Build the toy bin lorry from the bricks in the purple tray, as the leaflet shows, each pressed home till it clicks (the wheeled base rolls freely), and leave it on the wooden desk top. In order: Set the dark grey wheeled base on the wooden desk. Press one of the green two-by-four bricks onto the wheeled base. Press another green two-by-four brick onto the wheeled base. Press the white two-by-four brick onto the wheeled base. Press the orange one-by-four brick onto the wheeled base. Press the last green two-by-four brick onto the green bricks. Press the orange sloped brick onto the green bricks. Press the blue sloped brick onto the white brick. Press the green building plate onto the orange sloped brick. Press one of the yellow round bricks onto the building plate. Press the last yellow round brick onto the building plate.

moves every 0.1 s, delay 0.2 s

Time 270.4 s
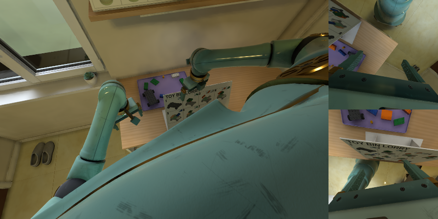C562 R531641348500600501584500555110e596561325 L456641309500600500417500444110e439603242

hold
L496500496500503500500
L490501490500506500500
L481503482500511500500
L473505475500516500500
L466506468500521500500
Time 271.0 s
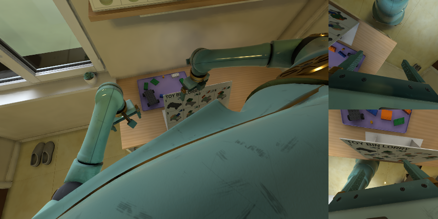C562 R531641348500600501584500555110e596561325 L452642305500600500412500452110e435605237

R500499499 L461507463500524500500
L459508461499526500500
L458508460499526500500
L457508459500526500500
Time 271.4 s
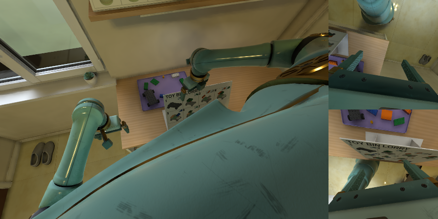C562 R531641348500600501584500555110e596561325 L439644293500600501402500480110e425607226

L457508460500526500500
L457508460499526500500e471487456
L458507460499526500500e475484456
L458507460500526500500e476480456
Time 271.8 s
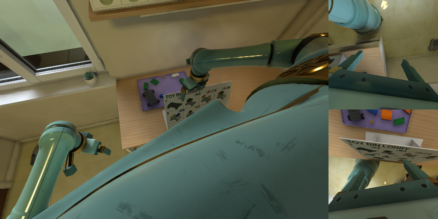C562 R531641348500600501584500555110e596561325 L420648276500600501402500519110e409604208

L458507460500527500500e478477457
L461507463500525500500
L466506468500521500500
L473505476500516500500
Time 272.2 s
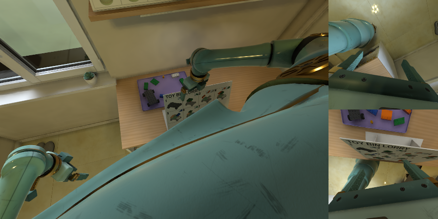C562 R531641348500600501584500555110e596561325 L400651257500600500418500558110e397594185

L481503483500512500500
L489501489500507501500
L496500495500503501500
hold
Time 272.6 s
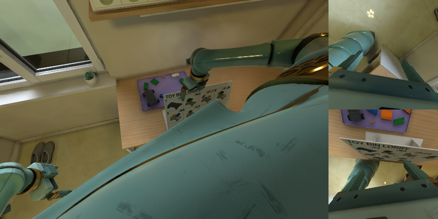C562 R531641348500600501584500555110e596561325 L392652250500600500430500572110e393588178

hold
L500500500
Re498494504
Re497488508
Re497486509
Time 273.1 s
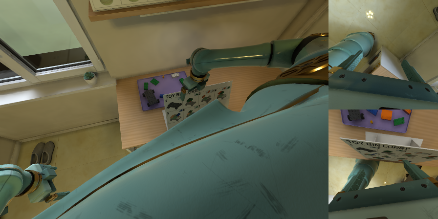C562 R531641348500600501583500555110e596561325 L391653249500600500431500572110e393587177

Re497487508
Re496488507
Re496488507
R500500499e496489507
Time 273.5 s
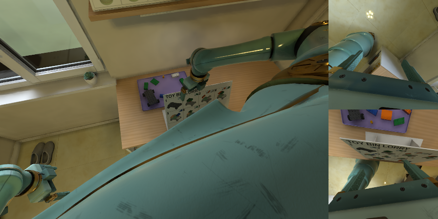C562 R531641348500600501583500555110e595556328 L391652249500600500431499572110e393587177

Re496488507
Re495488507
Re495490506
Re495490506
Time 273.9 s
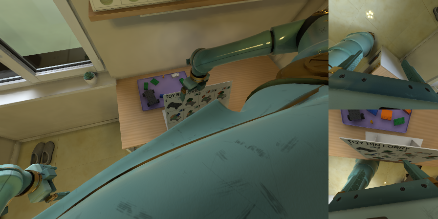C562 R531641348500600501583500555110e593551331 L391653249500600500431499572110e393587177

hold
hold
hold
hold
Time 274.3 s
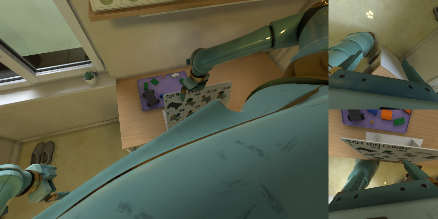C562 R531641348500600501583500555110e591547334 L391653249500600500431500572110e393587177

B500499502
B498497509
B495494520
B492490532
B490486543
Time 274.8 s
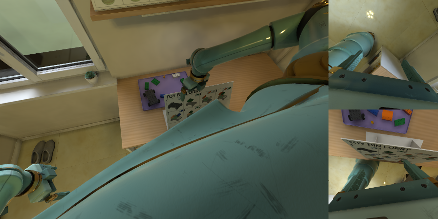C562 R531641348500600501583500555110e592547333 L391653249500600500431500572110e393587178

B488483553
B486480563
B485478570
B484476575
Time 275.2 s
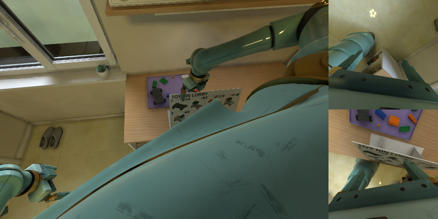C562 R531641348500600501583500555110e591547333 L391653249500600500431500572110e393587177

B483475577
B483474579
B484475578
B484476574
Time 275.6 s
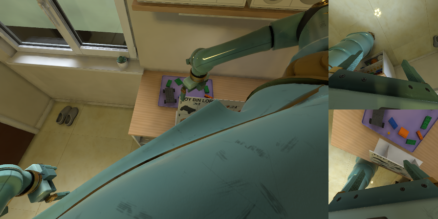C562 R531641348500600501583500555110e593547331 L391653249500600500431500572110e390587181

B484477570
B486480563
B488483555
B490486545
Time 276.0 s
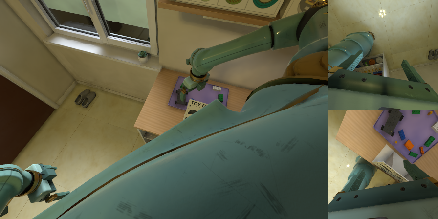C562 R531641348500600501583500555110e592547331 L391653249500600500431499572110e390587180

B492489534
B495493522
B498497510
hold
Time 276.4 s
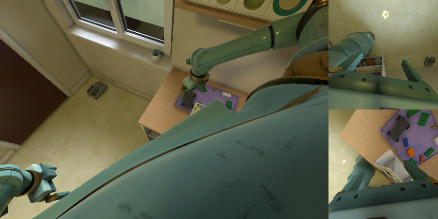C562 R531641348500600501583500555110e591547333 L391653249500600500431499572110e392587178

hold
hold
hold
hold
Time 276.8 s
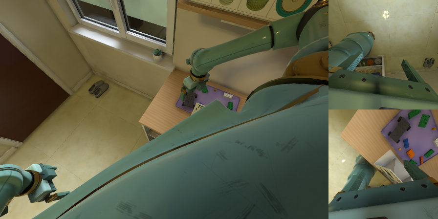C562 R531641348500600501583500555110e591547333 L391653249500600500431500572110e393587177

L500500500
L500502500
R500499500e502502499 L500504500e495499500
Re503504499 L500505499e493500500
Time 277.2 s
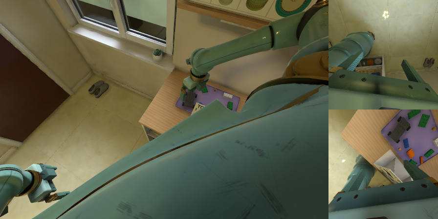C562 R531641348500600501583500555110e591547334 L391653249500600500431499572110e393587177

L500506499e494502500
Re503505499 L500507500e495504501
Re503506498 L500509500e496506501
Re504507498 L500511500e496507501
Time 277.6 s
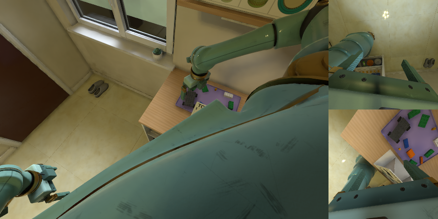C562 R531638348500600501583500555110e592545333 L391653249500600500431499572110e391585177

R500499500e504508498 L500512500e496508501
Re504509498 L500513500e496510501
Re505510497 L500514500e496512501
Re505512497 L501516499e496513500
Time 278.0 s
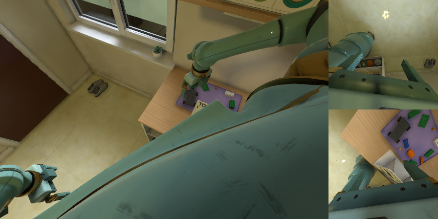C562 R532632347500600501583500555110e594544332 L391653249500600500431499572110e389583178

Re505513497 L500517499e497514501
Re505513497 L500518500e497515501
R500500500e505514497 L500519500e496516501
Re504515497 L500520500e496517501
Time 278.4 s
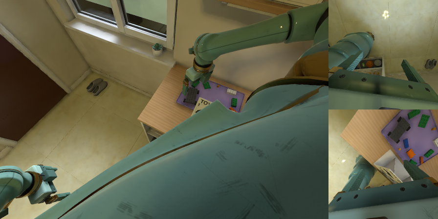C562 R532625347500600501583500555110e596541330 L392653248500600500431499572110e388581177

Re504516497 L500520500e497518501
Re504516497 L500521500e497518501
R500499500e504516497 L500522499e497518501
Re503516498 L500523500e497518501
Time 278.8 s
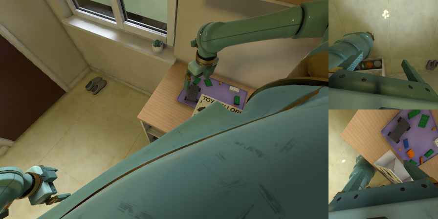C562 R532616346499600501583500555110e600539327 L393653247500600500431500572110e387581177

R500500500e503517498 L500523500e497519502
Re503518498 L500523500e497519502
Re502518499 L501523500e497520501
Re502518499 L501522500e497520501
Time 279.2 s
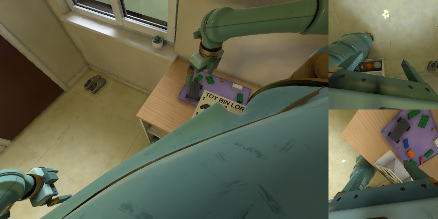C562 R533607345499600501583500555110e602537325 L393654246500600500431499572110e387579176

Re502519499 L500522499e497519501
Re501519500 L499521499e497518501
Re500518501 L500520500e497518502
Re500518501 L500520500e496518502
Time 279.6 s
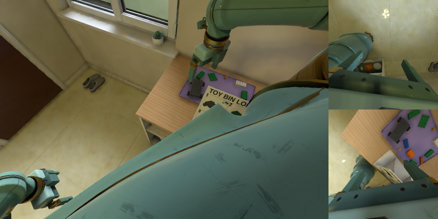C562 R534598343499600501583500555110e604535323 L394654244500600500431500572110e387578175

R500500501e500519501 L500521500e496519502
Re499520502 L500522500e496519502
R500501500e499519502 L500521500e496518502
Re498519503 L500520499e496518502
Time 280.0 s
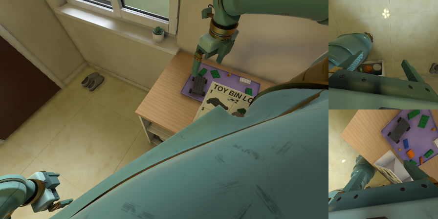C562 R535589342499600501583500555110e606534321 L396654243500600500431500572110e387576174

Re498519503 L500520499e496518502
Re498519504 L501519500e496518502
Re497519504 L501518500e495517502
Re497519505 L500517500e495516502
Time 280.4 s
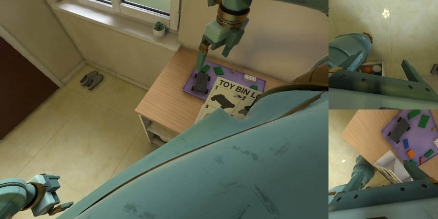C562 R537578339499600501583500555110e607534319 L397653240500600500431499572110e386575172

Re497516505 L499516500e495514502
R500501500e497513505 L500514500e496512502
Re497511504 L500513500e497511502
R500501500e497510504 L500512499e498510502
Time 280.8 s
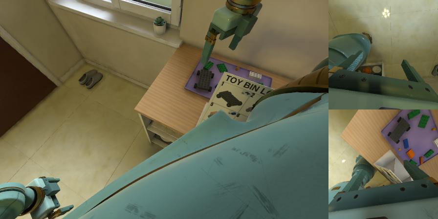C562 R539571337499600501583500555110e608532318 L399652238500600500431499572110e386573170

Re497509504 L500510499e498509501
Re497508504 L500509500e498507501
L500508500e498506502
R500501500 L500506500e498505502
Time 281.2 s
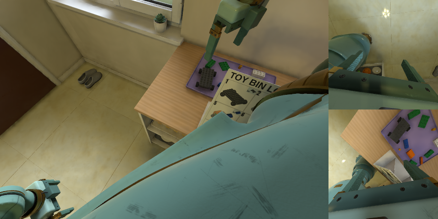C562 R540566335499600501583500555110e608531318 L400652236500600500431499572110e386572169

L501504500e498503501
L501503500
hold
hold
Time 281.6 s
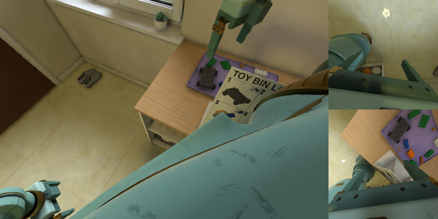C562 R540564334499600501583500555110e608532318 L400652236500600501431499572110e385572169

hold
R503501507500505499467
R506502515500510499500
R509503524500516500500
R512505532500522500500
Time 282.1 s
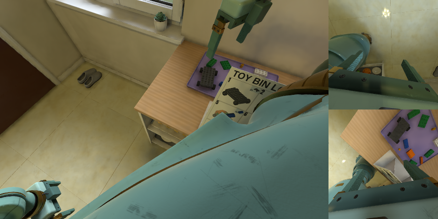C562 R541564336500600501585500553102e608532318 L400652236500600501431499572110e385572169

R515506539501527500500
R516508543501529500500
R516513543501531500500
R515518539501531499500
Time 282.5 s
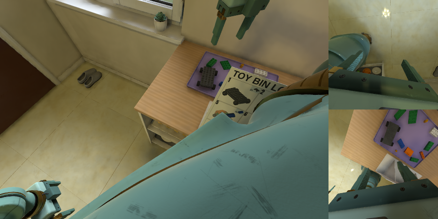C562 R545566348500600500597500525077e608532318 L400652236500600501431499572110e385572169

R513524532501527499500
R510530526501522500500
R508537519501512500500
R506543513501504500500
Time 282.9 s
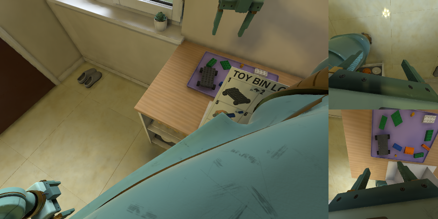C562 R552575366501600499598499478077e606534320 L400652236500600500431499572110e385572169

R503546506
R501547502
R500548500
R500548499
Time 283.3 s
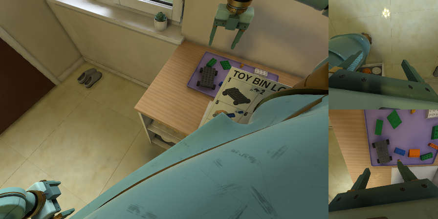C562 R554591371501600499596499471077e606535321 L400652236500600500431499572110e385572169

R500546499
R500543499
R500534499
R499523499
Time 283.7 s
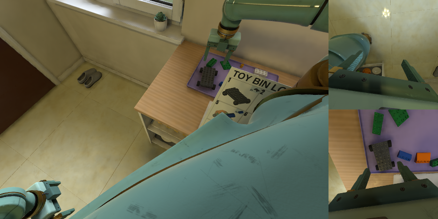C562 R554611371501600500596499471077e604538322 L400652236500600500431499572110e385572169

R500512499
hold
R500500500
hold
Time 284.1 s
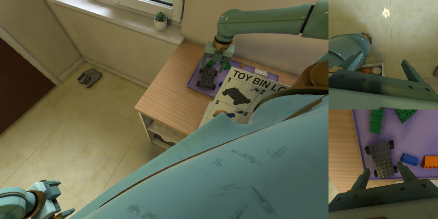C562 R554622371501600500596499471077e602541324 L400652236500600500431499572110e385572169

hold
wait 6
R500507499
R499515499
R499522498
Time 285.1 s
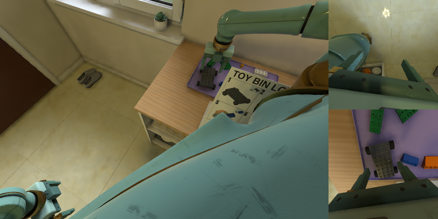C562 R554622371501600500596500471077e602541324 L400652236500600500431499572110e385572169

R500524498500500501500
R500521499
R500516499e494503505
R500510499e496499504
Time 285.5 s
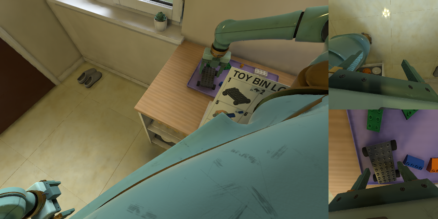C562 R554631371500600500596500471077e600543325 L400652236500600500431499572110e385572169

R500504500500500500473e498500502
hold
hold
hold
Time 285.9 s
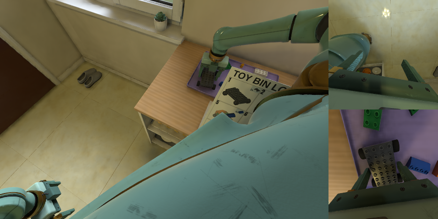C562 R554635371500600500596500471062e599544327 L400652236500600500431499572110e385572169

hold
hold
R500495500
R500489500
R500483500
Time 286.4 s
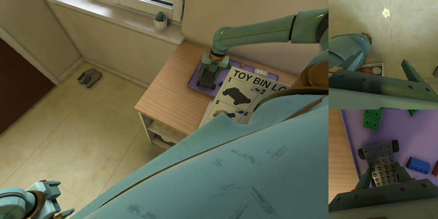C562 R554635371500600500596500471063e599543327 L400652236500600500431499572110e385572169

R498479499
R491476498500499500500
R480476496500497500500
R463487493500492500500
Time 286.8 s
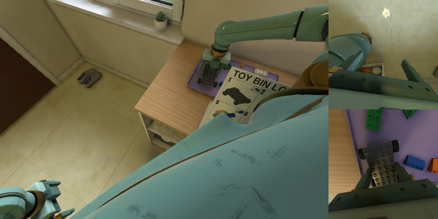C562 R554629371500600500596500471063e600542325 L400652236500600500431499572110e385572169

R447499489500487500500
R439506484500485500500
R439506478500485500500e463507523
R442506470500486501500e463506520
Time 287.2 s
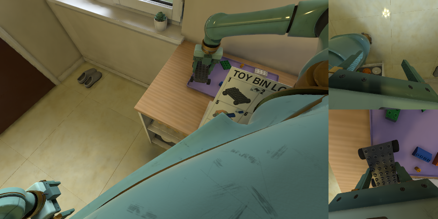C562 R539623368500600500598500482063e595542330 L400652236500600500431499572110e385572169

R446506467500486501500
R456509469500488501500
R467512476500491501500
R481516486500495500500
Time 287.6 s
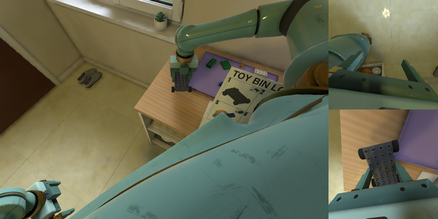C562 R514627357500600501600500503063e579546339 L400652236500600500431499572110e385572169

R492518493
R498515498
R501510499
R501506500
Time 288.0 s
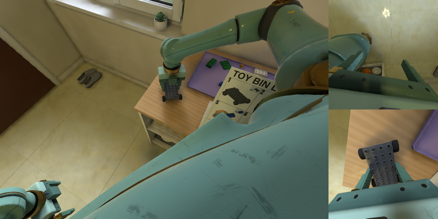C562 R504634350501600500599499512063e570551341 L400652236500600500431499572110e385572169

R501505500
R500503500
hold
hold
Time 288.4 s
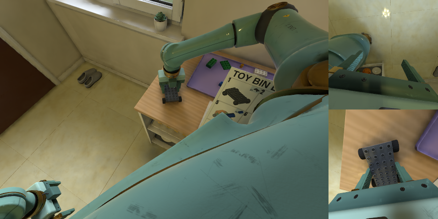C562 R504637350500600500599500512063e570552341 L400652236500600501431499572110e385572170

hold
R500503499500500500517
hold
hold
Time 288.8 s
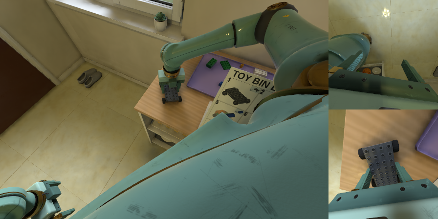C562 R504637350500600501599500512063e570552341 L400652236500600500431499572110e385572169

hold
hold
R500496500
R500492500
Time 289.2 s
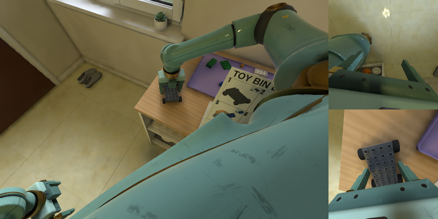C562 R504638350500600500599500512080e569553341 L400652236500600500431499572110e385572169

R500487500
R501483500500500500497
R505480504500499500500
R511478509500498500500
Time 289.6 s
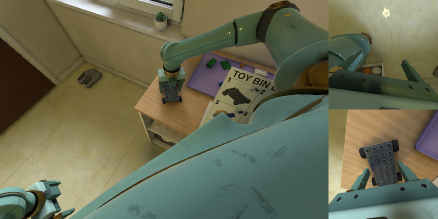C562 R504635350500600501599500512080e570551341 L400652236500600500431499572110e385572169

R521483518499494500500
R533492527499488500500
R542499534500485500500
R547501538500484500500
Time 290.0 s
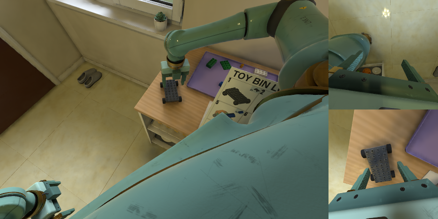C562 R509626354500600500599500517077e576547340 L400652236500600501431499572110e386572169

R549500540500484500500
R549499540500484500500
R549500540500483500500
R549500541501483500500
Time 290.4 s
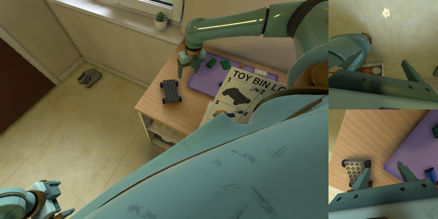C562 R531626371499600500591501541077e588545334 L400652236500600501431499572110e385572169

R548500540501484499500
R547499539501484499500e497499503
R541499534501485500500
R533499528501487500500
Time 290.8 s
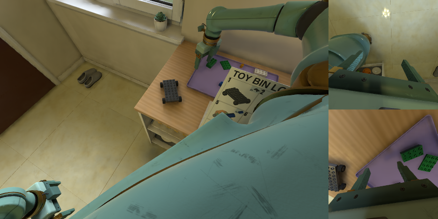C562 R549626386500600500580501560077e590546333 L400652236500600501431499572110e385572169

R523504519500491499500
R513510511
R506510505
R501506502
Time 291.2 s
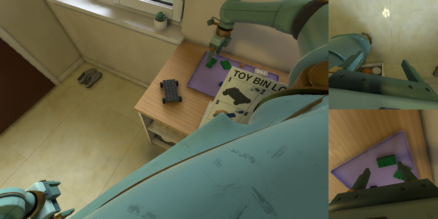C562 R564626398499600499568501573077e587546334 L400652236500600501431499572110e385572169

R500502500501500500500
hold
hold
hold
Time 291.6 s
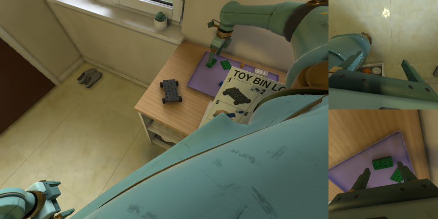C562 R565629400500600500567500574077e586548335 L400652236500600500431499572110e385572169

R499507499
R499515499
R499519499
R500517500
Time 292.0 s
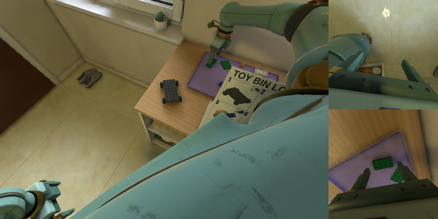C562 R565631400500600500567500574077e585550335 L400652236500600500431499572110e385572169

R500511500
R500504499500500500474
hold
R501500500
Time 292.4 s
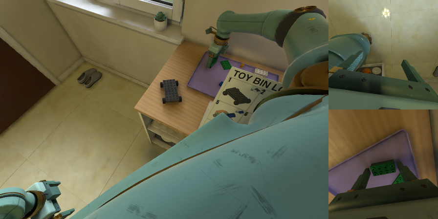C562 R565637399500600500567500574077e583552336 L400652236500600500431499572110e385572169

hold
hold
hold
R500495499
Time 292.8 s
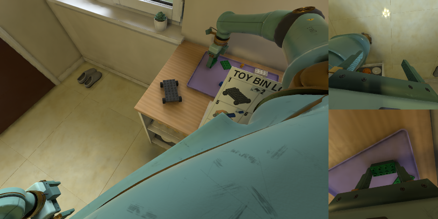C562 R565638399500600500567500574062e582552336 L400652236500600500431499572110e385572169

R500489499
R500484500
R498480499
R494475494
R488473488500499500500
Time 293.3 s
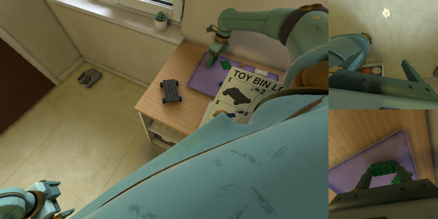C562 R565634399500600500567500574062e584550335 L400652236500600500431499572110e385572169

R480481480500492500500
R472492473499484500500
R463499464499480500500
R456500458499480501500e504496498
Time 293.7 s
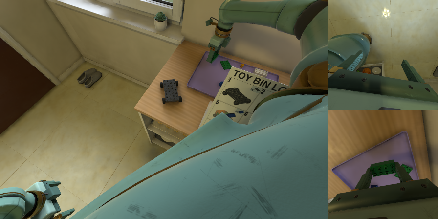C562 R560624395500600501564499577062e590545333 L400652236500600500431499572110e385572169

R453500454499479501500e500497500
R452500454499479501500e495500503
R452501454499479500500
R452501454499479500500
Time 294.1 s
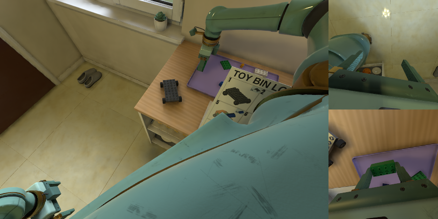C562 R540624376500600501535499594062e592544332 L400652236500600500431499572110e385572169

R453501454499479500500
R455500456499480501500
R463501464499483501500
R472503472499486500500
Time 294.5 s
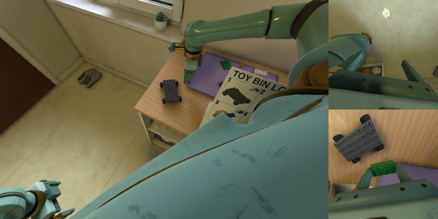C562 R522625359500600501508499600062e586546335 L400652236500600500431499572110e385572169

R483508483500492500500
R491512491
R497509496
hold
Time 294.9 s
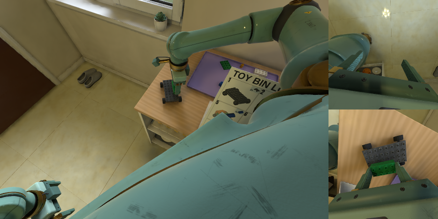C562 R509626347501600500488500599062e578550339 L400652236500600500431499572110e386572169

R500500500
hold
hold
hold
hold
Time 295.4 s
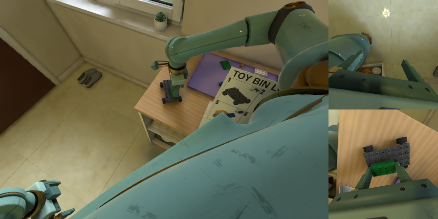C562 R508629346500600500488500599062e577551339 L400652236500600500431499572110e385572169

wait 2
R500500500e498497502
R500501500500499499500
R500502500
R501502500
R501503499
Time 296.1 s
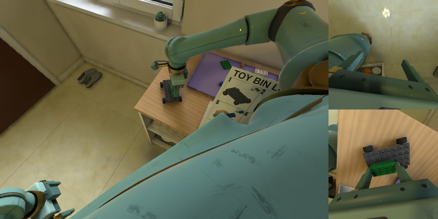C562 R508629346501600500488500599062e576550339 L401652235500600500431499572110e385572169

R500504499
R500505500
R500507500
R500510500
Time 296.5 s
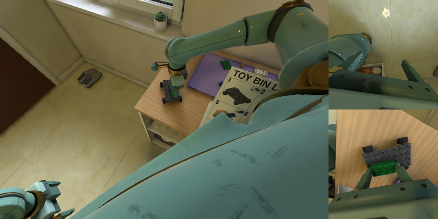C562 R508630346501600500488500599062e576550339 L400652236500600501431499572110e385572169

R500512499
R500511499
hold
R501506499
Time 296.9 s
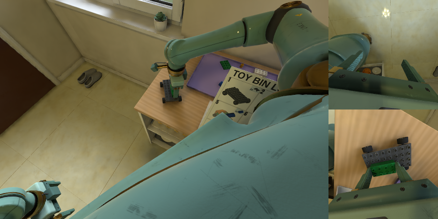C562 R508631347501600501488499599062e575551340 L400652236500600501431499572110e385572170

R501502499
hold
R500501499
hold
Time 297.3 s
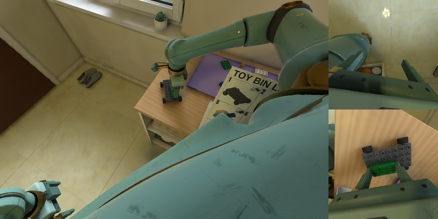C562 R509631346501600501488499599062e576551339 L401652235500600500431499572110e385572169

hold
R500501499500500500500
hold
hold
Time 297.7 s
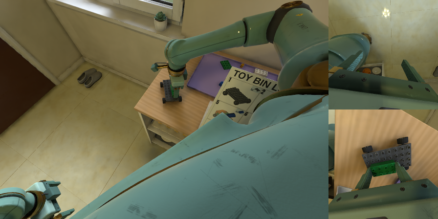C562 R508631346501600501488499599062e576551339 L400652236500600501431499572110e385572169

hold
R500501500500500500515
hold
hold
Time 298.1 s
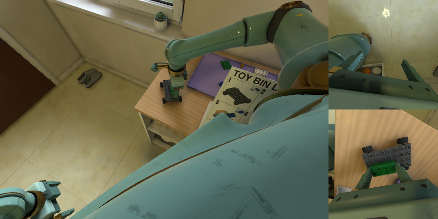C562 R508631346501600501488499599067e576551339 L400652236500600500431499572110e385572169

hold
R501495499
R501486499
R504478502500501500500
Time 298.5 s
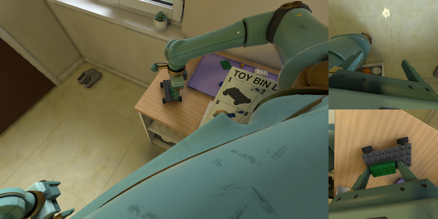C562 R509630346501600501488499599077e576551339 L400652235500600500431499572110e385571169

R512475506500502500500
R527481511500503500500
R543491517499504500500
R554498521499505500500
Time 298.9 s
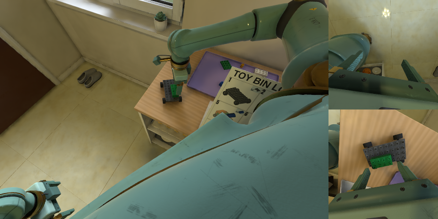C562 R512622348501600501489499599077e579547339 L400652236500600500431499572110e385572169

R559500522500506500500
R561499520500506500500
R562499517500505500500
R564500512500505500500
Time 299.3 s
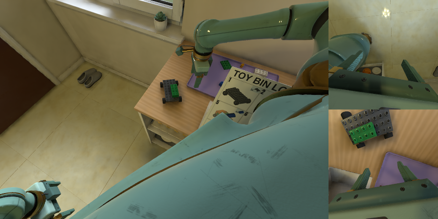C562 R539621357500600500498500600077e599542326 L400652236500600501431499572110e385571169

R565500508500507500500
R564500503500508500500
R564499499500508500500
R565499497500508500500
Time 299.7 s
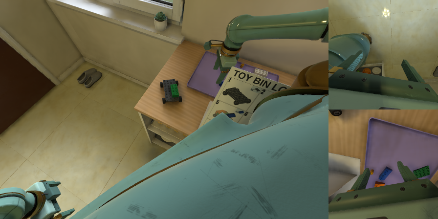C562 R566621361500600500508500600077e612536313 L400652235500600501431499572110e385571169

R564499496500507500500e517493470
R564500496500506499500e513495474
R564500496501507499500e510495478
R564500496500507499500e507495483
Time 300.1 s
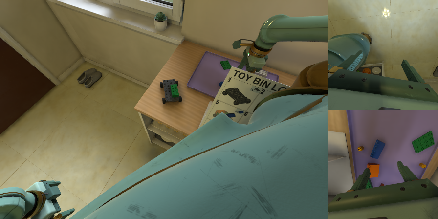C562 R590621360499600500517500599077e617533303 L400652236500600501431499572110e385572169

R561499497500506500500e505497486
R554503496500505500500e503501492
R543509497500505499500
R530515498
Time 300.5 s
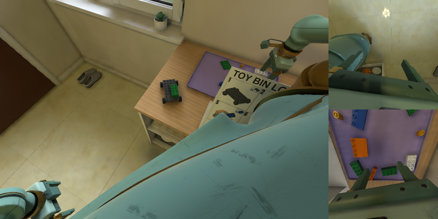C562 R617621358499600500526500597077e621531295 L400652236500600500431499572110e385572169

R516518499
R505515500501501500500
R501508500
R500503499
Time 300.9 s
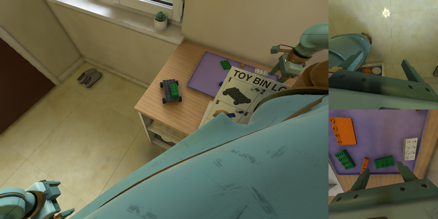C562 R628628357500600500529500596077e620533296 L400652236500600501431499572110e385572169

hold
R499500500
hold
hold
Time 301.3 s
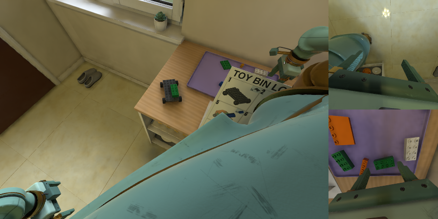C562 R628629357500600500530500595077e620533297 L400652236500600500431499572110e385572169

hold
R501508501500499500500
R502516503
R502519502500499500500
R501516500
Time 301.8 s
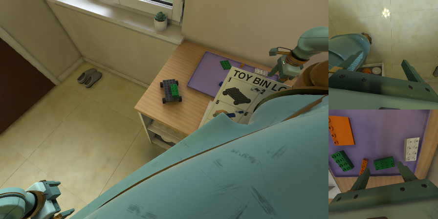C562 R628630358500600500530500595077e620534298 L400652236500600501431499572110e385572169

R501510499
R500505500500500500473
hold
hold
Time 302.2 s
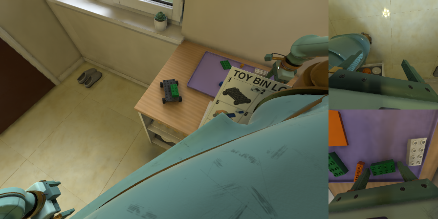C562 R628637358500600500529500596077e618536303 L400652236500600500431499572110e385572169

hold
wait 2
R500495499
R500489499
R501484500
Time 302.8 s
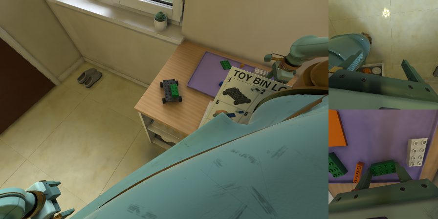C562 R628638358500600500529500596062e617536303 L400652236500600500431499572110e385572169

R500480500
R493473500
R485468501500499500500e507493483
R468474501500497500500
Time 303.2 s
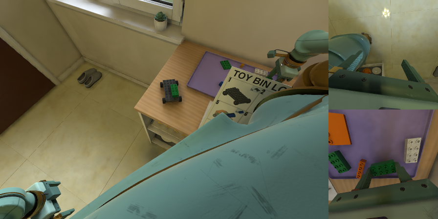C562 R628631358500600500529500596062e619534299 L400652236500600500431499572110e385572169

R451486502499495500500
R439495503499494500500
R433499504500494500500
R431500502500493500500
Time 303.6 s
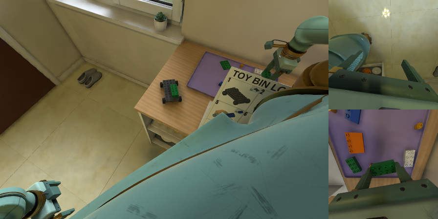C562 R612621359500600500524500597062e620531297 L400652236500600500431499572110e385572169

R431500502499493501500
R431500503499494501500
R431500503500494501500
R432500501500493500500
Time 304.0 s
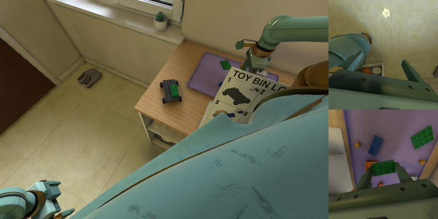C562 R587621360500600500516500599062e617533304 L400652236500600500431499572110e385572169

R432500499500492500500
R432500496500492501500
R433500492500493501500e469512532
R434499487500494500500e464510532
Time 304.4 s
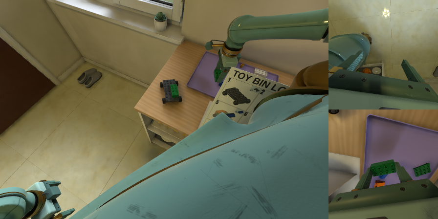C562 R557621361501600500506500600062e608538318 L400652236500600500431499572110e385572169

R434499483500495500500e460510531
R435500479500495501500e457510528
R439500477500495501500
R445499478500495500500
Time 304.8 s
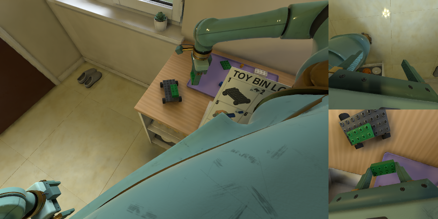C562 R528621356501600500497500600062e593544332 L400652236500600500431499572110e385572169

R454500482500495500500
R469505488
R483510493500499501500
R494508496
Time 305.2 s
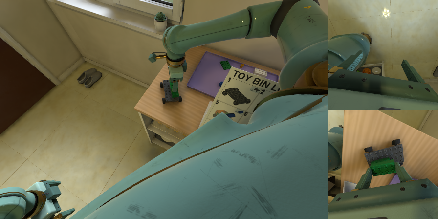C562 R503622347501600500488500599062e571548341 L400652236500600500431499572110e386572169

hold
hold
hold
hold
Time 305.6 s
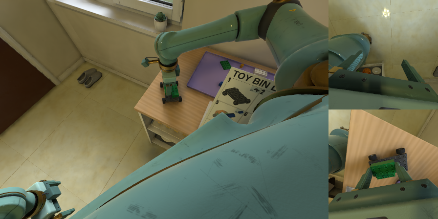C562 R500624345500600500488500599062e570549342 L400652236500600500431499572110e385572169

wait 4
R500502500
R501505499501500500500
R501508499
R501509500
R501507500
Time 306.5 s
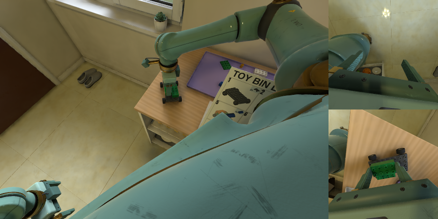C562 R500625345500600500488500599062e570550342 L400652236500600500431499572110e385572169

R501506500
R501504500
R500503500
R500503500
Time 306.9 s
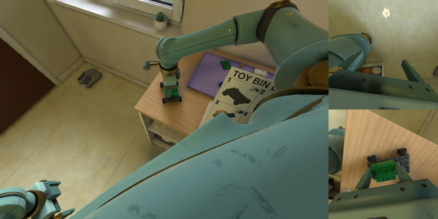C562 R501629345500600501488499599062e570552341 L400652236500600500431499572110e385572169

R500504499
R500506499
R500509500
R501511500
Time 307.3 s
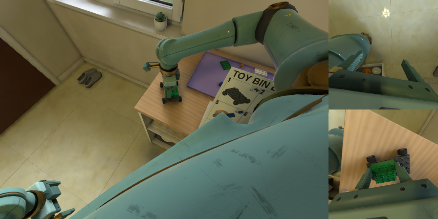C562 R500630346500600501488499599062e569552341 L400652236500600501431499572110e385572169

R501513499
R501514499
R501513499
R501508499
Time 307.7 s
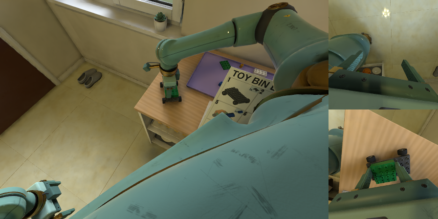C562 R500630346500600502488498599063e569553342 L400652236500600501431499572110e385572170

R501504499
R501503499
hold
hold
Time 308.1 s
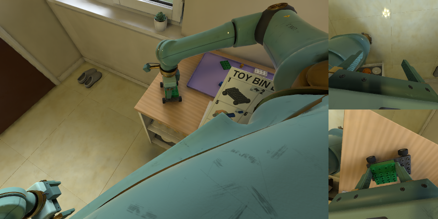C562 R501631346500600501488499599062e569553341 L400652236500600500431499572110e385572169

hold
hold
hold
R501502500500500500511
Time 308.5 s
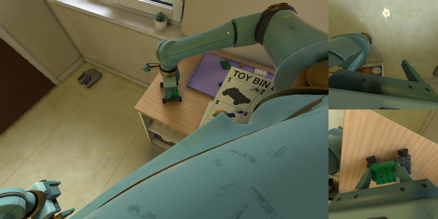C562 R500631345500600501488499599062e569553341 L400652236500600501431499572110e385572169

hold
hold
hold
R500499499
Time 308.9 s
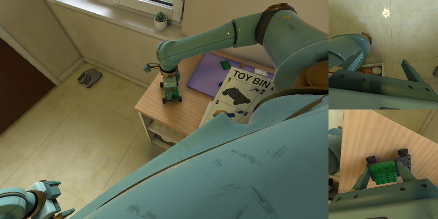C562 R501631345500600501488499599073e569553341 L400652236500600500431499572110e385572169

R500490499
R500479500
R500481500499500500500
R501491501
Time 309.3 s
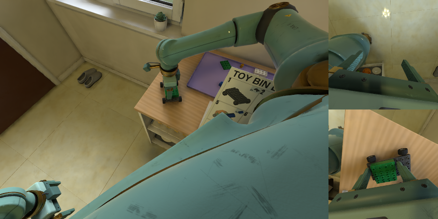C562 R501627345500600501488499599073e570551341 L400652236500600500431499572110e385572169

hold
hold
R500500500500500500460
R500500499500500500460
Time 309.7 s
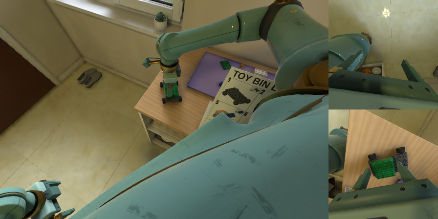C562 R501625346500600500488500599073e571550341 L400652236500600500431499572110e385572169

R500500499500500500460
R500500500500500500479
hold
hold
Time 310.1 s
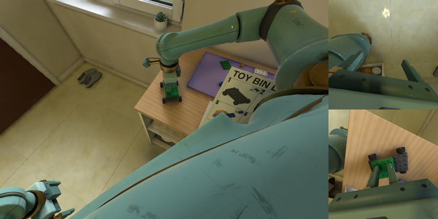C562 R501625345500600500488500599012e570550341 L400652236500600500431499572110e385572169

hold
R501502500
R501506499
R500509499
R500509500
R500512499
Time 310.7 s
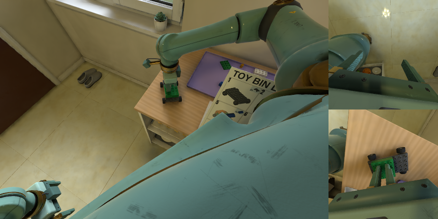C562 R501626346500600500488500599012e570551341 L400652236500600500431499572110e385572169

R500515499
R500513499
hold
R500508499
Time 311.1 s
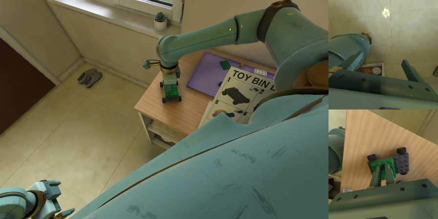C562 R501627346500600501488499599012e570551342 L400652236500600501431499572110e385572170

R501503499
R500501499
hold
hold
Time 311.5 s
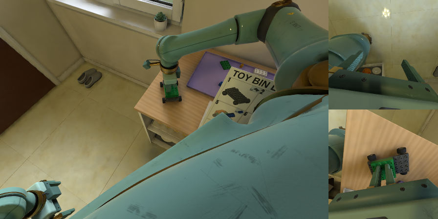C562 R501627346500600501488499599012e570551341 L400652236500600500431499572110e385572169

hold
hold
hold
hold
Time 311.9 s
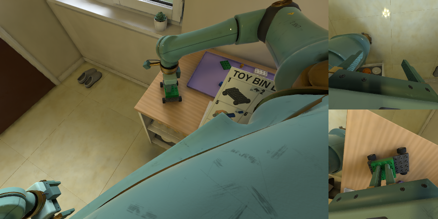C562 R501627346500600500488500599012e570551341 L400652236500600501431499572110e385572169

R500499499
R501495500500500500540
R507485503500501500540
R516478506500504500540
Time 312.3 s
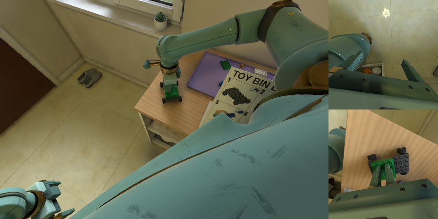C562 R501627346500600500488500599012e570551341 L400652236500600500431499572110e385572169

R529481512500513500527
R540488517500522500500
R550491521500527500500
R557491524500527499500
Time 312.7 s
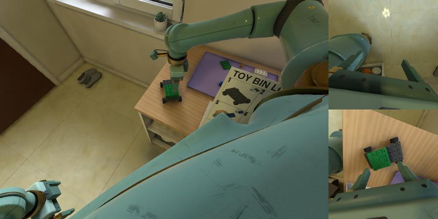C562 R512619350500600501506499600077e582546338 L400652236500600501431499572110e385572169

R560492524500525499500
R561493522500524500500
R561495520500524500500
R559498518500525499500
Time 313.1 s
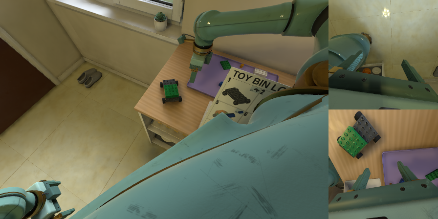C562 R534616359500600501539500592077e595542330 L400652236500600501431499572110e385572169

R554500515500527499500
R549501513500529499500
R550502512500530499500
R555504511500530500500
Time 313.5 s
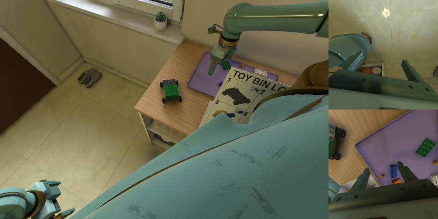C562 R559615366500600500571500570077e607538319 L400652236500600501431499572110e385572169

R559505511500530500500
R562505512501530499500e509499486 Le500501500
R564505513501529499500
R563505513500529500500
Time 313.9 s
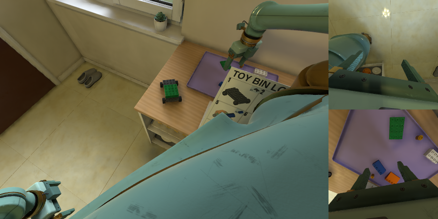C562 R583617371500600500595501532077e612536312 L400652236500600501431499572110e385572169

R564505512500529499500
R561505512501529499500
R550504510501529499500
R538504508500526499500
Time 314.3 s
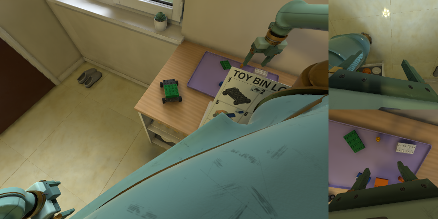C562 R613620377499600500599501483077e613536310 L400652236500600501431499572110e385572169

R529510507500516499500
R524516506500506499500
R517520503
R508519501
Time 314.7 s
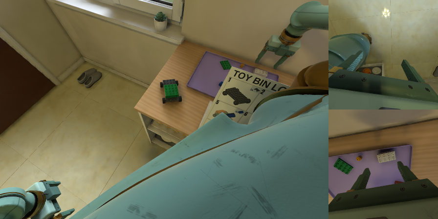C562 R627624380500600500591500458077e609539317 L400652236500600501431499572110e385572169

R502512501
R500504500
R499501500501500500500
hold
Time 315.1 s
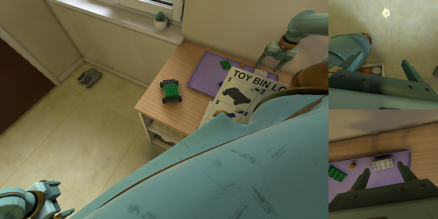C562 R629629380500600500591500459077e606542320 L400652236500600500431499572110e385572169

hold
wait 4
R499499500
hold
hold
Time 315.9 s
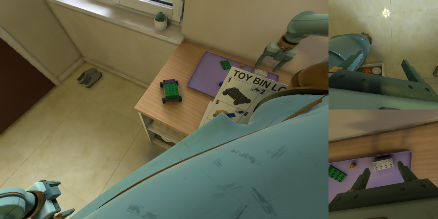C562 R629629381500600500591500459077e606542319 L400652236500600500431499572110e385572169

hold
R499508499
R498516498
R498519499
R500516500
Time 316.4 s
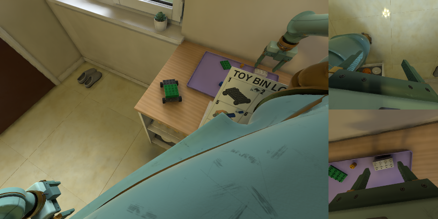C562 R629630380500600500591500459077e606543320 L400652236500600501431499572110e385572169

R501511500
R500505499500500500473
hold
R500500500
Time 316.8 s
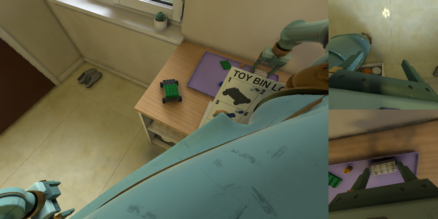C562 R628637380500600500591500459077e603547322 L400652236500600500431499572110e385572169

hold
hold
hold
R500495500
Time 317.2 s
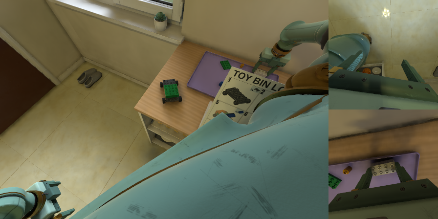C562 R628638380500600500591500459062e603547322 L400652236500600500431499572110e385572169

R500489500
R500484499
R499479499
R494472499
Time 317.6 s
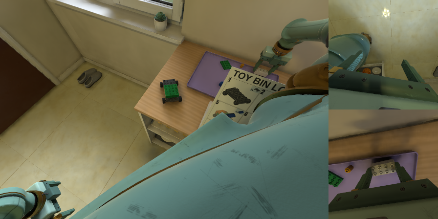C562 R628635380500600500591500459062e604546321 L400652236500600500431499572110e385572169

R487468498
R472474496500497500500
R457485493499494500500
R444494492499492501500
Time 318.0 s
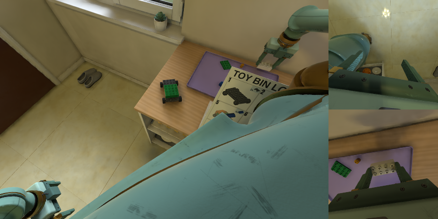C562 R624623380500600501591500459062e609539316 L400652236500600500431499572110e385572169

R436498490499491501500
R433500489500491501500
R432501489500492501500
R432501489499492501500
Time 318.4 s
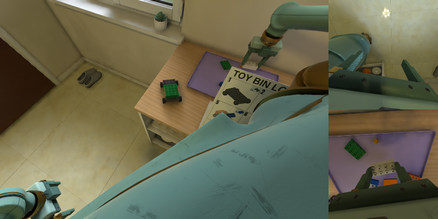C562 R600620376501600500595499470062e613536311 L400652236500600500431499572110e385572169

R432501489499491501500
R433500490499491501500
R434500490500492500500e481507524
R433500490500492500500
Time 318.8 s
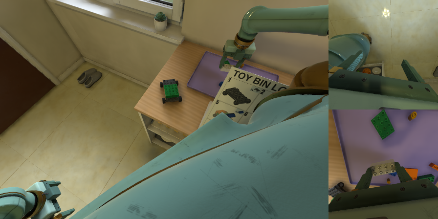C562 R572621372500600500598500482062e610537315 L400652236500600500431499572110e385572169

R433499490500491501500
R433501489499491501500
R433500489500492500500
R435500490500492500500e457505528
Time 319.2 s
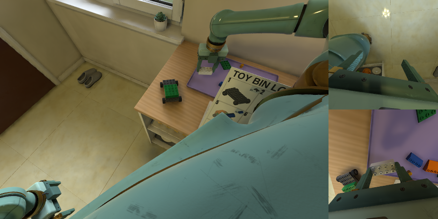C562 R543621368500600500600500495062e600541326 L400652236500600500431499572110e386572169

R436500490500492501500
R443499492500492501500
R453500493500493501500
R468505495500496501500
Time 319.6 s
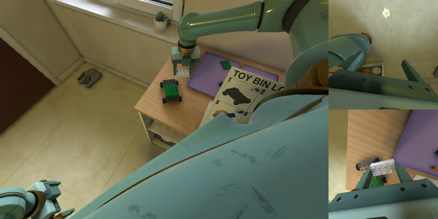C562 R512621364500600500600500508062e577544340 L400652236500600500431499572110e386572169

R482510496
R493508498
hold
hold
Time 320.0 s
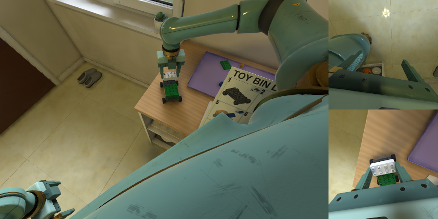C562 R503624362500600500599500512062e569546342 L400652236500600500431499572110e386572169

hold
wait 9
R501503499500500499500
R501506498
R500508498
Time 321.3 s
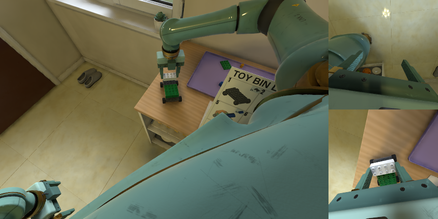C562 R503624362500600500599500512062e569547342 L400652236500600500431499572110e386572169

R500508499
R500507499
R500506499
R500504500
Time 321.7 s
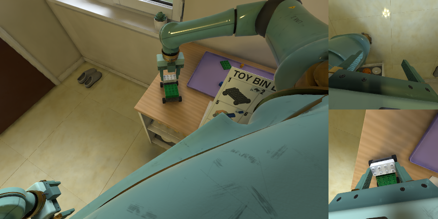C562 R503628362501600500599499512062e568548342 L400652236500600500431499572110e386572169

R500502500
R500502500
R501504500
R501505500
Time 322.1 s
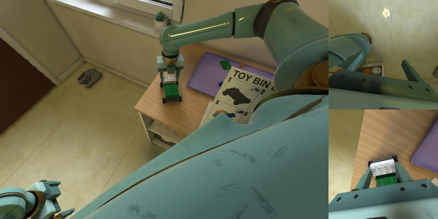C562 R503629362500600500599500512062e568549342 L400652236500600500431499572110e386572169

R501508499
R501511499500500500500
R501512499
R501511499
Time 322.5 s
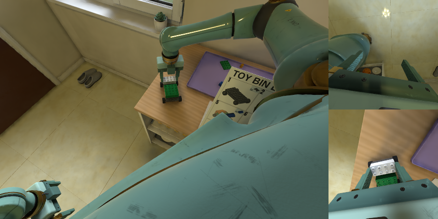C562 R503630362500600500599500512062e568550343 L400652236500600501431499572110e385572170

hold
R501506499
R501503499
R501502499
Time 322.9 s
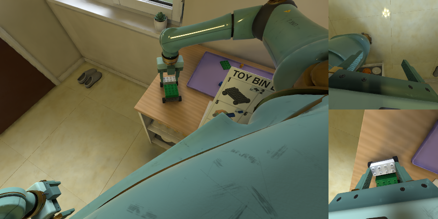C562 R503631362500600501599500512062e567550343 L400652236500600501431499572110e385572170

hold
hold
hold
hold
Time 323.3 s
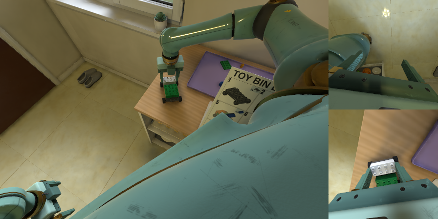C562 R503630362500600501599500512062e568550342 L400652236500600501431499572110e385572169

hold
R501502499500500500515
hold
hold
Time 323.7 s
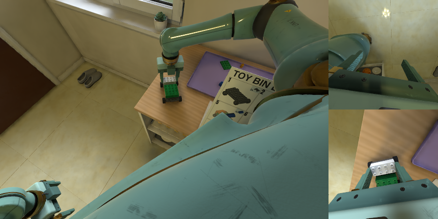C562 R503631362500600500599500512062e568550342 L400652236500600501431499572110e385572169

hold
R500498500
R500490500
R501480500
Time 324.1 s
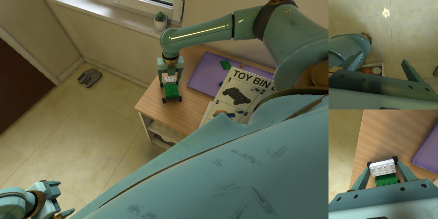C562 R503631362500600500599500512077e568550342 L400652236500600500431499572110e385572169

R508475501500498500500
R518475502500494500500
R534481503499484500500
R548487505499475500500
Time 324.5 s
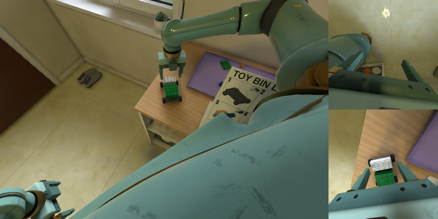C562 R505623362500600501599500514077e571547342 L400652236500600500431499572110e386572169

R559489506499471500500
R565490505500470500500
R568492501500471500500
R567494497500473499500
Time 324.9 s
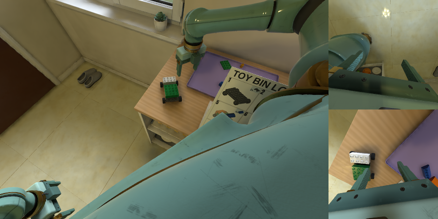C562 R527617364500600500588500548077e587543335 L400652236500600501431499572110e385572169

R561496494499472499500
R554499491499471500500
R549501489500469500500
R547503487500468500500
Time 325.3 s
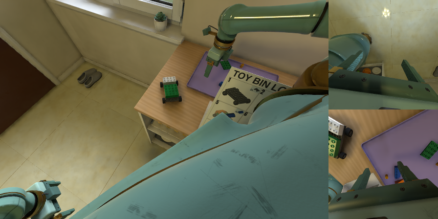C562 R554615363500600500560500580077e606538320 L400652236500600501431499572110e385572169

R551504483500467500500e522494465
R557505480500468500500
R560505478500468500500
R562506478500467499500
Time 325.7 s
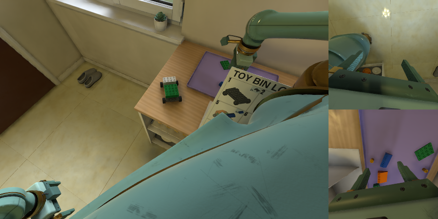C562 R575616356499600500517500599077e616534306 L400652236500600500431499572110e386572169

R561505479500467500500e512497461
R559505480500467500500e510502462
R550505482500468500500e506504471
R541505485500471500500e504505477
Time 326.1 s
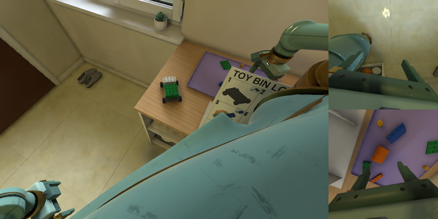C562 R605619346499600500464499593077e624532283 L400652236500600501431499572110e385572169

R532510489500480499500
R526516491500490499500
R517520494500496500500
R508519497500499500500
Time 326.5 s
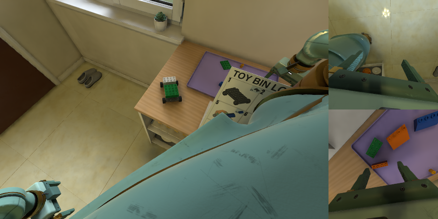C562 R618623341500600500438500579077e625534277 L400652236500600501431499572110e385572169

R502512499
hold
R500499500
hold
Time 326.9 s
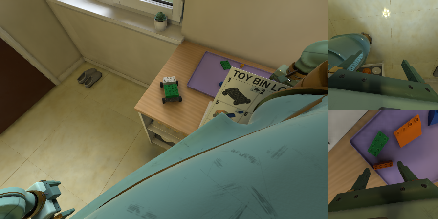C562 R622629340500600500437500578077e625536278 L400652236500600500431499572110e385572169

hold
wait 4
R502507500
R504514501
R503517501
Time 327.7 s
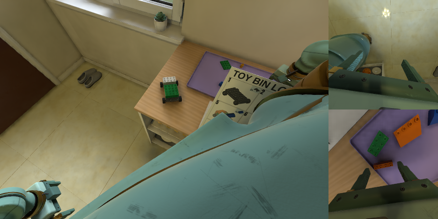C562 R622630340500600500437500578077e625536279 L400652236500600500431499572110e385572169

R501515500e499508504
R500509499
R500504499500500500473
hold
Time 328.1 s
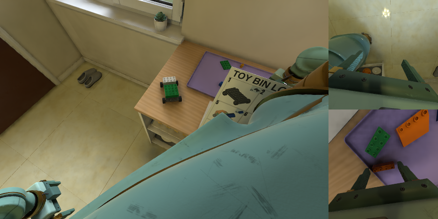C562 R623636340500600500437500578077e625539281 L400652236500600500431499572110e385572169

hold
hold
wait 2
R500495500
R500489500
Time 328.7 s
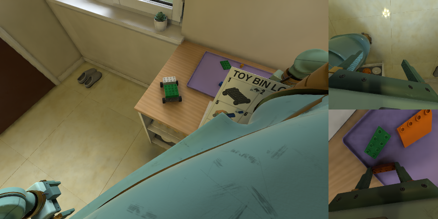C562 R623637340500600500437500578062e625539281 L400652236500600500431499572110e385572169

R500484500
R499480500
R495472501
R488467503500499500500e501490492
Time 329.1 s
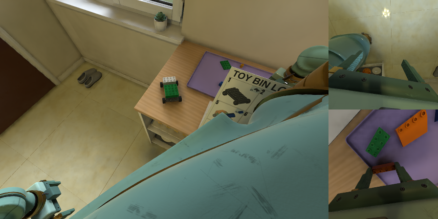C562 R623632340500600500437500578062e625537279 L400652236500600500431499572110e385572169

R475474507500494500500e500494500
R462485512500489500500e498497513
R449494517499486500500e496499526
R439498519499485500500e493503535
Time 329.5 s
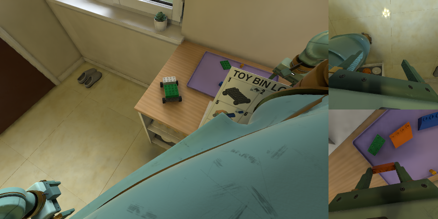C562 R617621342500600501434499576062e625534277 L400652236500600501431499572110e385572169

R435499520500484500500
R435500519500484501500
R435500519500484501500
R435501518500484501500
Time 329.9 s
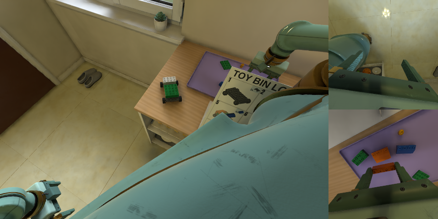C562 R593619349501600500420501560062e622534291 L400652236500600500431499572110e385572169

R434500516500481501500
R434500511500479501500
R434499502500481501500
R434499492501484500500
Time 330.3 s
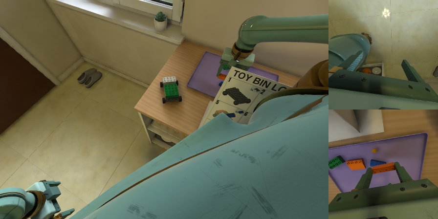C562 R565619357500600500407500537062e613537311 L400652236500600500431499572110e385572169

R436499481501487500500e466502533
R439500473500488501500
R443499466500487501500
R447500462499487501500
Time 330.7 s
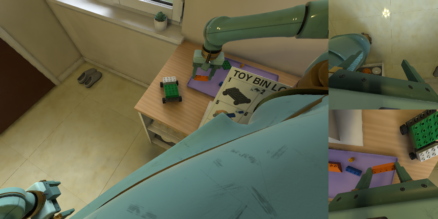C562 R533619353501600501401501511062e595540330 L400652236500600500431499572110e386572169

R454499465499488501500
R463501471500489500500
R476506481500493500500
R487510489
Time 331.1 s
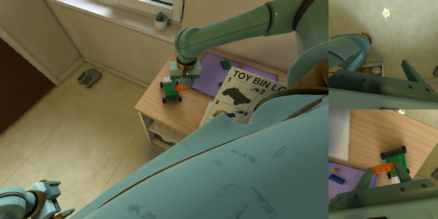C562 R513619340500600500400500494062e582542338 L400652236500600500431499572110e386572169

R495507495
hold
hold
hold
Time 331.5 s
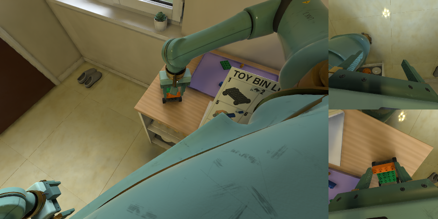C562 R506622334500600500401501488062e574544341 L400652236500600500431499572110e386572169

hold
hold
R500500500
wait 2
R500503501
R500506502
R500509501
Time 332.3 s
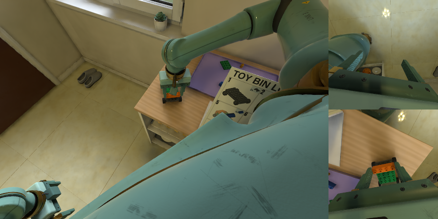C562 R506623335500600500401500488062e574545341 L400652236500600500431499572110e385572169

R501510500501499500500
R501509500
R500506501
R500504501
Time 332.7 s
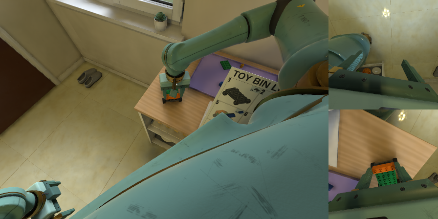C562 R506627335500600501401501488062e574546341 L400652236500600500431499572110e386572169

R500502500
R500502499
R500503499
hold
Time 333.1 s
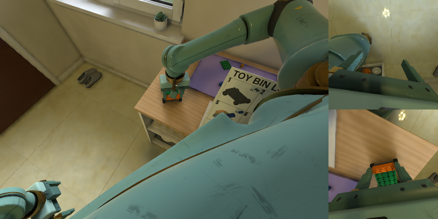C562 R506628336500600501401500488062e573547341 L400652236500600500431499572110e386572169

hold
hold
R500503500
R500505500501500500500
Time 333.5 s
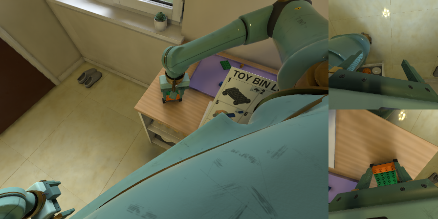C562 R506629335500600501401500488062e573548341 L400652236500600500431499572110e386572169

R500506500
R500506500
hold
hold
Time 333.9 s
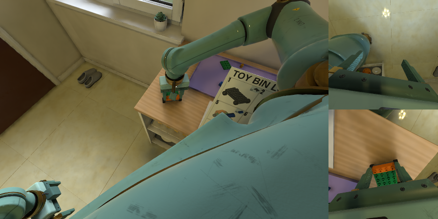C562 R506630336500600503401501488062e573548341 L400652236500600501431499572110e385572169

R500503500
R500502500
R500501500
hold
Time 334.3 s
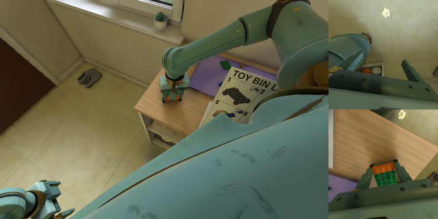C562 R506630336500600502401500488062e573548341 L400652236500600501431499572110e385572169

hold
hold
hold
R500501500499500500500
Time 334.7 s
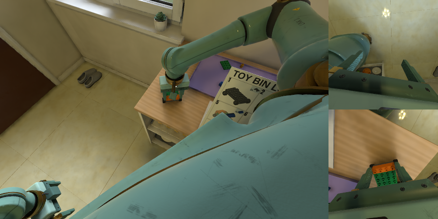C562 R506630336500600502401501488062e573548341 L400652236500600501431499572110e385572169

R500501501498500500500
R500500502497500500500
hold
hold
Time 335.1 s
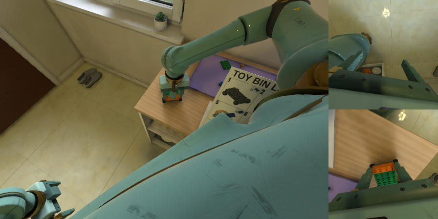C562 R506630336501600500401501488062e573548341 L400652236500600501431499572110e385572169

R501500500499500500500
hold
hold
hold
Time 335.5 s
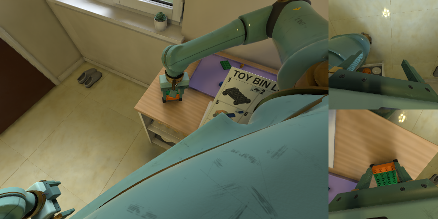C562 R506630336501600498401500487062e573548341 L400652236500600500431499572110e386572169

hold
R500500500500500500515
hold
hold
hold
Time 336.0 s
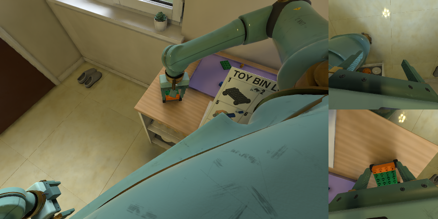C562 R506630336501600498401500487077e573548341 L400652236500600500431499572110e386572169

R500499499
R500493499
R502486501
R509478506500501500500
R520475513500502500500
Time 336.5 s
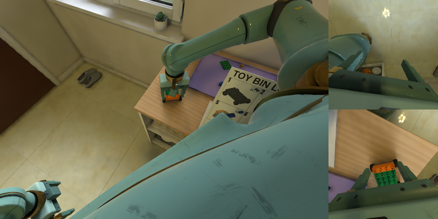C562 R506628336500600498401500487077e573547341 L400652236500600500431499572110e386572169

R535479524500503500500
R548486532501504500500
R556490534501504500500
R559491531501504500500
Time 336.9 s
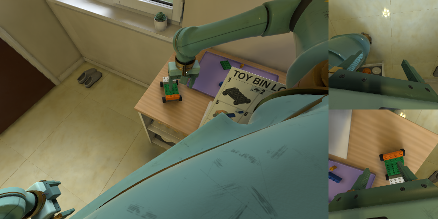C562 R520618346500600499400500492077e588541335 L400652236500600501431499572110e386572169

R563493523501504500500
R566496512501504499500
R566499498500506499500
R565502487500507500500e536494452
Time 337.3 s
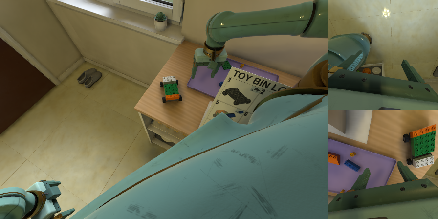C562 R547615355500600500400500497077e606538319 L400652236500600501431499572110e385572169

R564504478500506500500e534496445
R563505473500506499500e527496445
R561506471500506499500e522494444
R562507471500505499500e517494444
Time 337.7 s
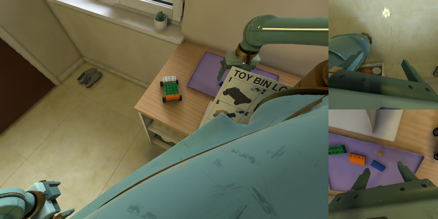C562 R571616349499600500400499506077e618536303 L400652236500600501431499572110e385572169

R559507472500505500500e511497448
R555507474500505500500e507497453
R546512477500504499500e503501466
R536518483500503499500e501504479
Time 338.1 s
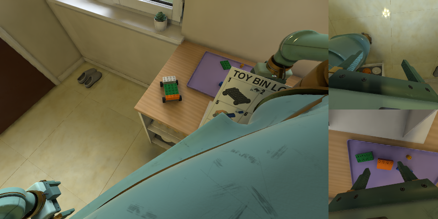C562 R597620337499600500401499514077e625534279 L400652236500600500431499572110e385572169

R521521491e500507493
R509519496e500507501
R502512499e500505504
R500505500
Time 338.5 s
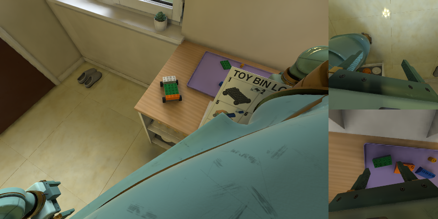C562 R610627330500600500401500517077e626536269 L400652236500600501431499572110e385572169

hold
hold
hold
R501508499
R501516499
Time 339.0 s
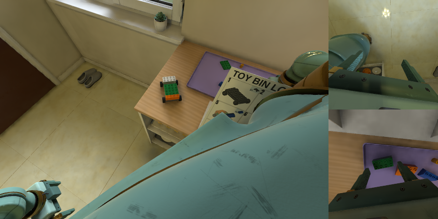C562 R610630330500600500401500517077e626537270 L400652236500600500431499572110e386572169

R500519501
R500517501e499510506
R500510500e499508503
R500504499500500500473
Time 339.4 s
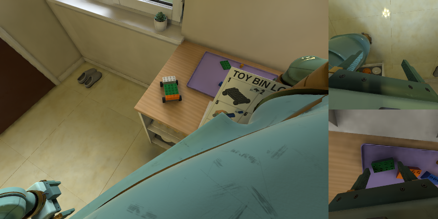C562 R610636330500600500401500517077e625539273 L400652236500600500431499572110e385572169

R500501499
hold
hold
hold
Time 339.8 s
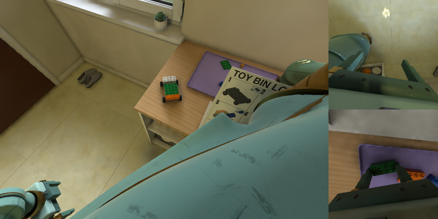C562 R611638330500600500401500517062e625540273 L400652236500600501431499572110e385572169

hold
R500495500
R500490500
R500484500
R499480500
R496472503e501489492
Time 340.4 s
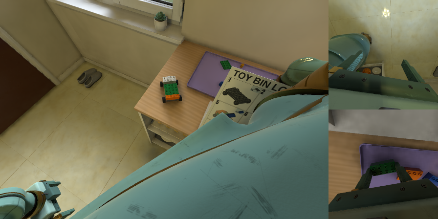C562 R610634330500600500401500517062e626538272 L400652236500600500431499572110e385572169

R489467507e500491498
R475473515500498500500
R460485524500496500500
R449494531499495500500e494501548
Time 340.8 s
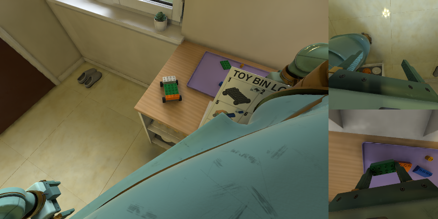C562 R607623333500600501401500517062e626535270 L400652236500600501431499572110e385572169

R444498534499495500500e490505554
R442499532500495501500e485507554
R440500529501495501500
R438500525501495500500
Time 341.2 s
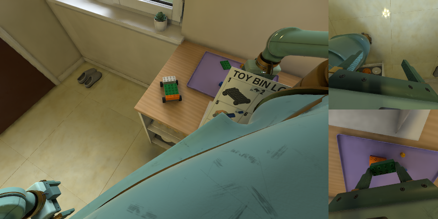C562 R585621346501600499400501510062e623535288 L400652236500600500431499572110e385572169

R436500520500495500500 L499499500
R435500512500495501500
R435500506500494501500
R434499500500494501500
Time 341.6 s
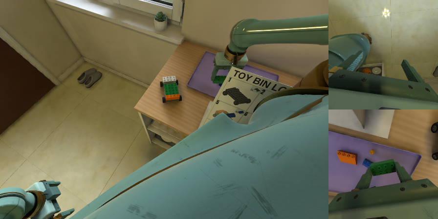C562 R558621356501600500400501502062e612537312 L400652236500600500431499572110e385572169

R433499495500495500500e456502539
R434500491501495500500e452501536
R437499490501495501500e453501530
R444499490500496501500
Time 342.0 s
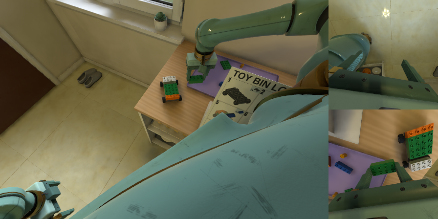C562 R526621355501600500400501493062e590540334 L400652236500600500431499572110e385572169

R454500492500496501500
R469506495
R483510497
R494507498
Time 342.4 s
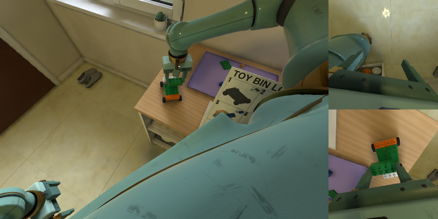C562 R506622351500600500401500488062e573541342 L400652236500600500431499572110e386572169

R499502499
hold
hold
hold
hold
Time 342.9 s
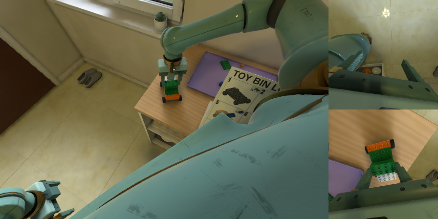C562 R504624351500600500401500488062e571542342 L400652236500600500431499572110e385572169

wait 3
R500500500
R500500501
R499501501
R500501500
R500501499
R500501499
R500503500
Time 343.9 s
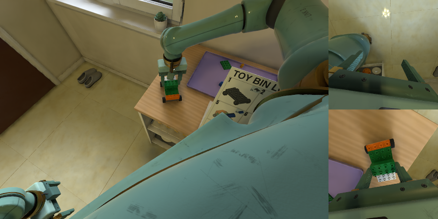C562 R504624351500600500401500488062e571543342 L400652236500600500431499572110e385572169

R500504500
R500505500
R501508499
R501510499500500499500
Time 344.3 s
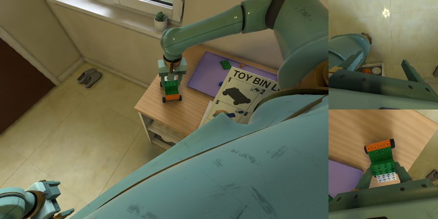C562 R504625351500600500401500488062e571543342 L400652236500600501431499572110e385572169

R501512499
R501512499
hold
R501506499
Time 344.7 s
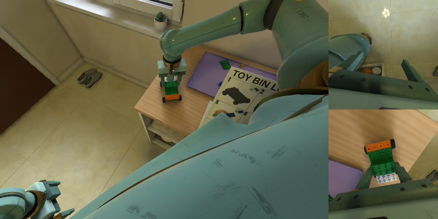C562 R504626352500600501401501488062e570544343 L400652236500600501431499572110e385572170

R501502500
hold
hold
hold
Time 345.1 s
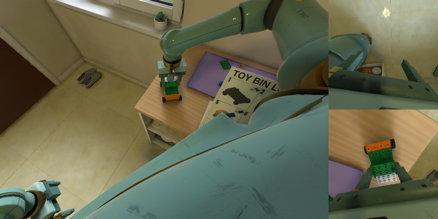C562 R504626351500600501401501488062e570543343 L400652236500600500431499572110e385572169

hold
hold
hold
R500502499500500500515
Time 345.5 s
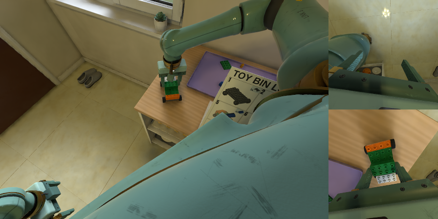C562 R504626352500600501401501488062e570544343 L400652236500600501431499572110e385572169

hold
R500500499
hold
R501497500
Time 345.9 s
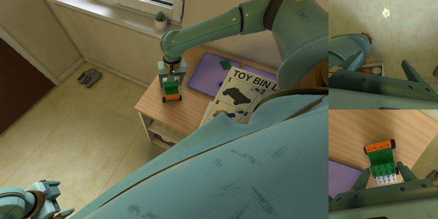C562 R504627351501600501401501487077e570544342 L400652236500600500431499572110e385572169

R500489500
R501481500
R509477501500502500500
R520478501500504500500
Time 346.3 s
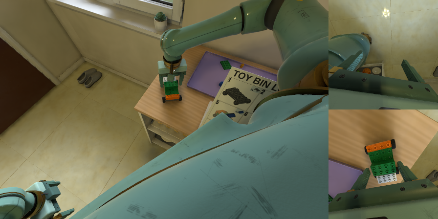C562 R504625351500600501401500488077e571543342 L400652236500600500431499572110e385572169

R539487503499507500500
R555496504499511500500
R563501504500513500500
R566502503500513500500
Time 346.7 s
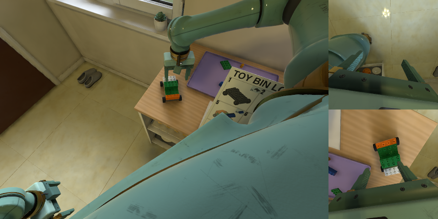C562 R513616352500600501400500493077e581539339 L400652236500600501431499572110e386572169

R566501500499513499500
R566501499499513499500
R566501496500513500500
R566501493500514500500
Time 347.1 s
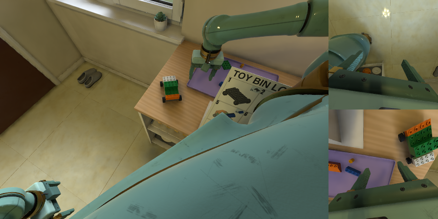C562 R544617353500600500401500515077e607538319 L400652236500600501431499572110e385572169

R566501491500514499500e530499451
R564501489500513499500e524501451
R557503489500514499500e518500457
R550505490500514499500e512500465
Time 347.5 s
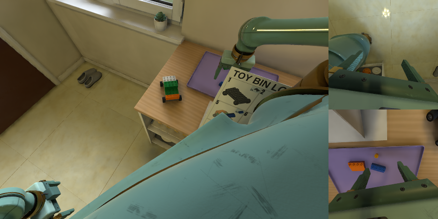C562 R569617351499600500405499533077e618537303 L400652236500600501431499572110e385572169

R540515492500509499500
R530524494
R517525497
R506520498
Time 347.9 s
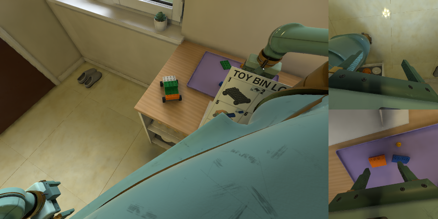C562 R591621346500600500413500549077e623537288 L400652236500600501431499572110e385572169

R501512499500500500500
hold
R500501500
hold
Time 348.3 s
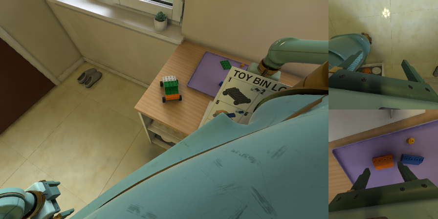C562 R595629345500600500413500549077e623538289 L400652236500600500431499572110e385572169

hold
hold
R500508500
R500517499
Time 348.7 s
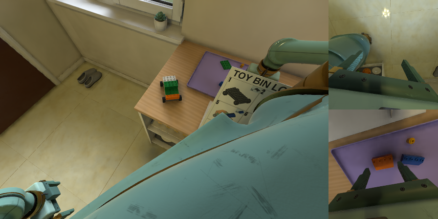C562 R595630345500600500413500549077e623538289 L400652236500600500431499572110e385572169

R500520499
R500518500
R500512500
R500505499500500500473
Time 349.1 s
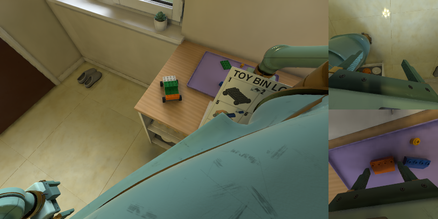C562 R595637345500600500413500549077e622538292 L400652236500600500431499572110e385572169

R500501499
hold
hold
hold
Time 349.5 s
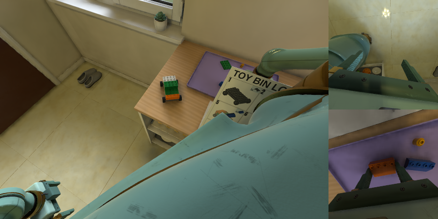C562 R595639345500600500413500549063e621539295 L400652236500600500431499572110e385572169

hold
R500495500
R500489500
R500484500
R500480500
R498472501
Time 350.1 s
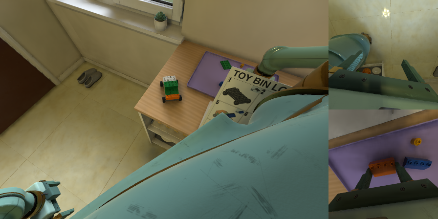C562 R595636345500600500413500549063e622538293 L400652236500600500431499572110e385572169

R493465503
R481465508500501500500
R472471512500504500500
R474483511500514500500 L500500500
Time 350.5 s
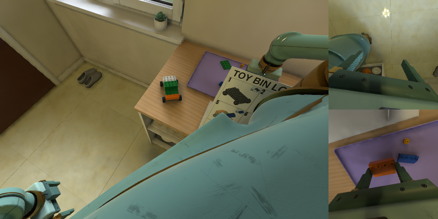C562 R593623346500600500413500549063e623536289 L400652236500600500431499572110e385572169

R481493508500524500500
R481498507500529500500e495502515
R476499509500530500500e492505520
R468499513500531500500
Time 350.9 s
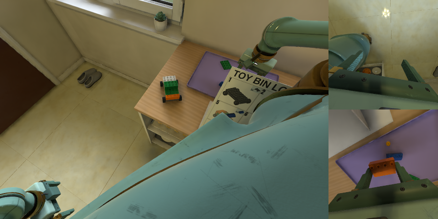C562 R583617350500600500428500569063e621534294 L400652236500600500431499572110e385572169

R463500516500531500500
R461500517500531500500
R461500516500531500500
R462500515500531500500
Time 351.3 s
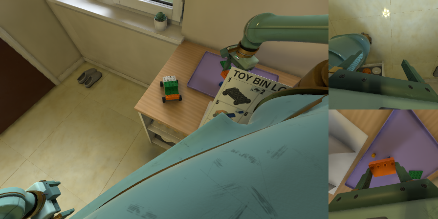C562 R567617357500600500471500596063e614536309 L400652236500600500431499572110e385572169

R463500515500531500500
R466499512501531500500
R469499508501531500500
R470500505500532500500
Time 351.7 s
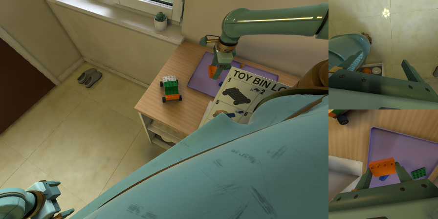C562 R551617363500600500517500599063e605538321 L400652235500600500431499572110e385572169

R468500502500532500500
R461499495500532500500e476500520
R454499487501532500500
R453499477501531500500
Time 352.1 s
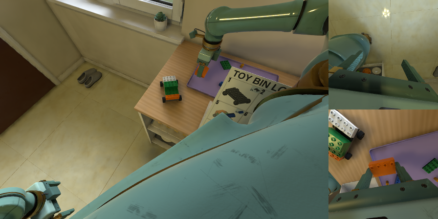C562 R539617364500600500555500583063e599540327 L400652236500600500431499572110e385572169

R455500469500531500500
R459499466500531501500
R463499466500530501500
R471500471499527500500
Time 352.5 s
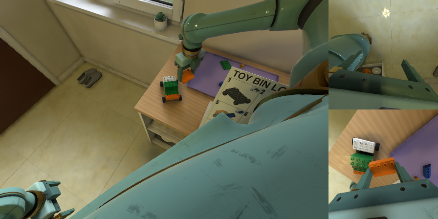C562 R517617352500600501590499544063e584540337 L400652236500600500431499572110e385572169

R478501478499524500500e478496510
R485505485500515500500e483498507
R490509490e489504504
R496507495
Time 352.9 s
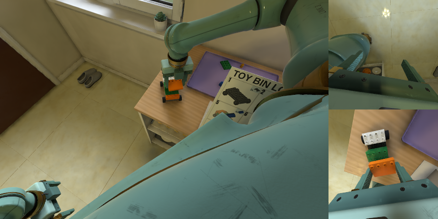C562 R507617343500600500599500514063e577540340 L400652235500600500431499572110e386572169

R499503499
R500500500
hold
hold
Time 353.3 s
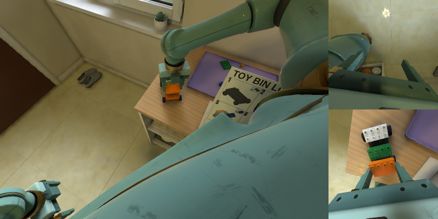C562 R505620341500600500599500512063e574541342 L400652236500600500431499572110e385572169

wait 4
R501503499
R501506498
R500509499500500501500
R500509500
R500508501
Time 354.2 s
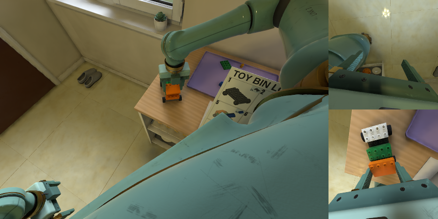C562 R506621341500600500599500513063e573542342 L400652236500600500431499572110e385572169

R500506500
R500504500
R500502500
R500503500
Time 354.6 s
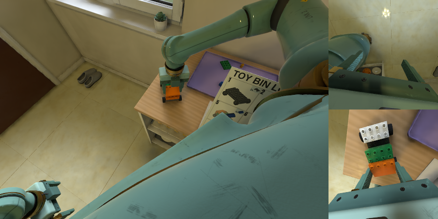C562 R505625341499600500599501513063e573544341 L400652236500600500431499572110e385572169

R500503500
R501502499
R501502499
hold
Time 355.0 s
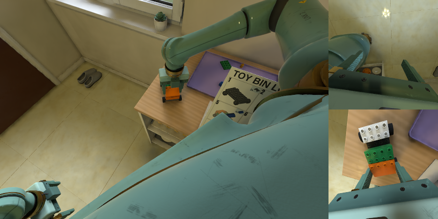C562 R505626342499600500599501513063e573544342 L400652236500600500431499572110e385572169

hold
R500502500500501500511
hold
R500501500500500500500
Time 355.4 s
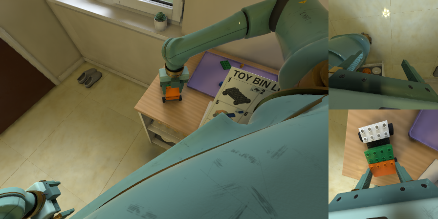C562 R505626341499600501599501513063e573544342 L400652236500600500431499572110e385572169

hold
R501494499
R501485500
R500483497
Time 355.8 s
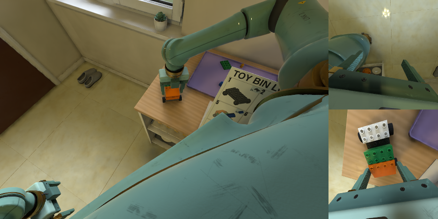C562 R505627341499600501599501512074e573545342 L400652236500600500431499572110e385572169

R501490492500500499500
R501498492
R501500496
hold
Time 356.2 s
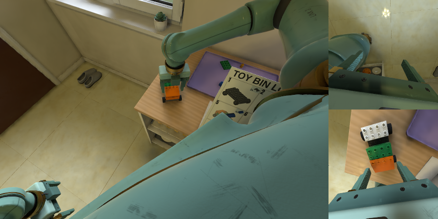C562 R506622339500600501599500512074e574542341 L400652236500600500431499572110e385572169

hold
R500499499499500500460
R500499500500500500460
R500500500500500500460
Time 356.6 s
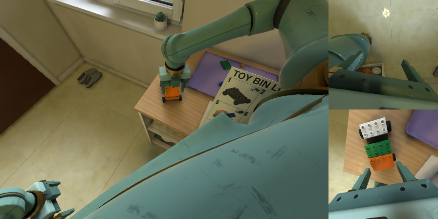C562 R506622339500600501599500512074e574542341 L400652236500600500431499572110e385572169

R500500500500500500479
hold
hold
R500502500
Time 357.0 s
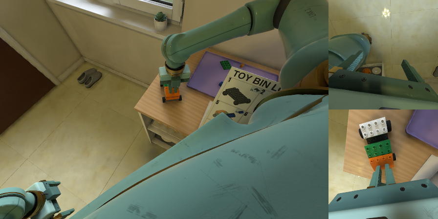C562 R506622339500600500599500512012e574542341 L400652236500600500431499572110e385572169

R500505499
R500508499
R501510499
R501511499
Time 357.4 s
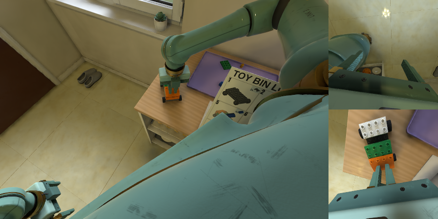C562 R506623339500600500599500512012e573543342 L400652236500600500431499572110e385572169

R501514499
R501516500
R501514499
R501510498
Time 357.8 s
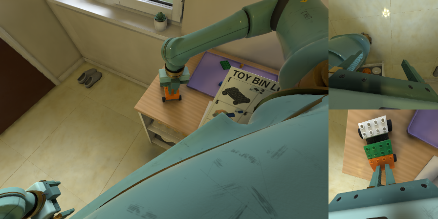C562 R505624340500600502599500512012e573544342 L400652236500600501431499572110e385572170

R501504498
R501501499
hold
hold
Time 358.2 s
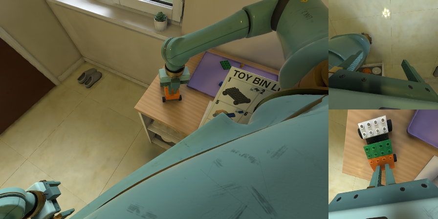C562 R506624339500600501599500512012e573543341 L400652236500600500431499572110e386572169

hold
hold
hold
hold
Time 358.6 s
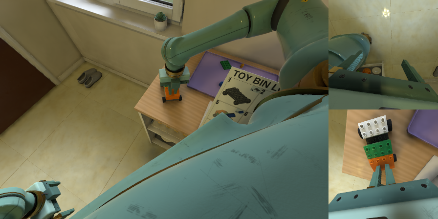C562 R506624339500600500599500512012e573544342 L400652236500600501431499572110e385572169

R501494500
R502488500500500500540
R506481505500501500540
R513480510500503500540
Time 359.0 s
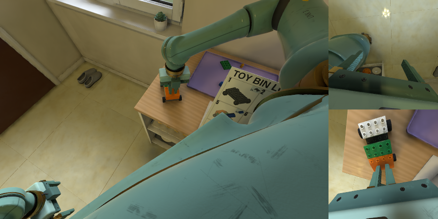C562 R506622339500600500599500512023e574542341 L400652235500600500431499572110e385572169

R524487519500510500525
R535496527500518500500
R543501534500521500500
R547502537500522500500
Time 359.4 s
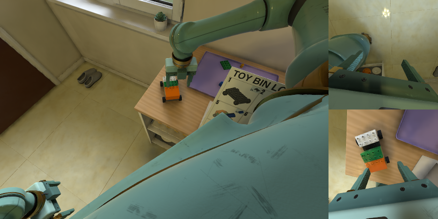C562 R516616347500600500600500498077e584539337 L400652236500600501431499572110e385572169

R549502537500523499500
R550501535500524499500
R553501527500525499500
R556501516501523499500
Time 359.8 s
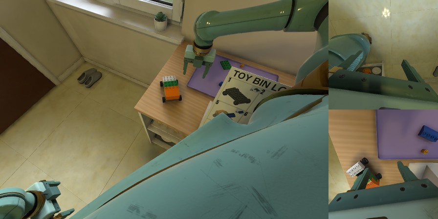C562 R534617360500600500595500468077e594539331 L400652236500600501431499572110e385572169

R558501502501521500500
R558501490500518500500
R551503485500518499500
R541506484500517499500
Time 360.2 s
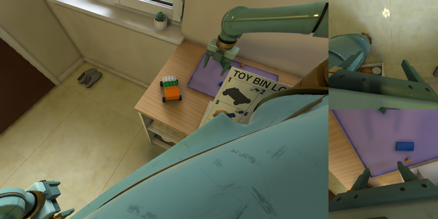C562 R558618365499600500579501439077e606538320 L400652236500600501431499572110e385572169

R530515487500511499500e513501480 Le500500500
R522524491500504500500
R512524495
R506520497
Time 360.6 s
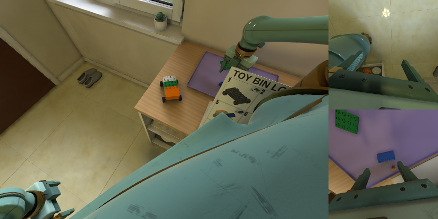C562 R575624359500600500566500425077e615538307 L400652236500600501431499572110e385572169

R501511499
R500504500
R500501500
hold
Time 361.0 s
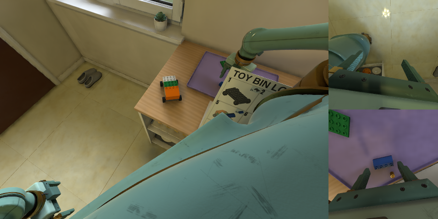C562 R576630358500600500566500425077e615538308 L400652236500600500431499572110e385572169

hold
hold
R500508499
R499517499500501500500
R500521499
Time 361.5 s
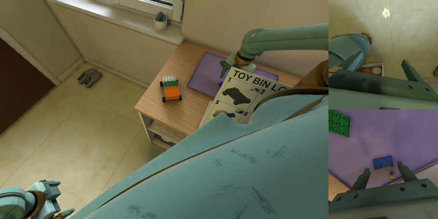C562 R576631358500600500566500425077e614538309 L400652236500600501431499572110e385572169

R500518500
R500511500
R500505500500500500473
hold
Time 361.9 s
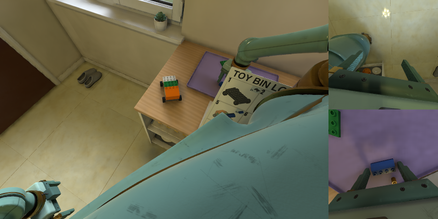C562 R576639358500600500565500424077e611539313 L400652236500600500431499572110e385572169

hold
hold
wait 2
R500494500
R500489500
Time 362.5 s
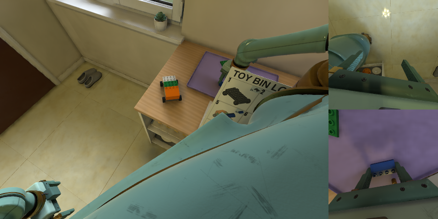C562 R576639358500600500565500424063e611539313 L400652236500600500431499572110e385572169

R500485500
R499481500
R497471501
R492463503500499500500
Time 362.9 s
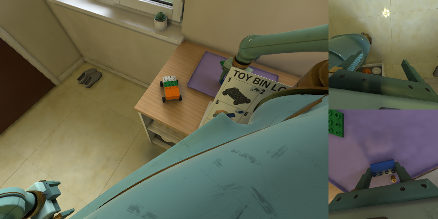C562 R576633358500600500565500424063e613538310 L400652236500600500431499572110e385572169

R481464507500496500500
R469471512500492500500
R458483517500484500500
R450493520499476500500
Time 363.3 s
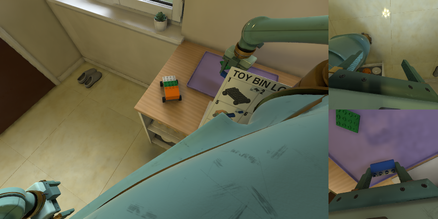C562 R570620361500600500568501427063e614537309 L400652236500600501431499572110e385572169

R442499519500473500500
R436500515500474500500e457501542
R434500507501474500500
R433499500501474501500
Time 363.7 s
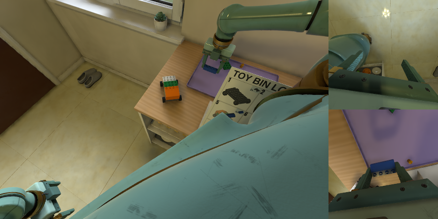C562 R544617369501600499591499458063e598538327 L400652236500600500431499572110e385572169

R433500490500475501500
R436499486500476501500
R447500485500478501500
R460501488500482501500
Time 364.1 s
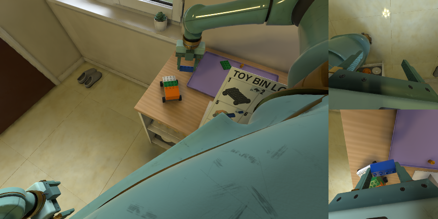C562 R519617367501600500600499490063e584539337 L400652236500600500431499572110e385572169

R473505492500489501500e476501508
R485509496
R494507498
hold
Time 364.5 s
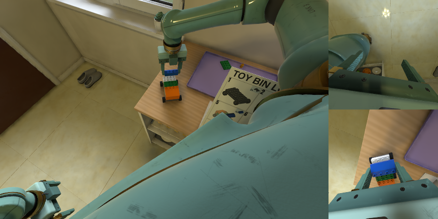C562 R504619363500600500599500512063e570540343 L400652236500600500431499572110e385572169

hold
hold
hold
hold
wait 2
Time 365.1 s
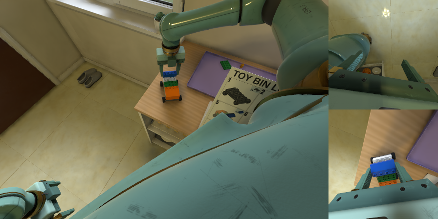C562 R503620363500600500599500512063e568541343 L400652236500600500431499572110e385572169

hold
R500503500499500499500
R500507500
R500509500
R500509500
R500508499
R500506499
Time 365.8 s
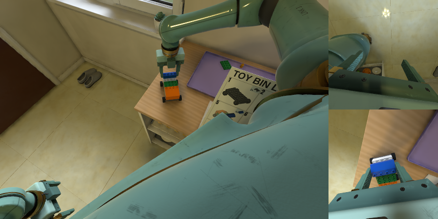C562 R503623363501600499599499512063e567542343 L400652236500600500431499572110e386572169

R500504500
R500503500
R500503500
R500504500
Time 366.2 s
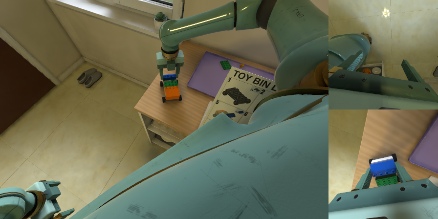C562 R503625363501600499599499512063e567543343 L400652236500600500431499572110e385572169

R500505500
R501508499
R501511499
R501513499
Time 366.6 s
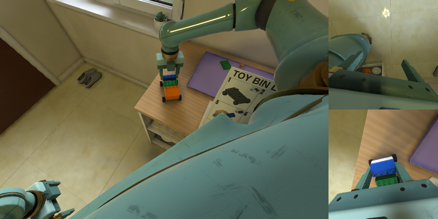C562 R502626363501600500599499512063e566544344 L400652236500600501431499572110e385572170

hold
hold
R501506498
R501503498
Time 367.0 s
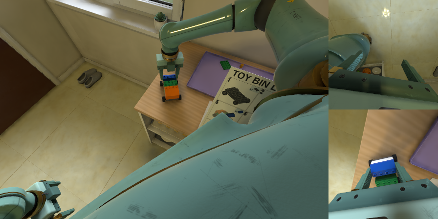C562 R502627364500600500599500512063e566545344 L400652236500600501431499572110e385572170

R501502499
hold
hold
hold
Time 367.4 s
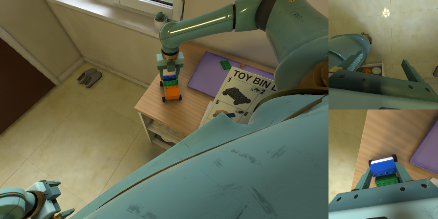C562 R503627363500600500599500512063e566544343 L400652236500600500431499572110e385572169

R500502499499500500515
hold
hold
R501496499
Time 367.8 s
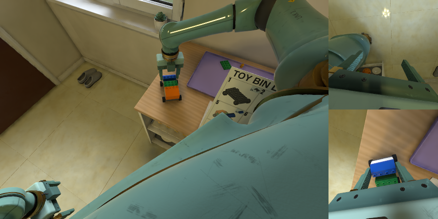C562 R503627363501600499599500512078e566545343 L400652236500600501431499572110e385572169

R501491499
R500486500
R500483501500500500484
R507480503
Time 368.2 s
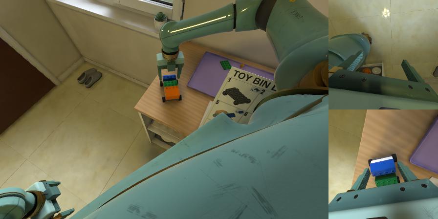C562 R503625363500600499599500512078e567543343 L400652236500600500431499572110e385572169

R517479507
R533484514
R548494520500499500500
R557500523
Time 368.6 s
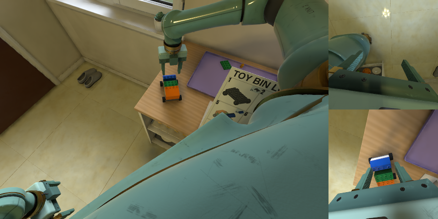C562 R508617365500600499599500512062e574540341 L400652236500600500431499572110e386572169

R560501525500499500500
R560501525
R561502525
R561501526501499499500
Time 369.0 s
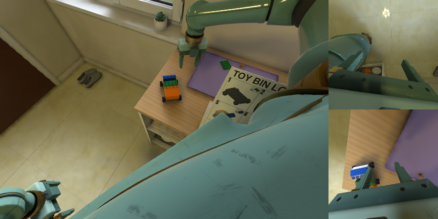C562 R528617374500600499599500514062e586540336 L400652236500600501431499572110e385572169

R561501525
R560501525501499500500
R560501525500499500500
R555502523500499500500
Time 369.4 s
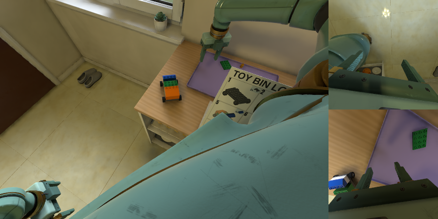C562 R558617386500600500599500515062e597540328 L400652236500600501431499572110e385572169

R548504520e497501503
R538512517501499499500e492503506
R528522513
R517527508
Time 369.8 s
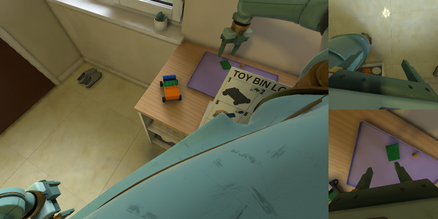C562 R578618394499600499599501516062e597540328 L400652236500600501431499572110e385572169

R507524504
R501515501
hold
hold
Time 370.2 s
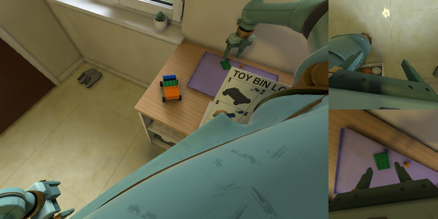C562 R587629398500600499599500517062e592545332 L400652235500600500431499572110e385572169

hold
hold
hold
hold
R499500500
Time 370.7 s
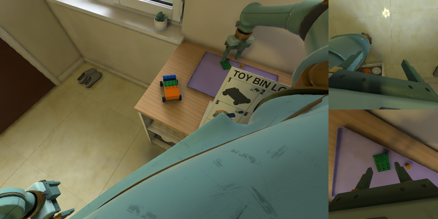C562 R587630398500600500599500517062e592545332 L400652236500600500431499572110e385572169

hold
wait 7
R499509498
R498518497
R498521498
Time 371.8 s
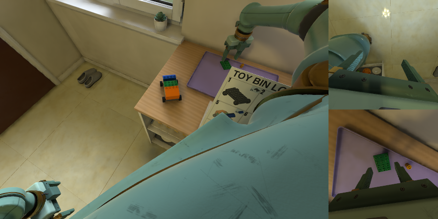C562 R586630398500600500599500517062e592545332 L400652236500600500431499572110e385572169

R500519500
R500512500
R500505500500500500473
R500501500
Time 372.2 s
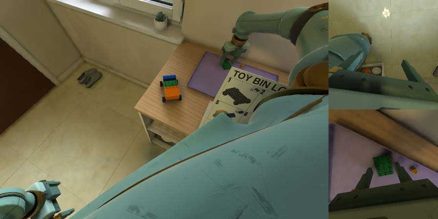C562 R586638397500600500599500517062e588550333 L400652236500600500431499572110e385572169

hold
hold
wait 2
R500495500
R500489499
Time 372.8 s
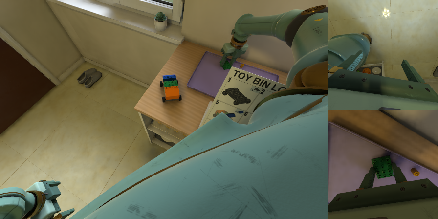C562 R586639397500600500599500517047e588551333 L400652236500600500431499572110e385572169

R500484499
R500480499
R497471499
R493464496
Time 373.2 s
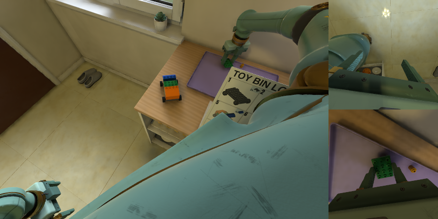C562 R586633397500600500599500517047e591547332 L400652236500600500431499572110e385572169

R481464488
R472471482500498500500
R473483484500488500500
R478494487499477501500
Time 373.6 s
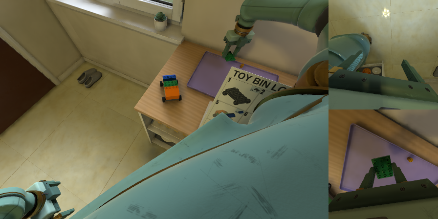C562 R580620394500600501599499517047e597542329 L400652236500600500431499572110e385572169

R467499480499470501500
R452500471499469501500e500496501
R443499466499469500500
R441499465499468500500
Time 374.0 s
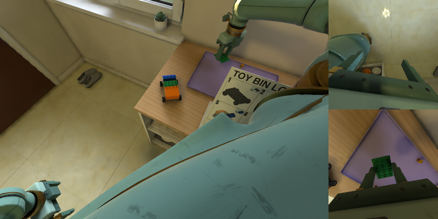C562 R567618386500600501587500550047e600540326 L400652235500600500431499572110e385572169

R442500465499468501500
R441500465499469501500
R441500464499469501500
R441500465499469500500
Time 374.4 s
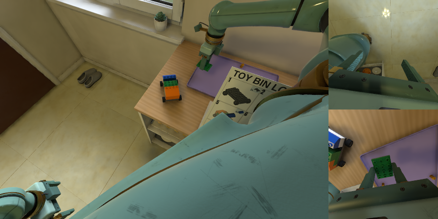C562 R542617372500600500555500583047e597539328 L400652236500600500431499572110e385572169

R442500465500469501500e466502520
R445500467500470501500
R457499474500474501500
R470501481499480500500
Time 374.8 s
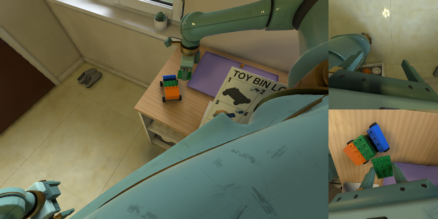C562 R514618356500600501507499600047e581541338 L400652236500600500431499572110e385572169

R481506488499489500500
R488510493500496501500
R494507497
hold
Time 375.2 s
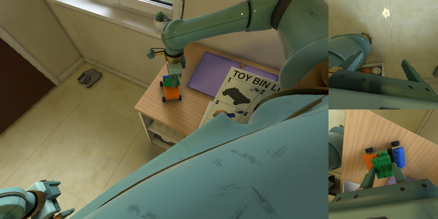C562 R505619350501600500488500599047e574543341 L400652236500600500431499572110e386572169

hold
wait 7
R501501499501500499500
R501502499502500499500
R501502499
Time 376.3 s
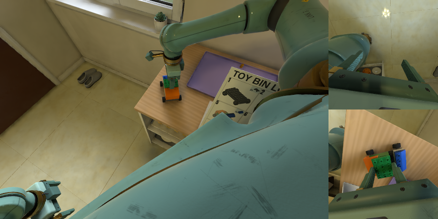C562 R504621350500600500488500599047e573544342 L400652236500600500431499572110e385572169

R501502500
R501503500
R500503500
R500502499
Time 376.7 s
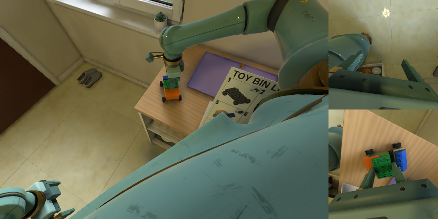C562 R504622350501600502488498599047e572544342 L400652236500600500431499572110e385572169

hold
R500502500
hold
hold
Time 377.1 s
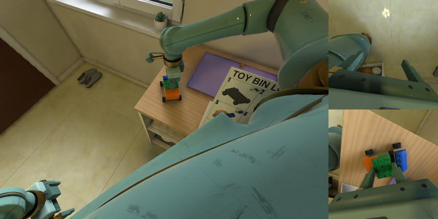C562 R504622350501600502488498599047e572545342 L400652236500600501431499572110e385572169

hold
R500502499500500500510
R500502499500500500507
R500501500
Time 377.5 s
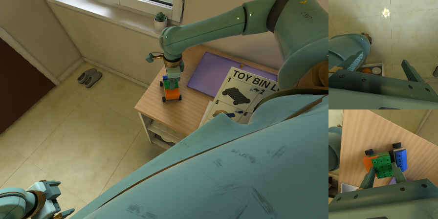C562 R504622350501600502488498599051e572545342 L400652236500600501431499572110e385572169

hold
R500496500
R500488500
R500485500
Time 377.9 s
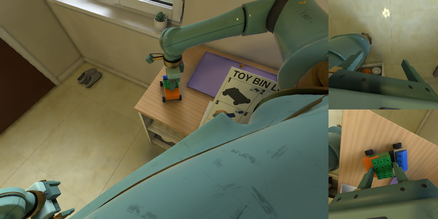C562 R504623350501600502487498599054e572545342 L400652236500600500431499572110e385572169

R501490500499500500500
R501497500498500501500
hold
hold
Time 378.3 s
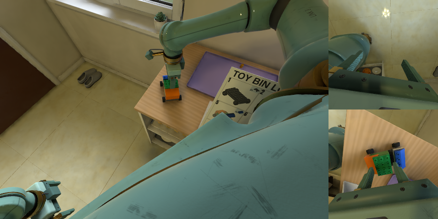C562 R504618350501600502487499599054e573543342 L400652236500600500431499572110e385572169

R500500500
R500500500500500500460
R500500500500500500460
R500500499500500500460
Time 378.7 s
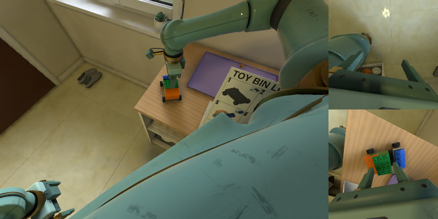C562 R504618350500600500488500599054e574543341 L400652236500600500431499572110e385572169

R500500499500500500486
hold
hold
R501501500
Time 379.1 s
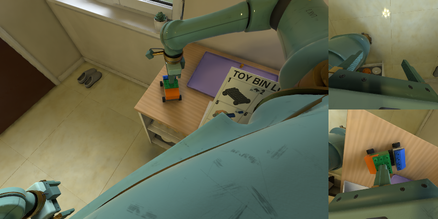C562 R504619350500600500488500599000e574543341 L400652236500600500431499572110e385572169

R501504500
R500508500
R500510500
R500511499
R500515499
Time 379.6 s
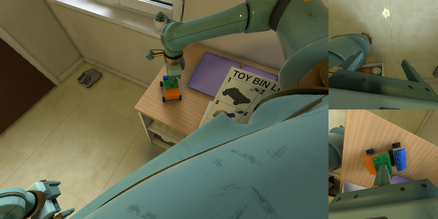C562 R504620350500600500488500599000e573544342 L400652236500600500431499572110e385572169

R500516499
R500515500
R500501501500500500510
R500501500500500500505
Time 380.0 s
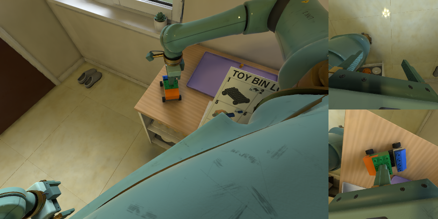C562 R504621350500600501487499599000e573544342 L400652236500600501431499572110e385572170

hold
hold
R500501500
L500500500
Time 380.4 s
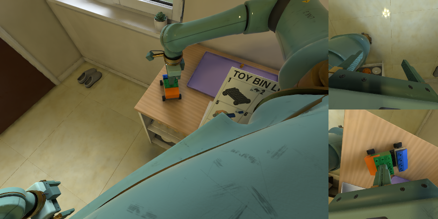C562 R504621350500600501487499599000e573544341 L400652236500600500431499572110e385572169

hold
hold
hold
hold
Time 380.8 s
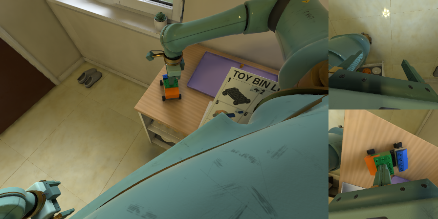C562 R504621350500600501487499599000e573544342 L400652236500600501431499572110e385572169

hold
R500499500
R501496501500500500529
R508488504500498500500
R517482508500495500500
R532487516500487500500
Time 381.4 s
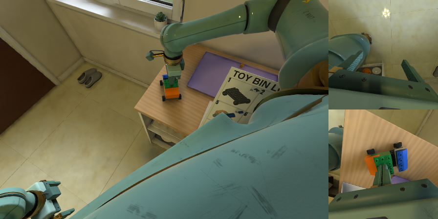C562 R504620350500600501487499599014e573544341 L400652236500600500431499572110e386572169

R546497523499480500500
R556502524499477500500
R561502520500475500500
R563502508500474500500
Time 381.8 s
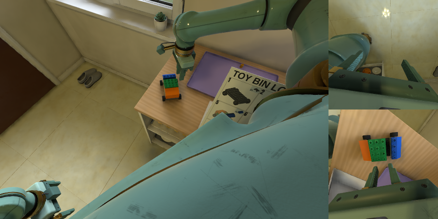C562 R520616358499600500466500594029e589541334 L400652236500600501431499572110e386572169

R563502495500474500500
R561502481500474500500
R555502471500475500500
R544503470500476499500
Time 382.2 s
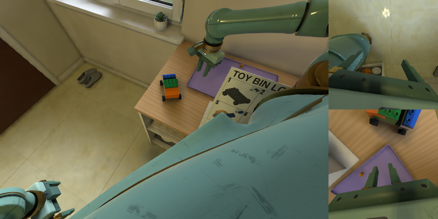C562 R547617360499600500434500575029e607538319 L400652236500600501431499572110e385572169

R534506476500479499500
R526516481500487500500
R520525485499495500500e508501488
R513526490
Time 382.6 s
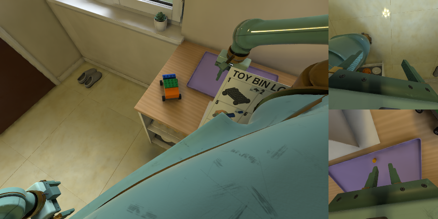C562 R563619349500600500414500552029e615535308 L400652236500600501431499572110e385572169

R505520497500500500500
R501512499
hold
hold
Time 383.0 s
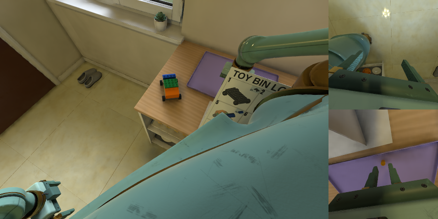C562 R569629345500600500412500547029e616535306 L400652236500600500431499572110e385572169

hold
hold
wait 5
R502508501
R503516502
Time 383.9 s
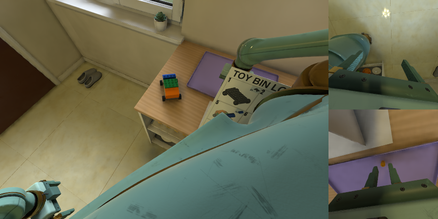C562 R569630345500600500412500548029e616535306 L400652236500600500431499572110e385572169

R502518501
R501516500
R500511500
R500505500500500500477
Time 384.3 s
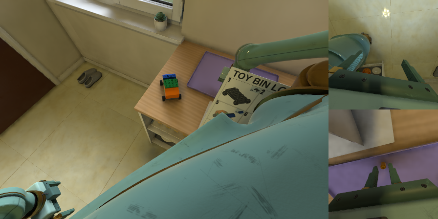C562 R570636346500600500412500548029e614537308 L400652236500600500431499572110e385572169

hold
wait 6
R501500499
hold
hold
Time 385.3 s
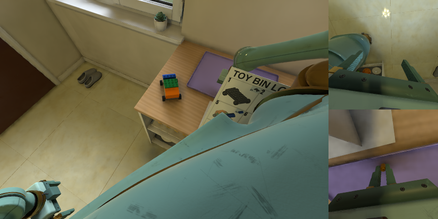C562 R570638346500600500412500548014e613537310 L400652236500600500431499572110e385572169

hold
R500495500
R500489500
R500484500
R500480500
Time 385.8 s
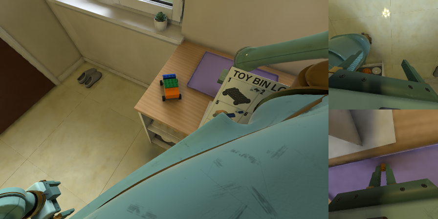C562 R570637346500600500412500548014e614537309 L400652236500600500431499572110e385572169

R499473501
R496465503500501500500
R489461509500502500500
R482463514500505500500
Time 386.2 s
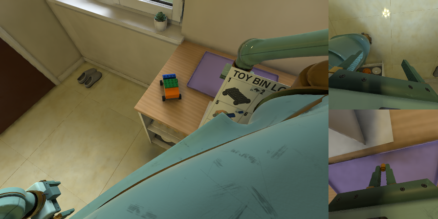C562 R570629346500600500412500548014e616535305 L400652236500600500431499572110e385572169

R478472517500515499500
R476482519500524499500
R468487523500529500500
R459489526500530500500
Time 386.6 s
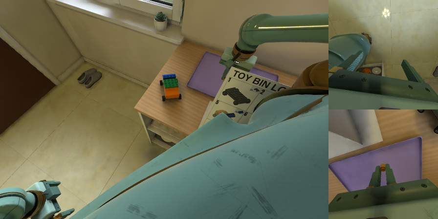C562 R562613352500600500421500561014e614535309 L400652236500600500431499572110e385572169

R453493523500530500500
R454497516501529500500e468506534
R459500509501529500500
R464501504501530500500
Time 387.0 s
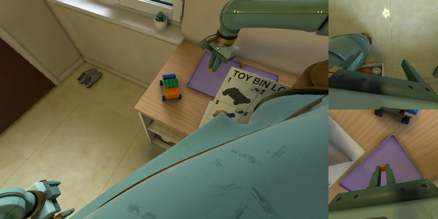C562 R547609361500600499449501586014e605538321 L400652236500600500431499572110e385572169

R462505500500530500500
R457506499500531500500
R454507499501531500500
R454507498501530500500
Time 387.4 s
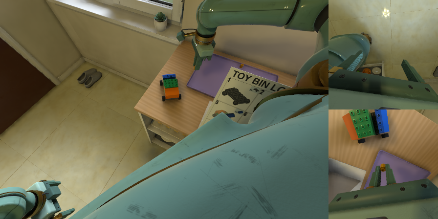C562 R530610363500600500491500600014e593540331 L400652236500600500431499572110e385572169

R455506498501529500500
R456506499500529500500e460500516
R465505499500526501500
R475504499501521501500
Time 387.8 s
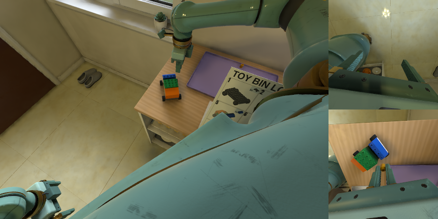C562 R510613363501600500535500594014e577543340 L400652236500600500431499572110e386572169

R484508499501512501500
R489511499
R494508500
hold
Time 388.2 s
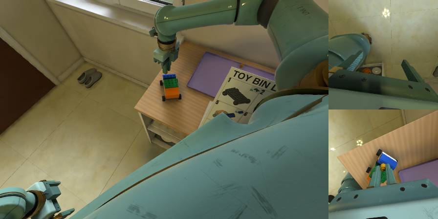C562 R498616363500600500561500579014e566543344 L400652236500600500431499572110e385572169

R501500499500500500500
hold
hold
hold
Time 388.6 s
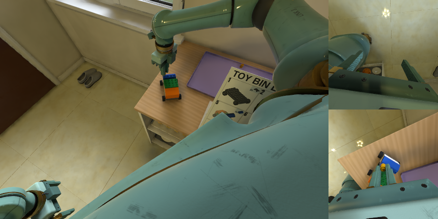C562 R497618363500600500562500579014e564544344 L400652236500600500431499572110e385572169

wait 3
R500500499500500501500
R501500498500500502500
R501502498
R500504499
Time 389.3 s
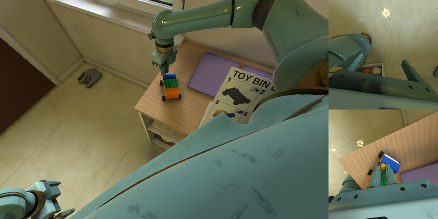C562 R497618362499600500562500579014e565544344 L400652236500600500431499572110e386572169

R500504500
R500502500
R500502499
R500504499
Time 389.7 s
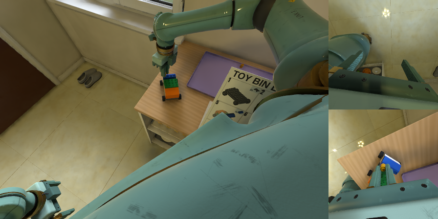C562 R497620362498600500562501579014e565545344 L400652236500600500431499572110e386572169

R500504500
R501504500
R501505499
hold
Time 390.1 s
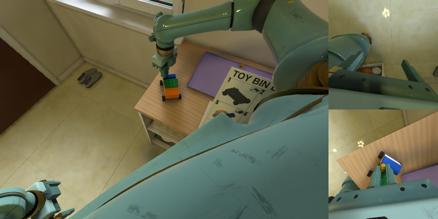C562 R497621362498600500562501579014e565545344 L400652236500600500431499572110e386572169

R501504499
hold
R501503500
R501501500
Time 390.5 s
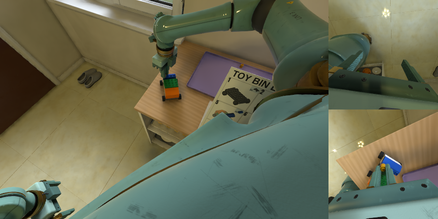C562 R497621362498600501562501579014e565546344 L400652236500600501431499572110e386572169

hold
hold
R501501499500500500515
hold
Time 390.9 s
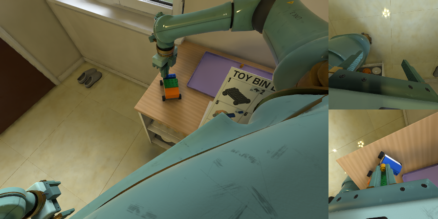C562 R497621362498600500562501579014e565546344 L400652236500600500431499572110e386572169

hold
R500500500
R500494500
R500486500
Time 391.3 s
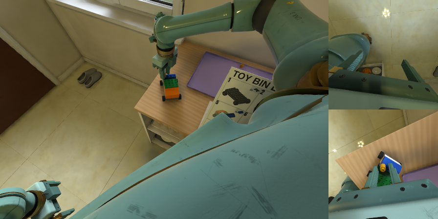C562 R497622362498600500562501579029e565546343 L400652236500600500431499572110e386572169

R504479501500501500500
R512477504500502500500
R527483508500506500500
R543493512500513500500
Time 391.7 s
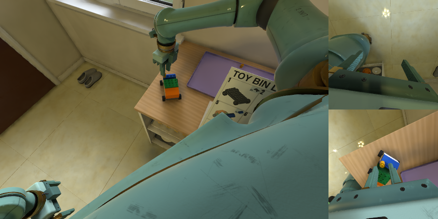C562 R498615362498600501562501578029e567543344 L400652236500600500431499572110e386572169

R555501516499518499500
R561503518499519499500
R564503519500519499500
R565503519500519499500
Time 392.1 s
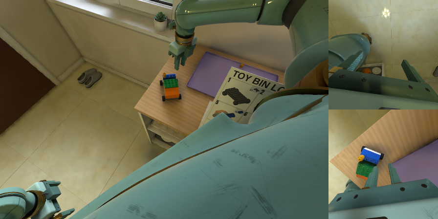C562 R518613368498600500577501564029e580541339 L400652236500600501431499572110e385572169

R565503519500520499500
R565503519500520499500
R565503519500519499500
R565503519500519499500
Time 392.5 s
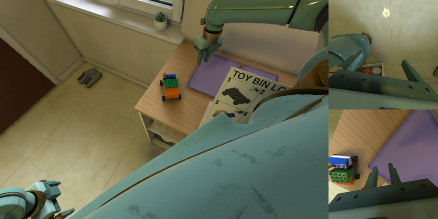C562 R545614376499600500592501540029e596540330 L400652236500600501431499572110e385572169

R564503519500519500500
R564503519500519499500
R565503519500519499500
R564503519501519499500
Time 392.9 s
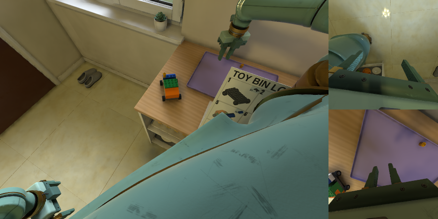C562 R573616384499600500599501512029e603539323 L400652236500600501431499572110e385572169

R555503517501518499500
R540504512500517499500
R529510509500512499500
R525521508500506499500e484508512
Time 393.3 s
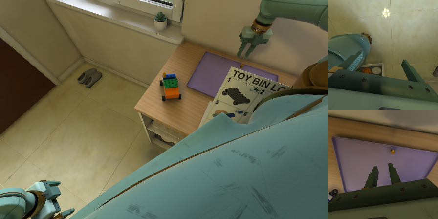C562 R598617392499600500599501485029e604540322 L400652236500600501431499572110e385572169

R519527506
R510525504
R503518501
hold
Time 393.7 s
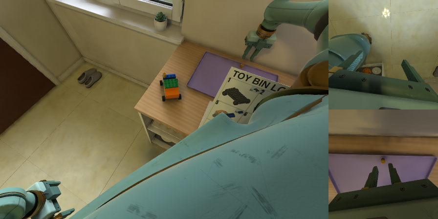C562 R608626394500600499597500476029e597544328 L400652236500600500431499572110e385572169

R499501500
hold
R500500500
hold
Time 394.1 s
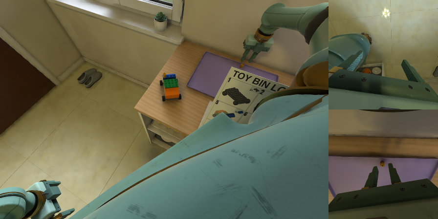C562 R608629395500600500597500477029e595546329 L400652236500600500431499572110e385572169

hold
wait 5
R498508499
R496516498
R497520498
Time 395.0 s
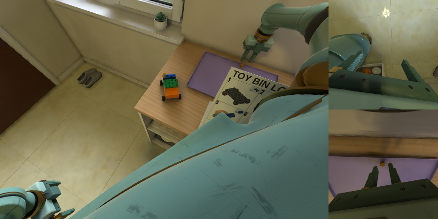C562 R608630395500600500597500477029e595547329 L400652236500600500431499572110e385572169

R499518499
R500512500
R500505500500500500477
hold
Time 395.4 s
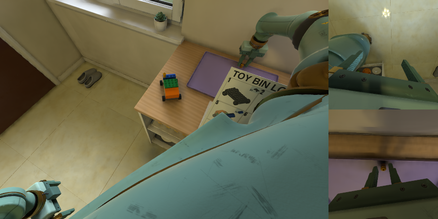C562 R607638394500600499597500477029e592551330 L400652236500600500431499572110e385572169

hold
hold
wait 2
R500495500
R500489500
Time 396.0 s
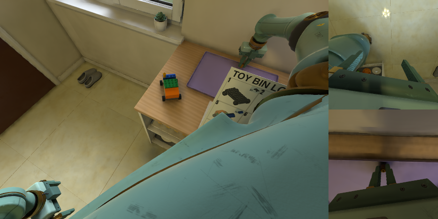C562 R607638394500600499597500477014e591552331 L400652236500600500431499572110e385572169

R500484499
R500480499
R498472499
R494463498
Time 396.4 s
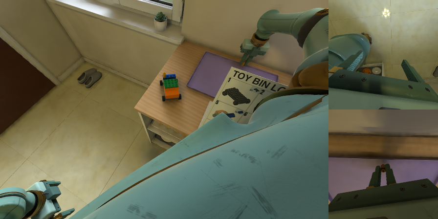C562 R607634394500600499597500477014e593549330 L400652236500600500431499572110e385572169

R484459495
R473461491500499500500
R460472487500496500500
R450484484499493501500
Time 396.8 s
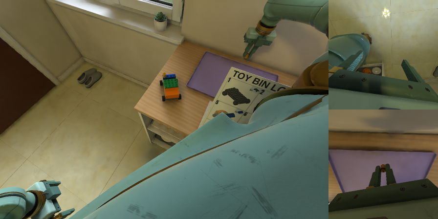C562 R602618393500600500597500477014e601541325 L400652236500600500431499572110e385572169

R443493482499492501500
R437498481499492501500
R435500479499493501500
R434501479499493501500
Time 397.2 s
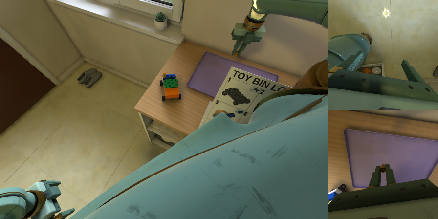C562 R581612386501600500599500486014e606538320 L400652236500600500431499572110e385572169

R435501479499493500500e484499516
R435501479499493500500
R435499479500493501500
R436501478500493501500
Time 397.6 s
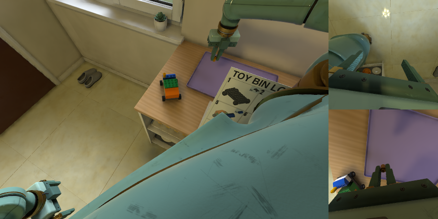C562 R553612378501600500600499496014e601539325 L400652236500600500431499572110e385572169

R437500479500493501500
R438500480499494501500e463501523
R446500483499494500500e464499520
R457500486500494500500
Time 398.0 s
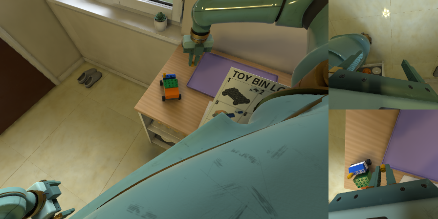C562 R526612369500600500600500506014e590540334 L400653236500600500431499572110e386572169

R471505490
R484510494
R494508498
hold
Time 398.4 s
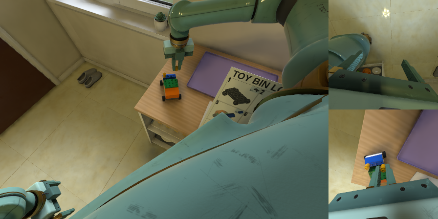C562 R510614364501600500599499513014e576540341 L400652236500600500431499572110e386572169

R500499500
hold
hold
hold
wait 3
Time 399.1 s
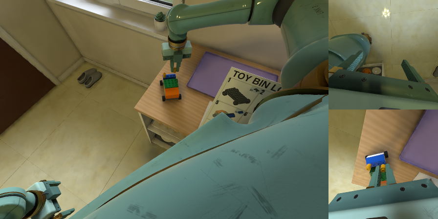C562 R509615364500600500599500512014e575541341 L400652236500600500431499572110e386572169

R500503500
R500507500499500500500
R500509500
R500509500
R500508500
R501506499
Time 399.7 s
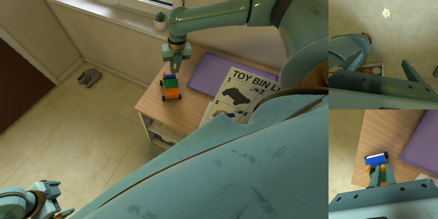C562 R509618364500600499599500512014e574542341 L400652236500600500431499572110e386572169

R501504499
R500502500
R500502500
R500504499
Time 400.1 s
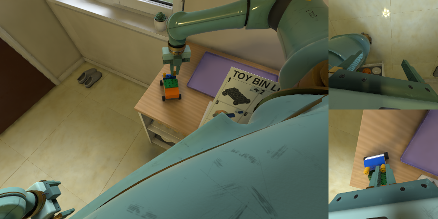C562 R509621364500600499599500512014e573543341 L400652236500600500431499572110e386572169

R500505499
R500507499
R500508500
R500509499
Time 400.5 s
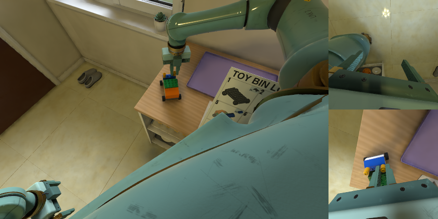C562 R508621364500600499599500512014e573544342 L400652236500600501431499572110e385572170

hold
hold
R501507499
R501505499
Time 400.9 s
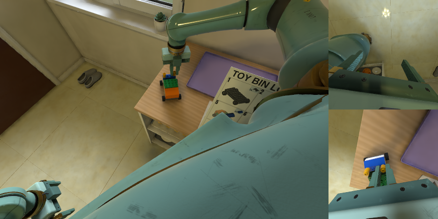C562 R508621365500600499599500512014e573544342 L400652236500600501431499572110e385572170

hold
hold
R500501499
R500497499
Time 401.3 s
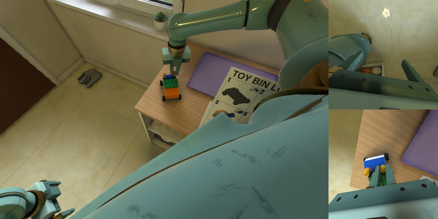C562 R509621364500600499599500512014e573544342 L400652236500600501431499572110e386572170

R500496500
hold
hold
hold
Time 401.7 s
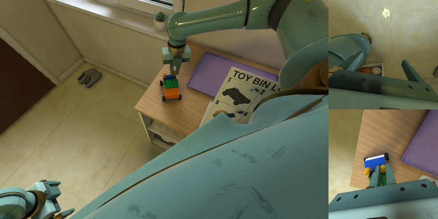C562 R508620364500600499599500512014e574543341 L400652236500600500431499572110e386572169

hold
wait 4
R500500499505500501500
R500500498508500501500
R501500498506500501500
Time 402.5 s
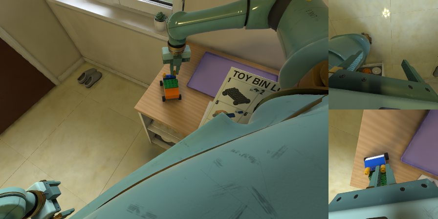C562 R508620364500600500599500512014e574543341 L400652236500600500431499572110e386572169

R501501499
R500501500501500500500
R500501500
R500502499
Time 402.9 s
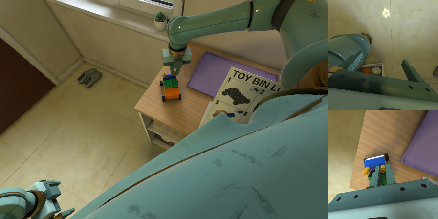C562 R509621363499600507599500512014e576543341 L400652236500600500431499572110e386572169

R500504499
R500504500
R500505500
R500505500
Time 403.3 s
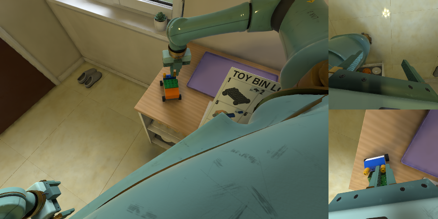C562 R509622364499600508599500512014e575544341 L400652236500600501431499572110e385572169

R500505499
hold
hold
R500503500
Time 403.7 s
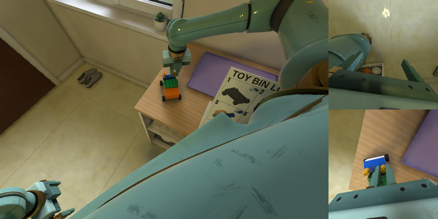C562 R508622364499600508599500512014e575544341 L400652236500600501431499572110e385572170

R500502500
R500501500
hold
hold
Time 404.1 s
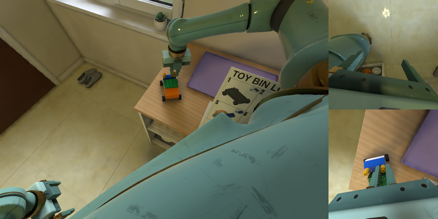C562 R509622364499600508599500512014e575544341 L400652236500600500431499572110e386572169

hold
R500501499500500500515
hold
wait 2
R501495500
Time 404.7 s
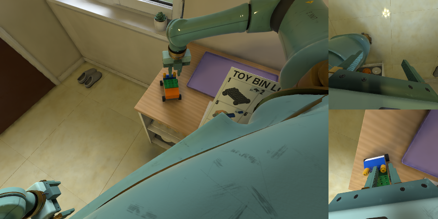C562 R509622363499600508599500512029e575544341 L400652236500600500431499572110e386572169

R501486500
R500477501500500500540
R499470503500500500540
R499466507499500500540
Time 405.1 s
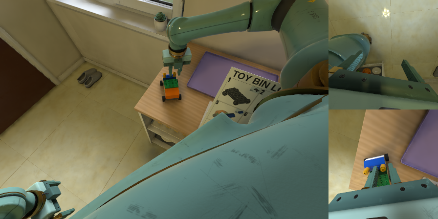C562 R509620363499600508599500512029e576543340 L400652236500600500431499572110e386572169

R498464512499500500540
R498468514
R499475511
R500484506
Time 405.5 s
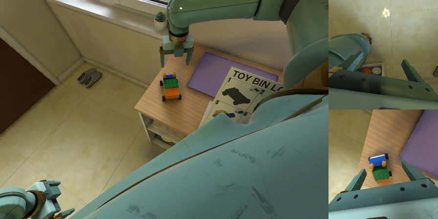C562 R508606366499600507599500512110e577538341 L400652236500600500431499572110e385572169

R500492503
hold
hold
hold
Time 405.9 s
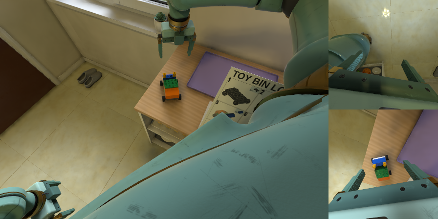C562 R508598370499600507599500512110e576535341 L400652236500600500431499572110e386572169

hold
hold
hold
hold
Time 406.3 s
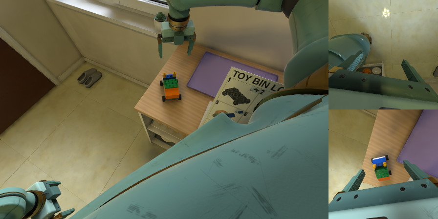C562 R508598370499600507599500512110e576535341 L400652236500600500431499572110e386572169

R500500500
hold
hold
hold
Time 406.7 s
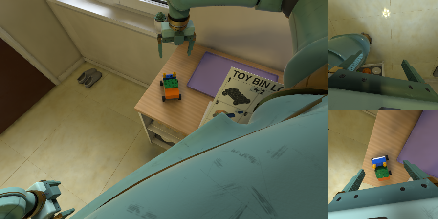C562 R508598370499600507599500512110e576535341 L400652236500600500431499572110e386572169

done
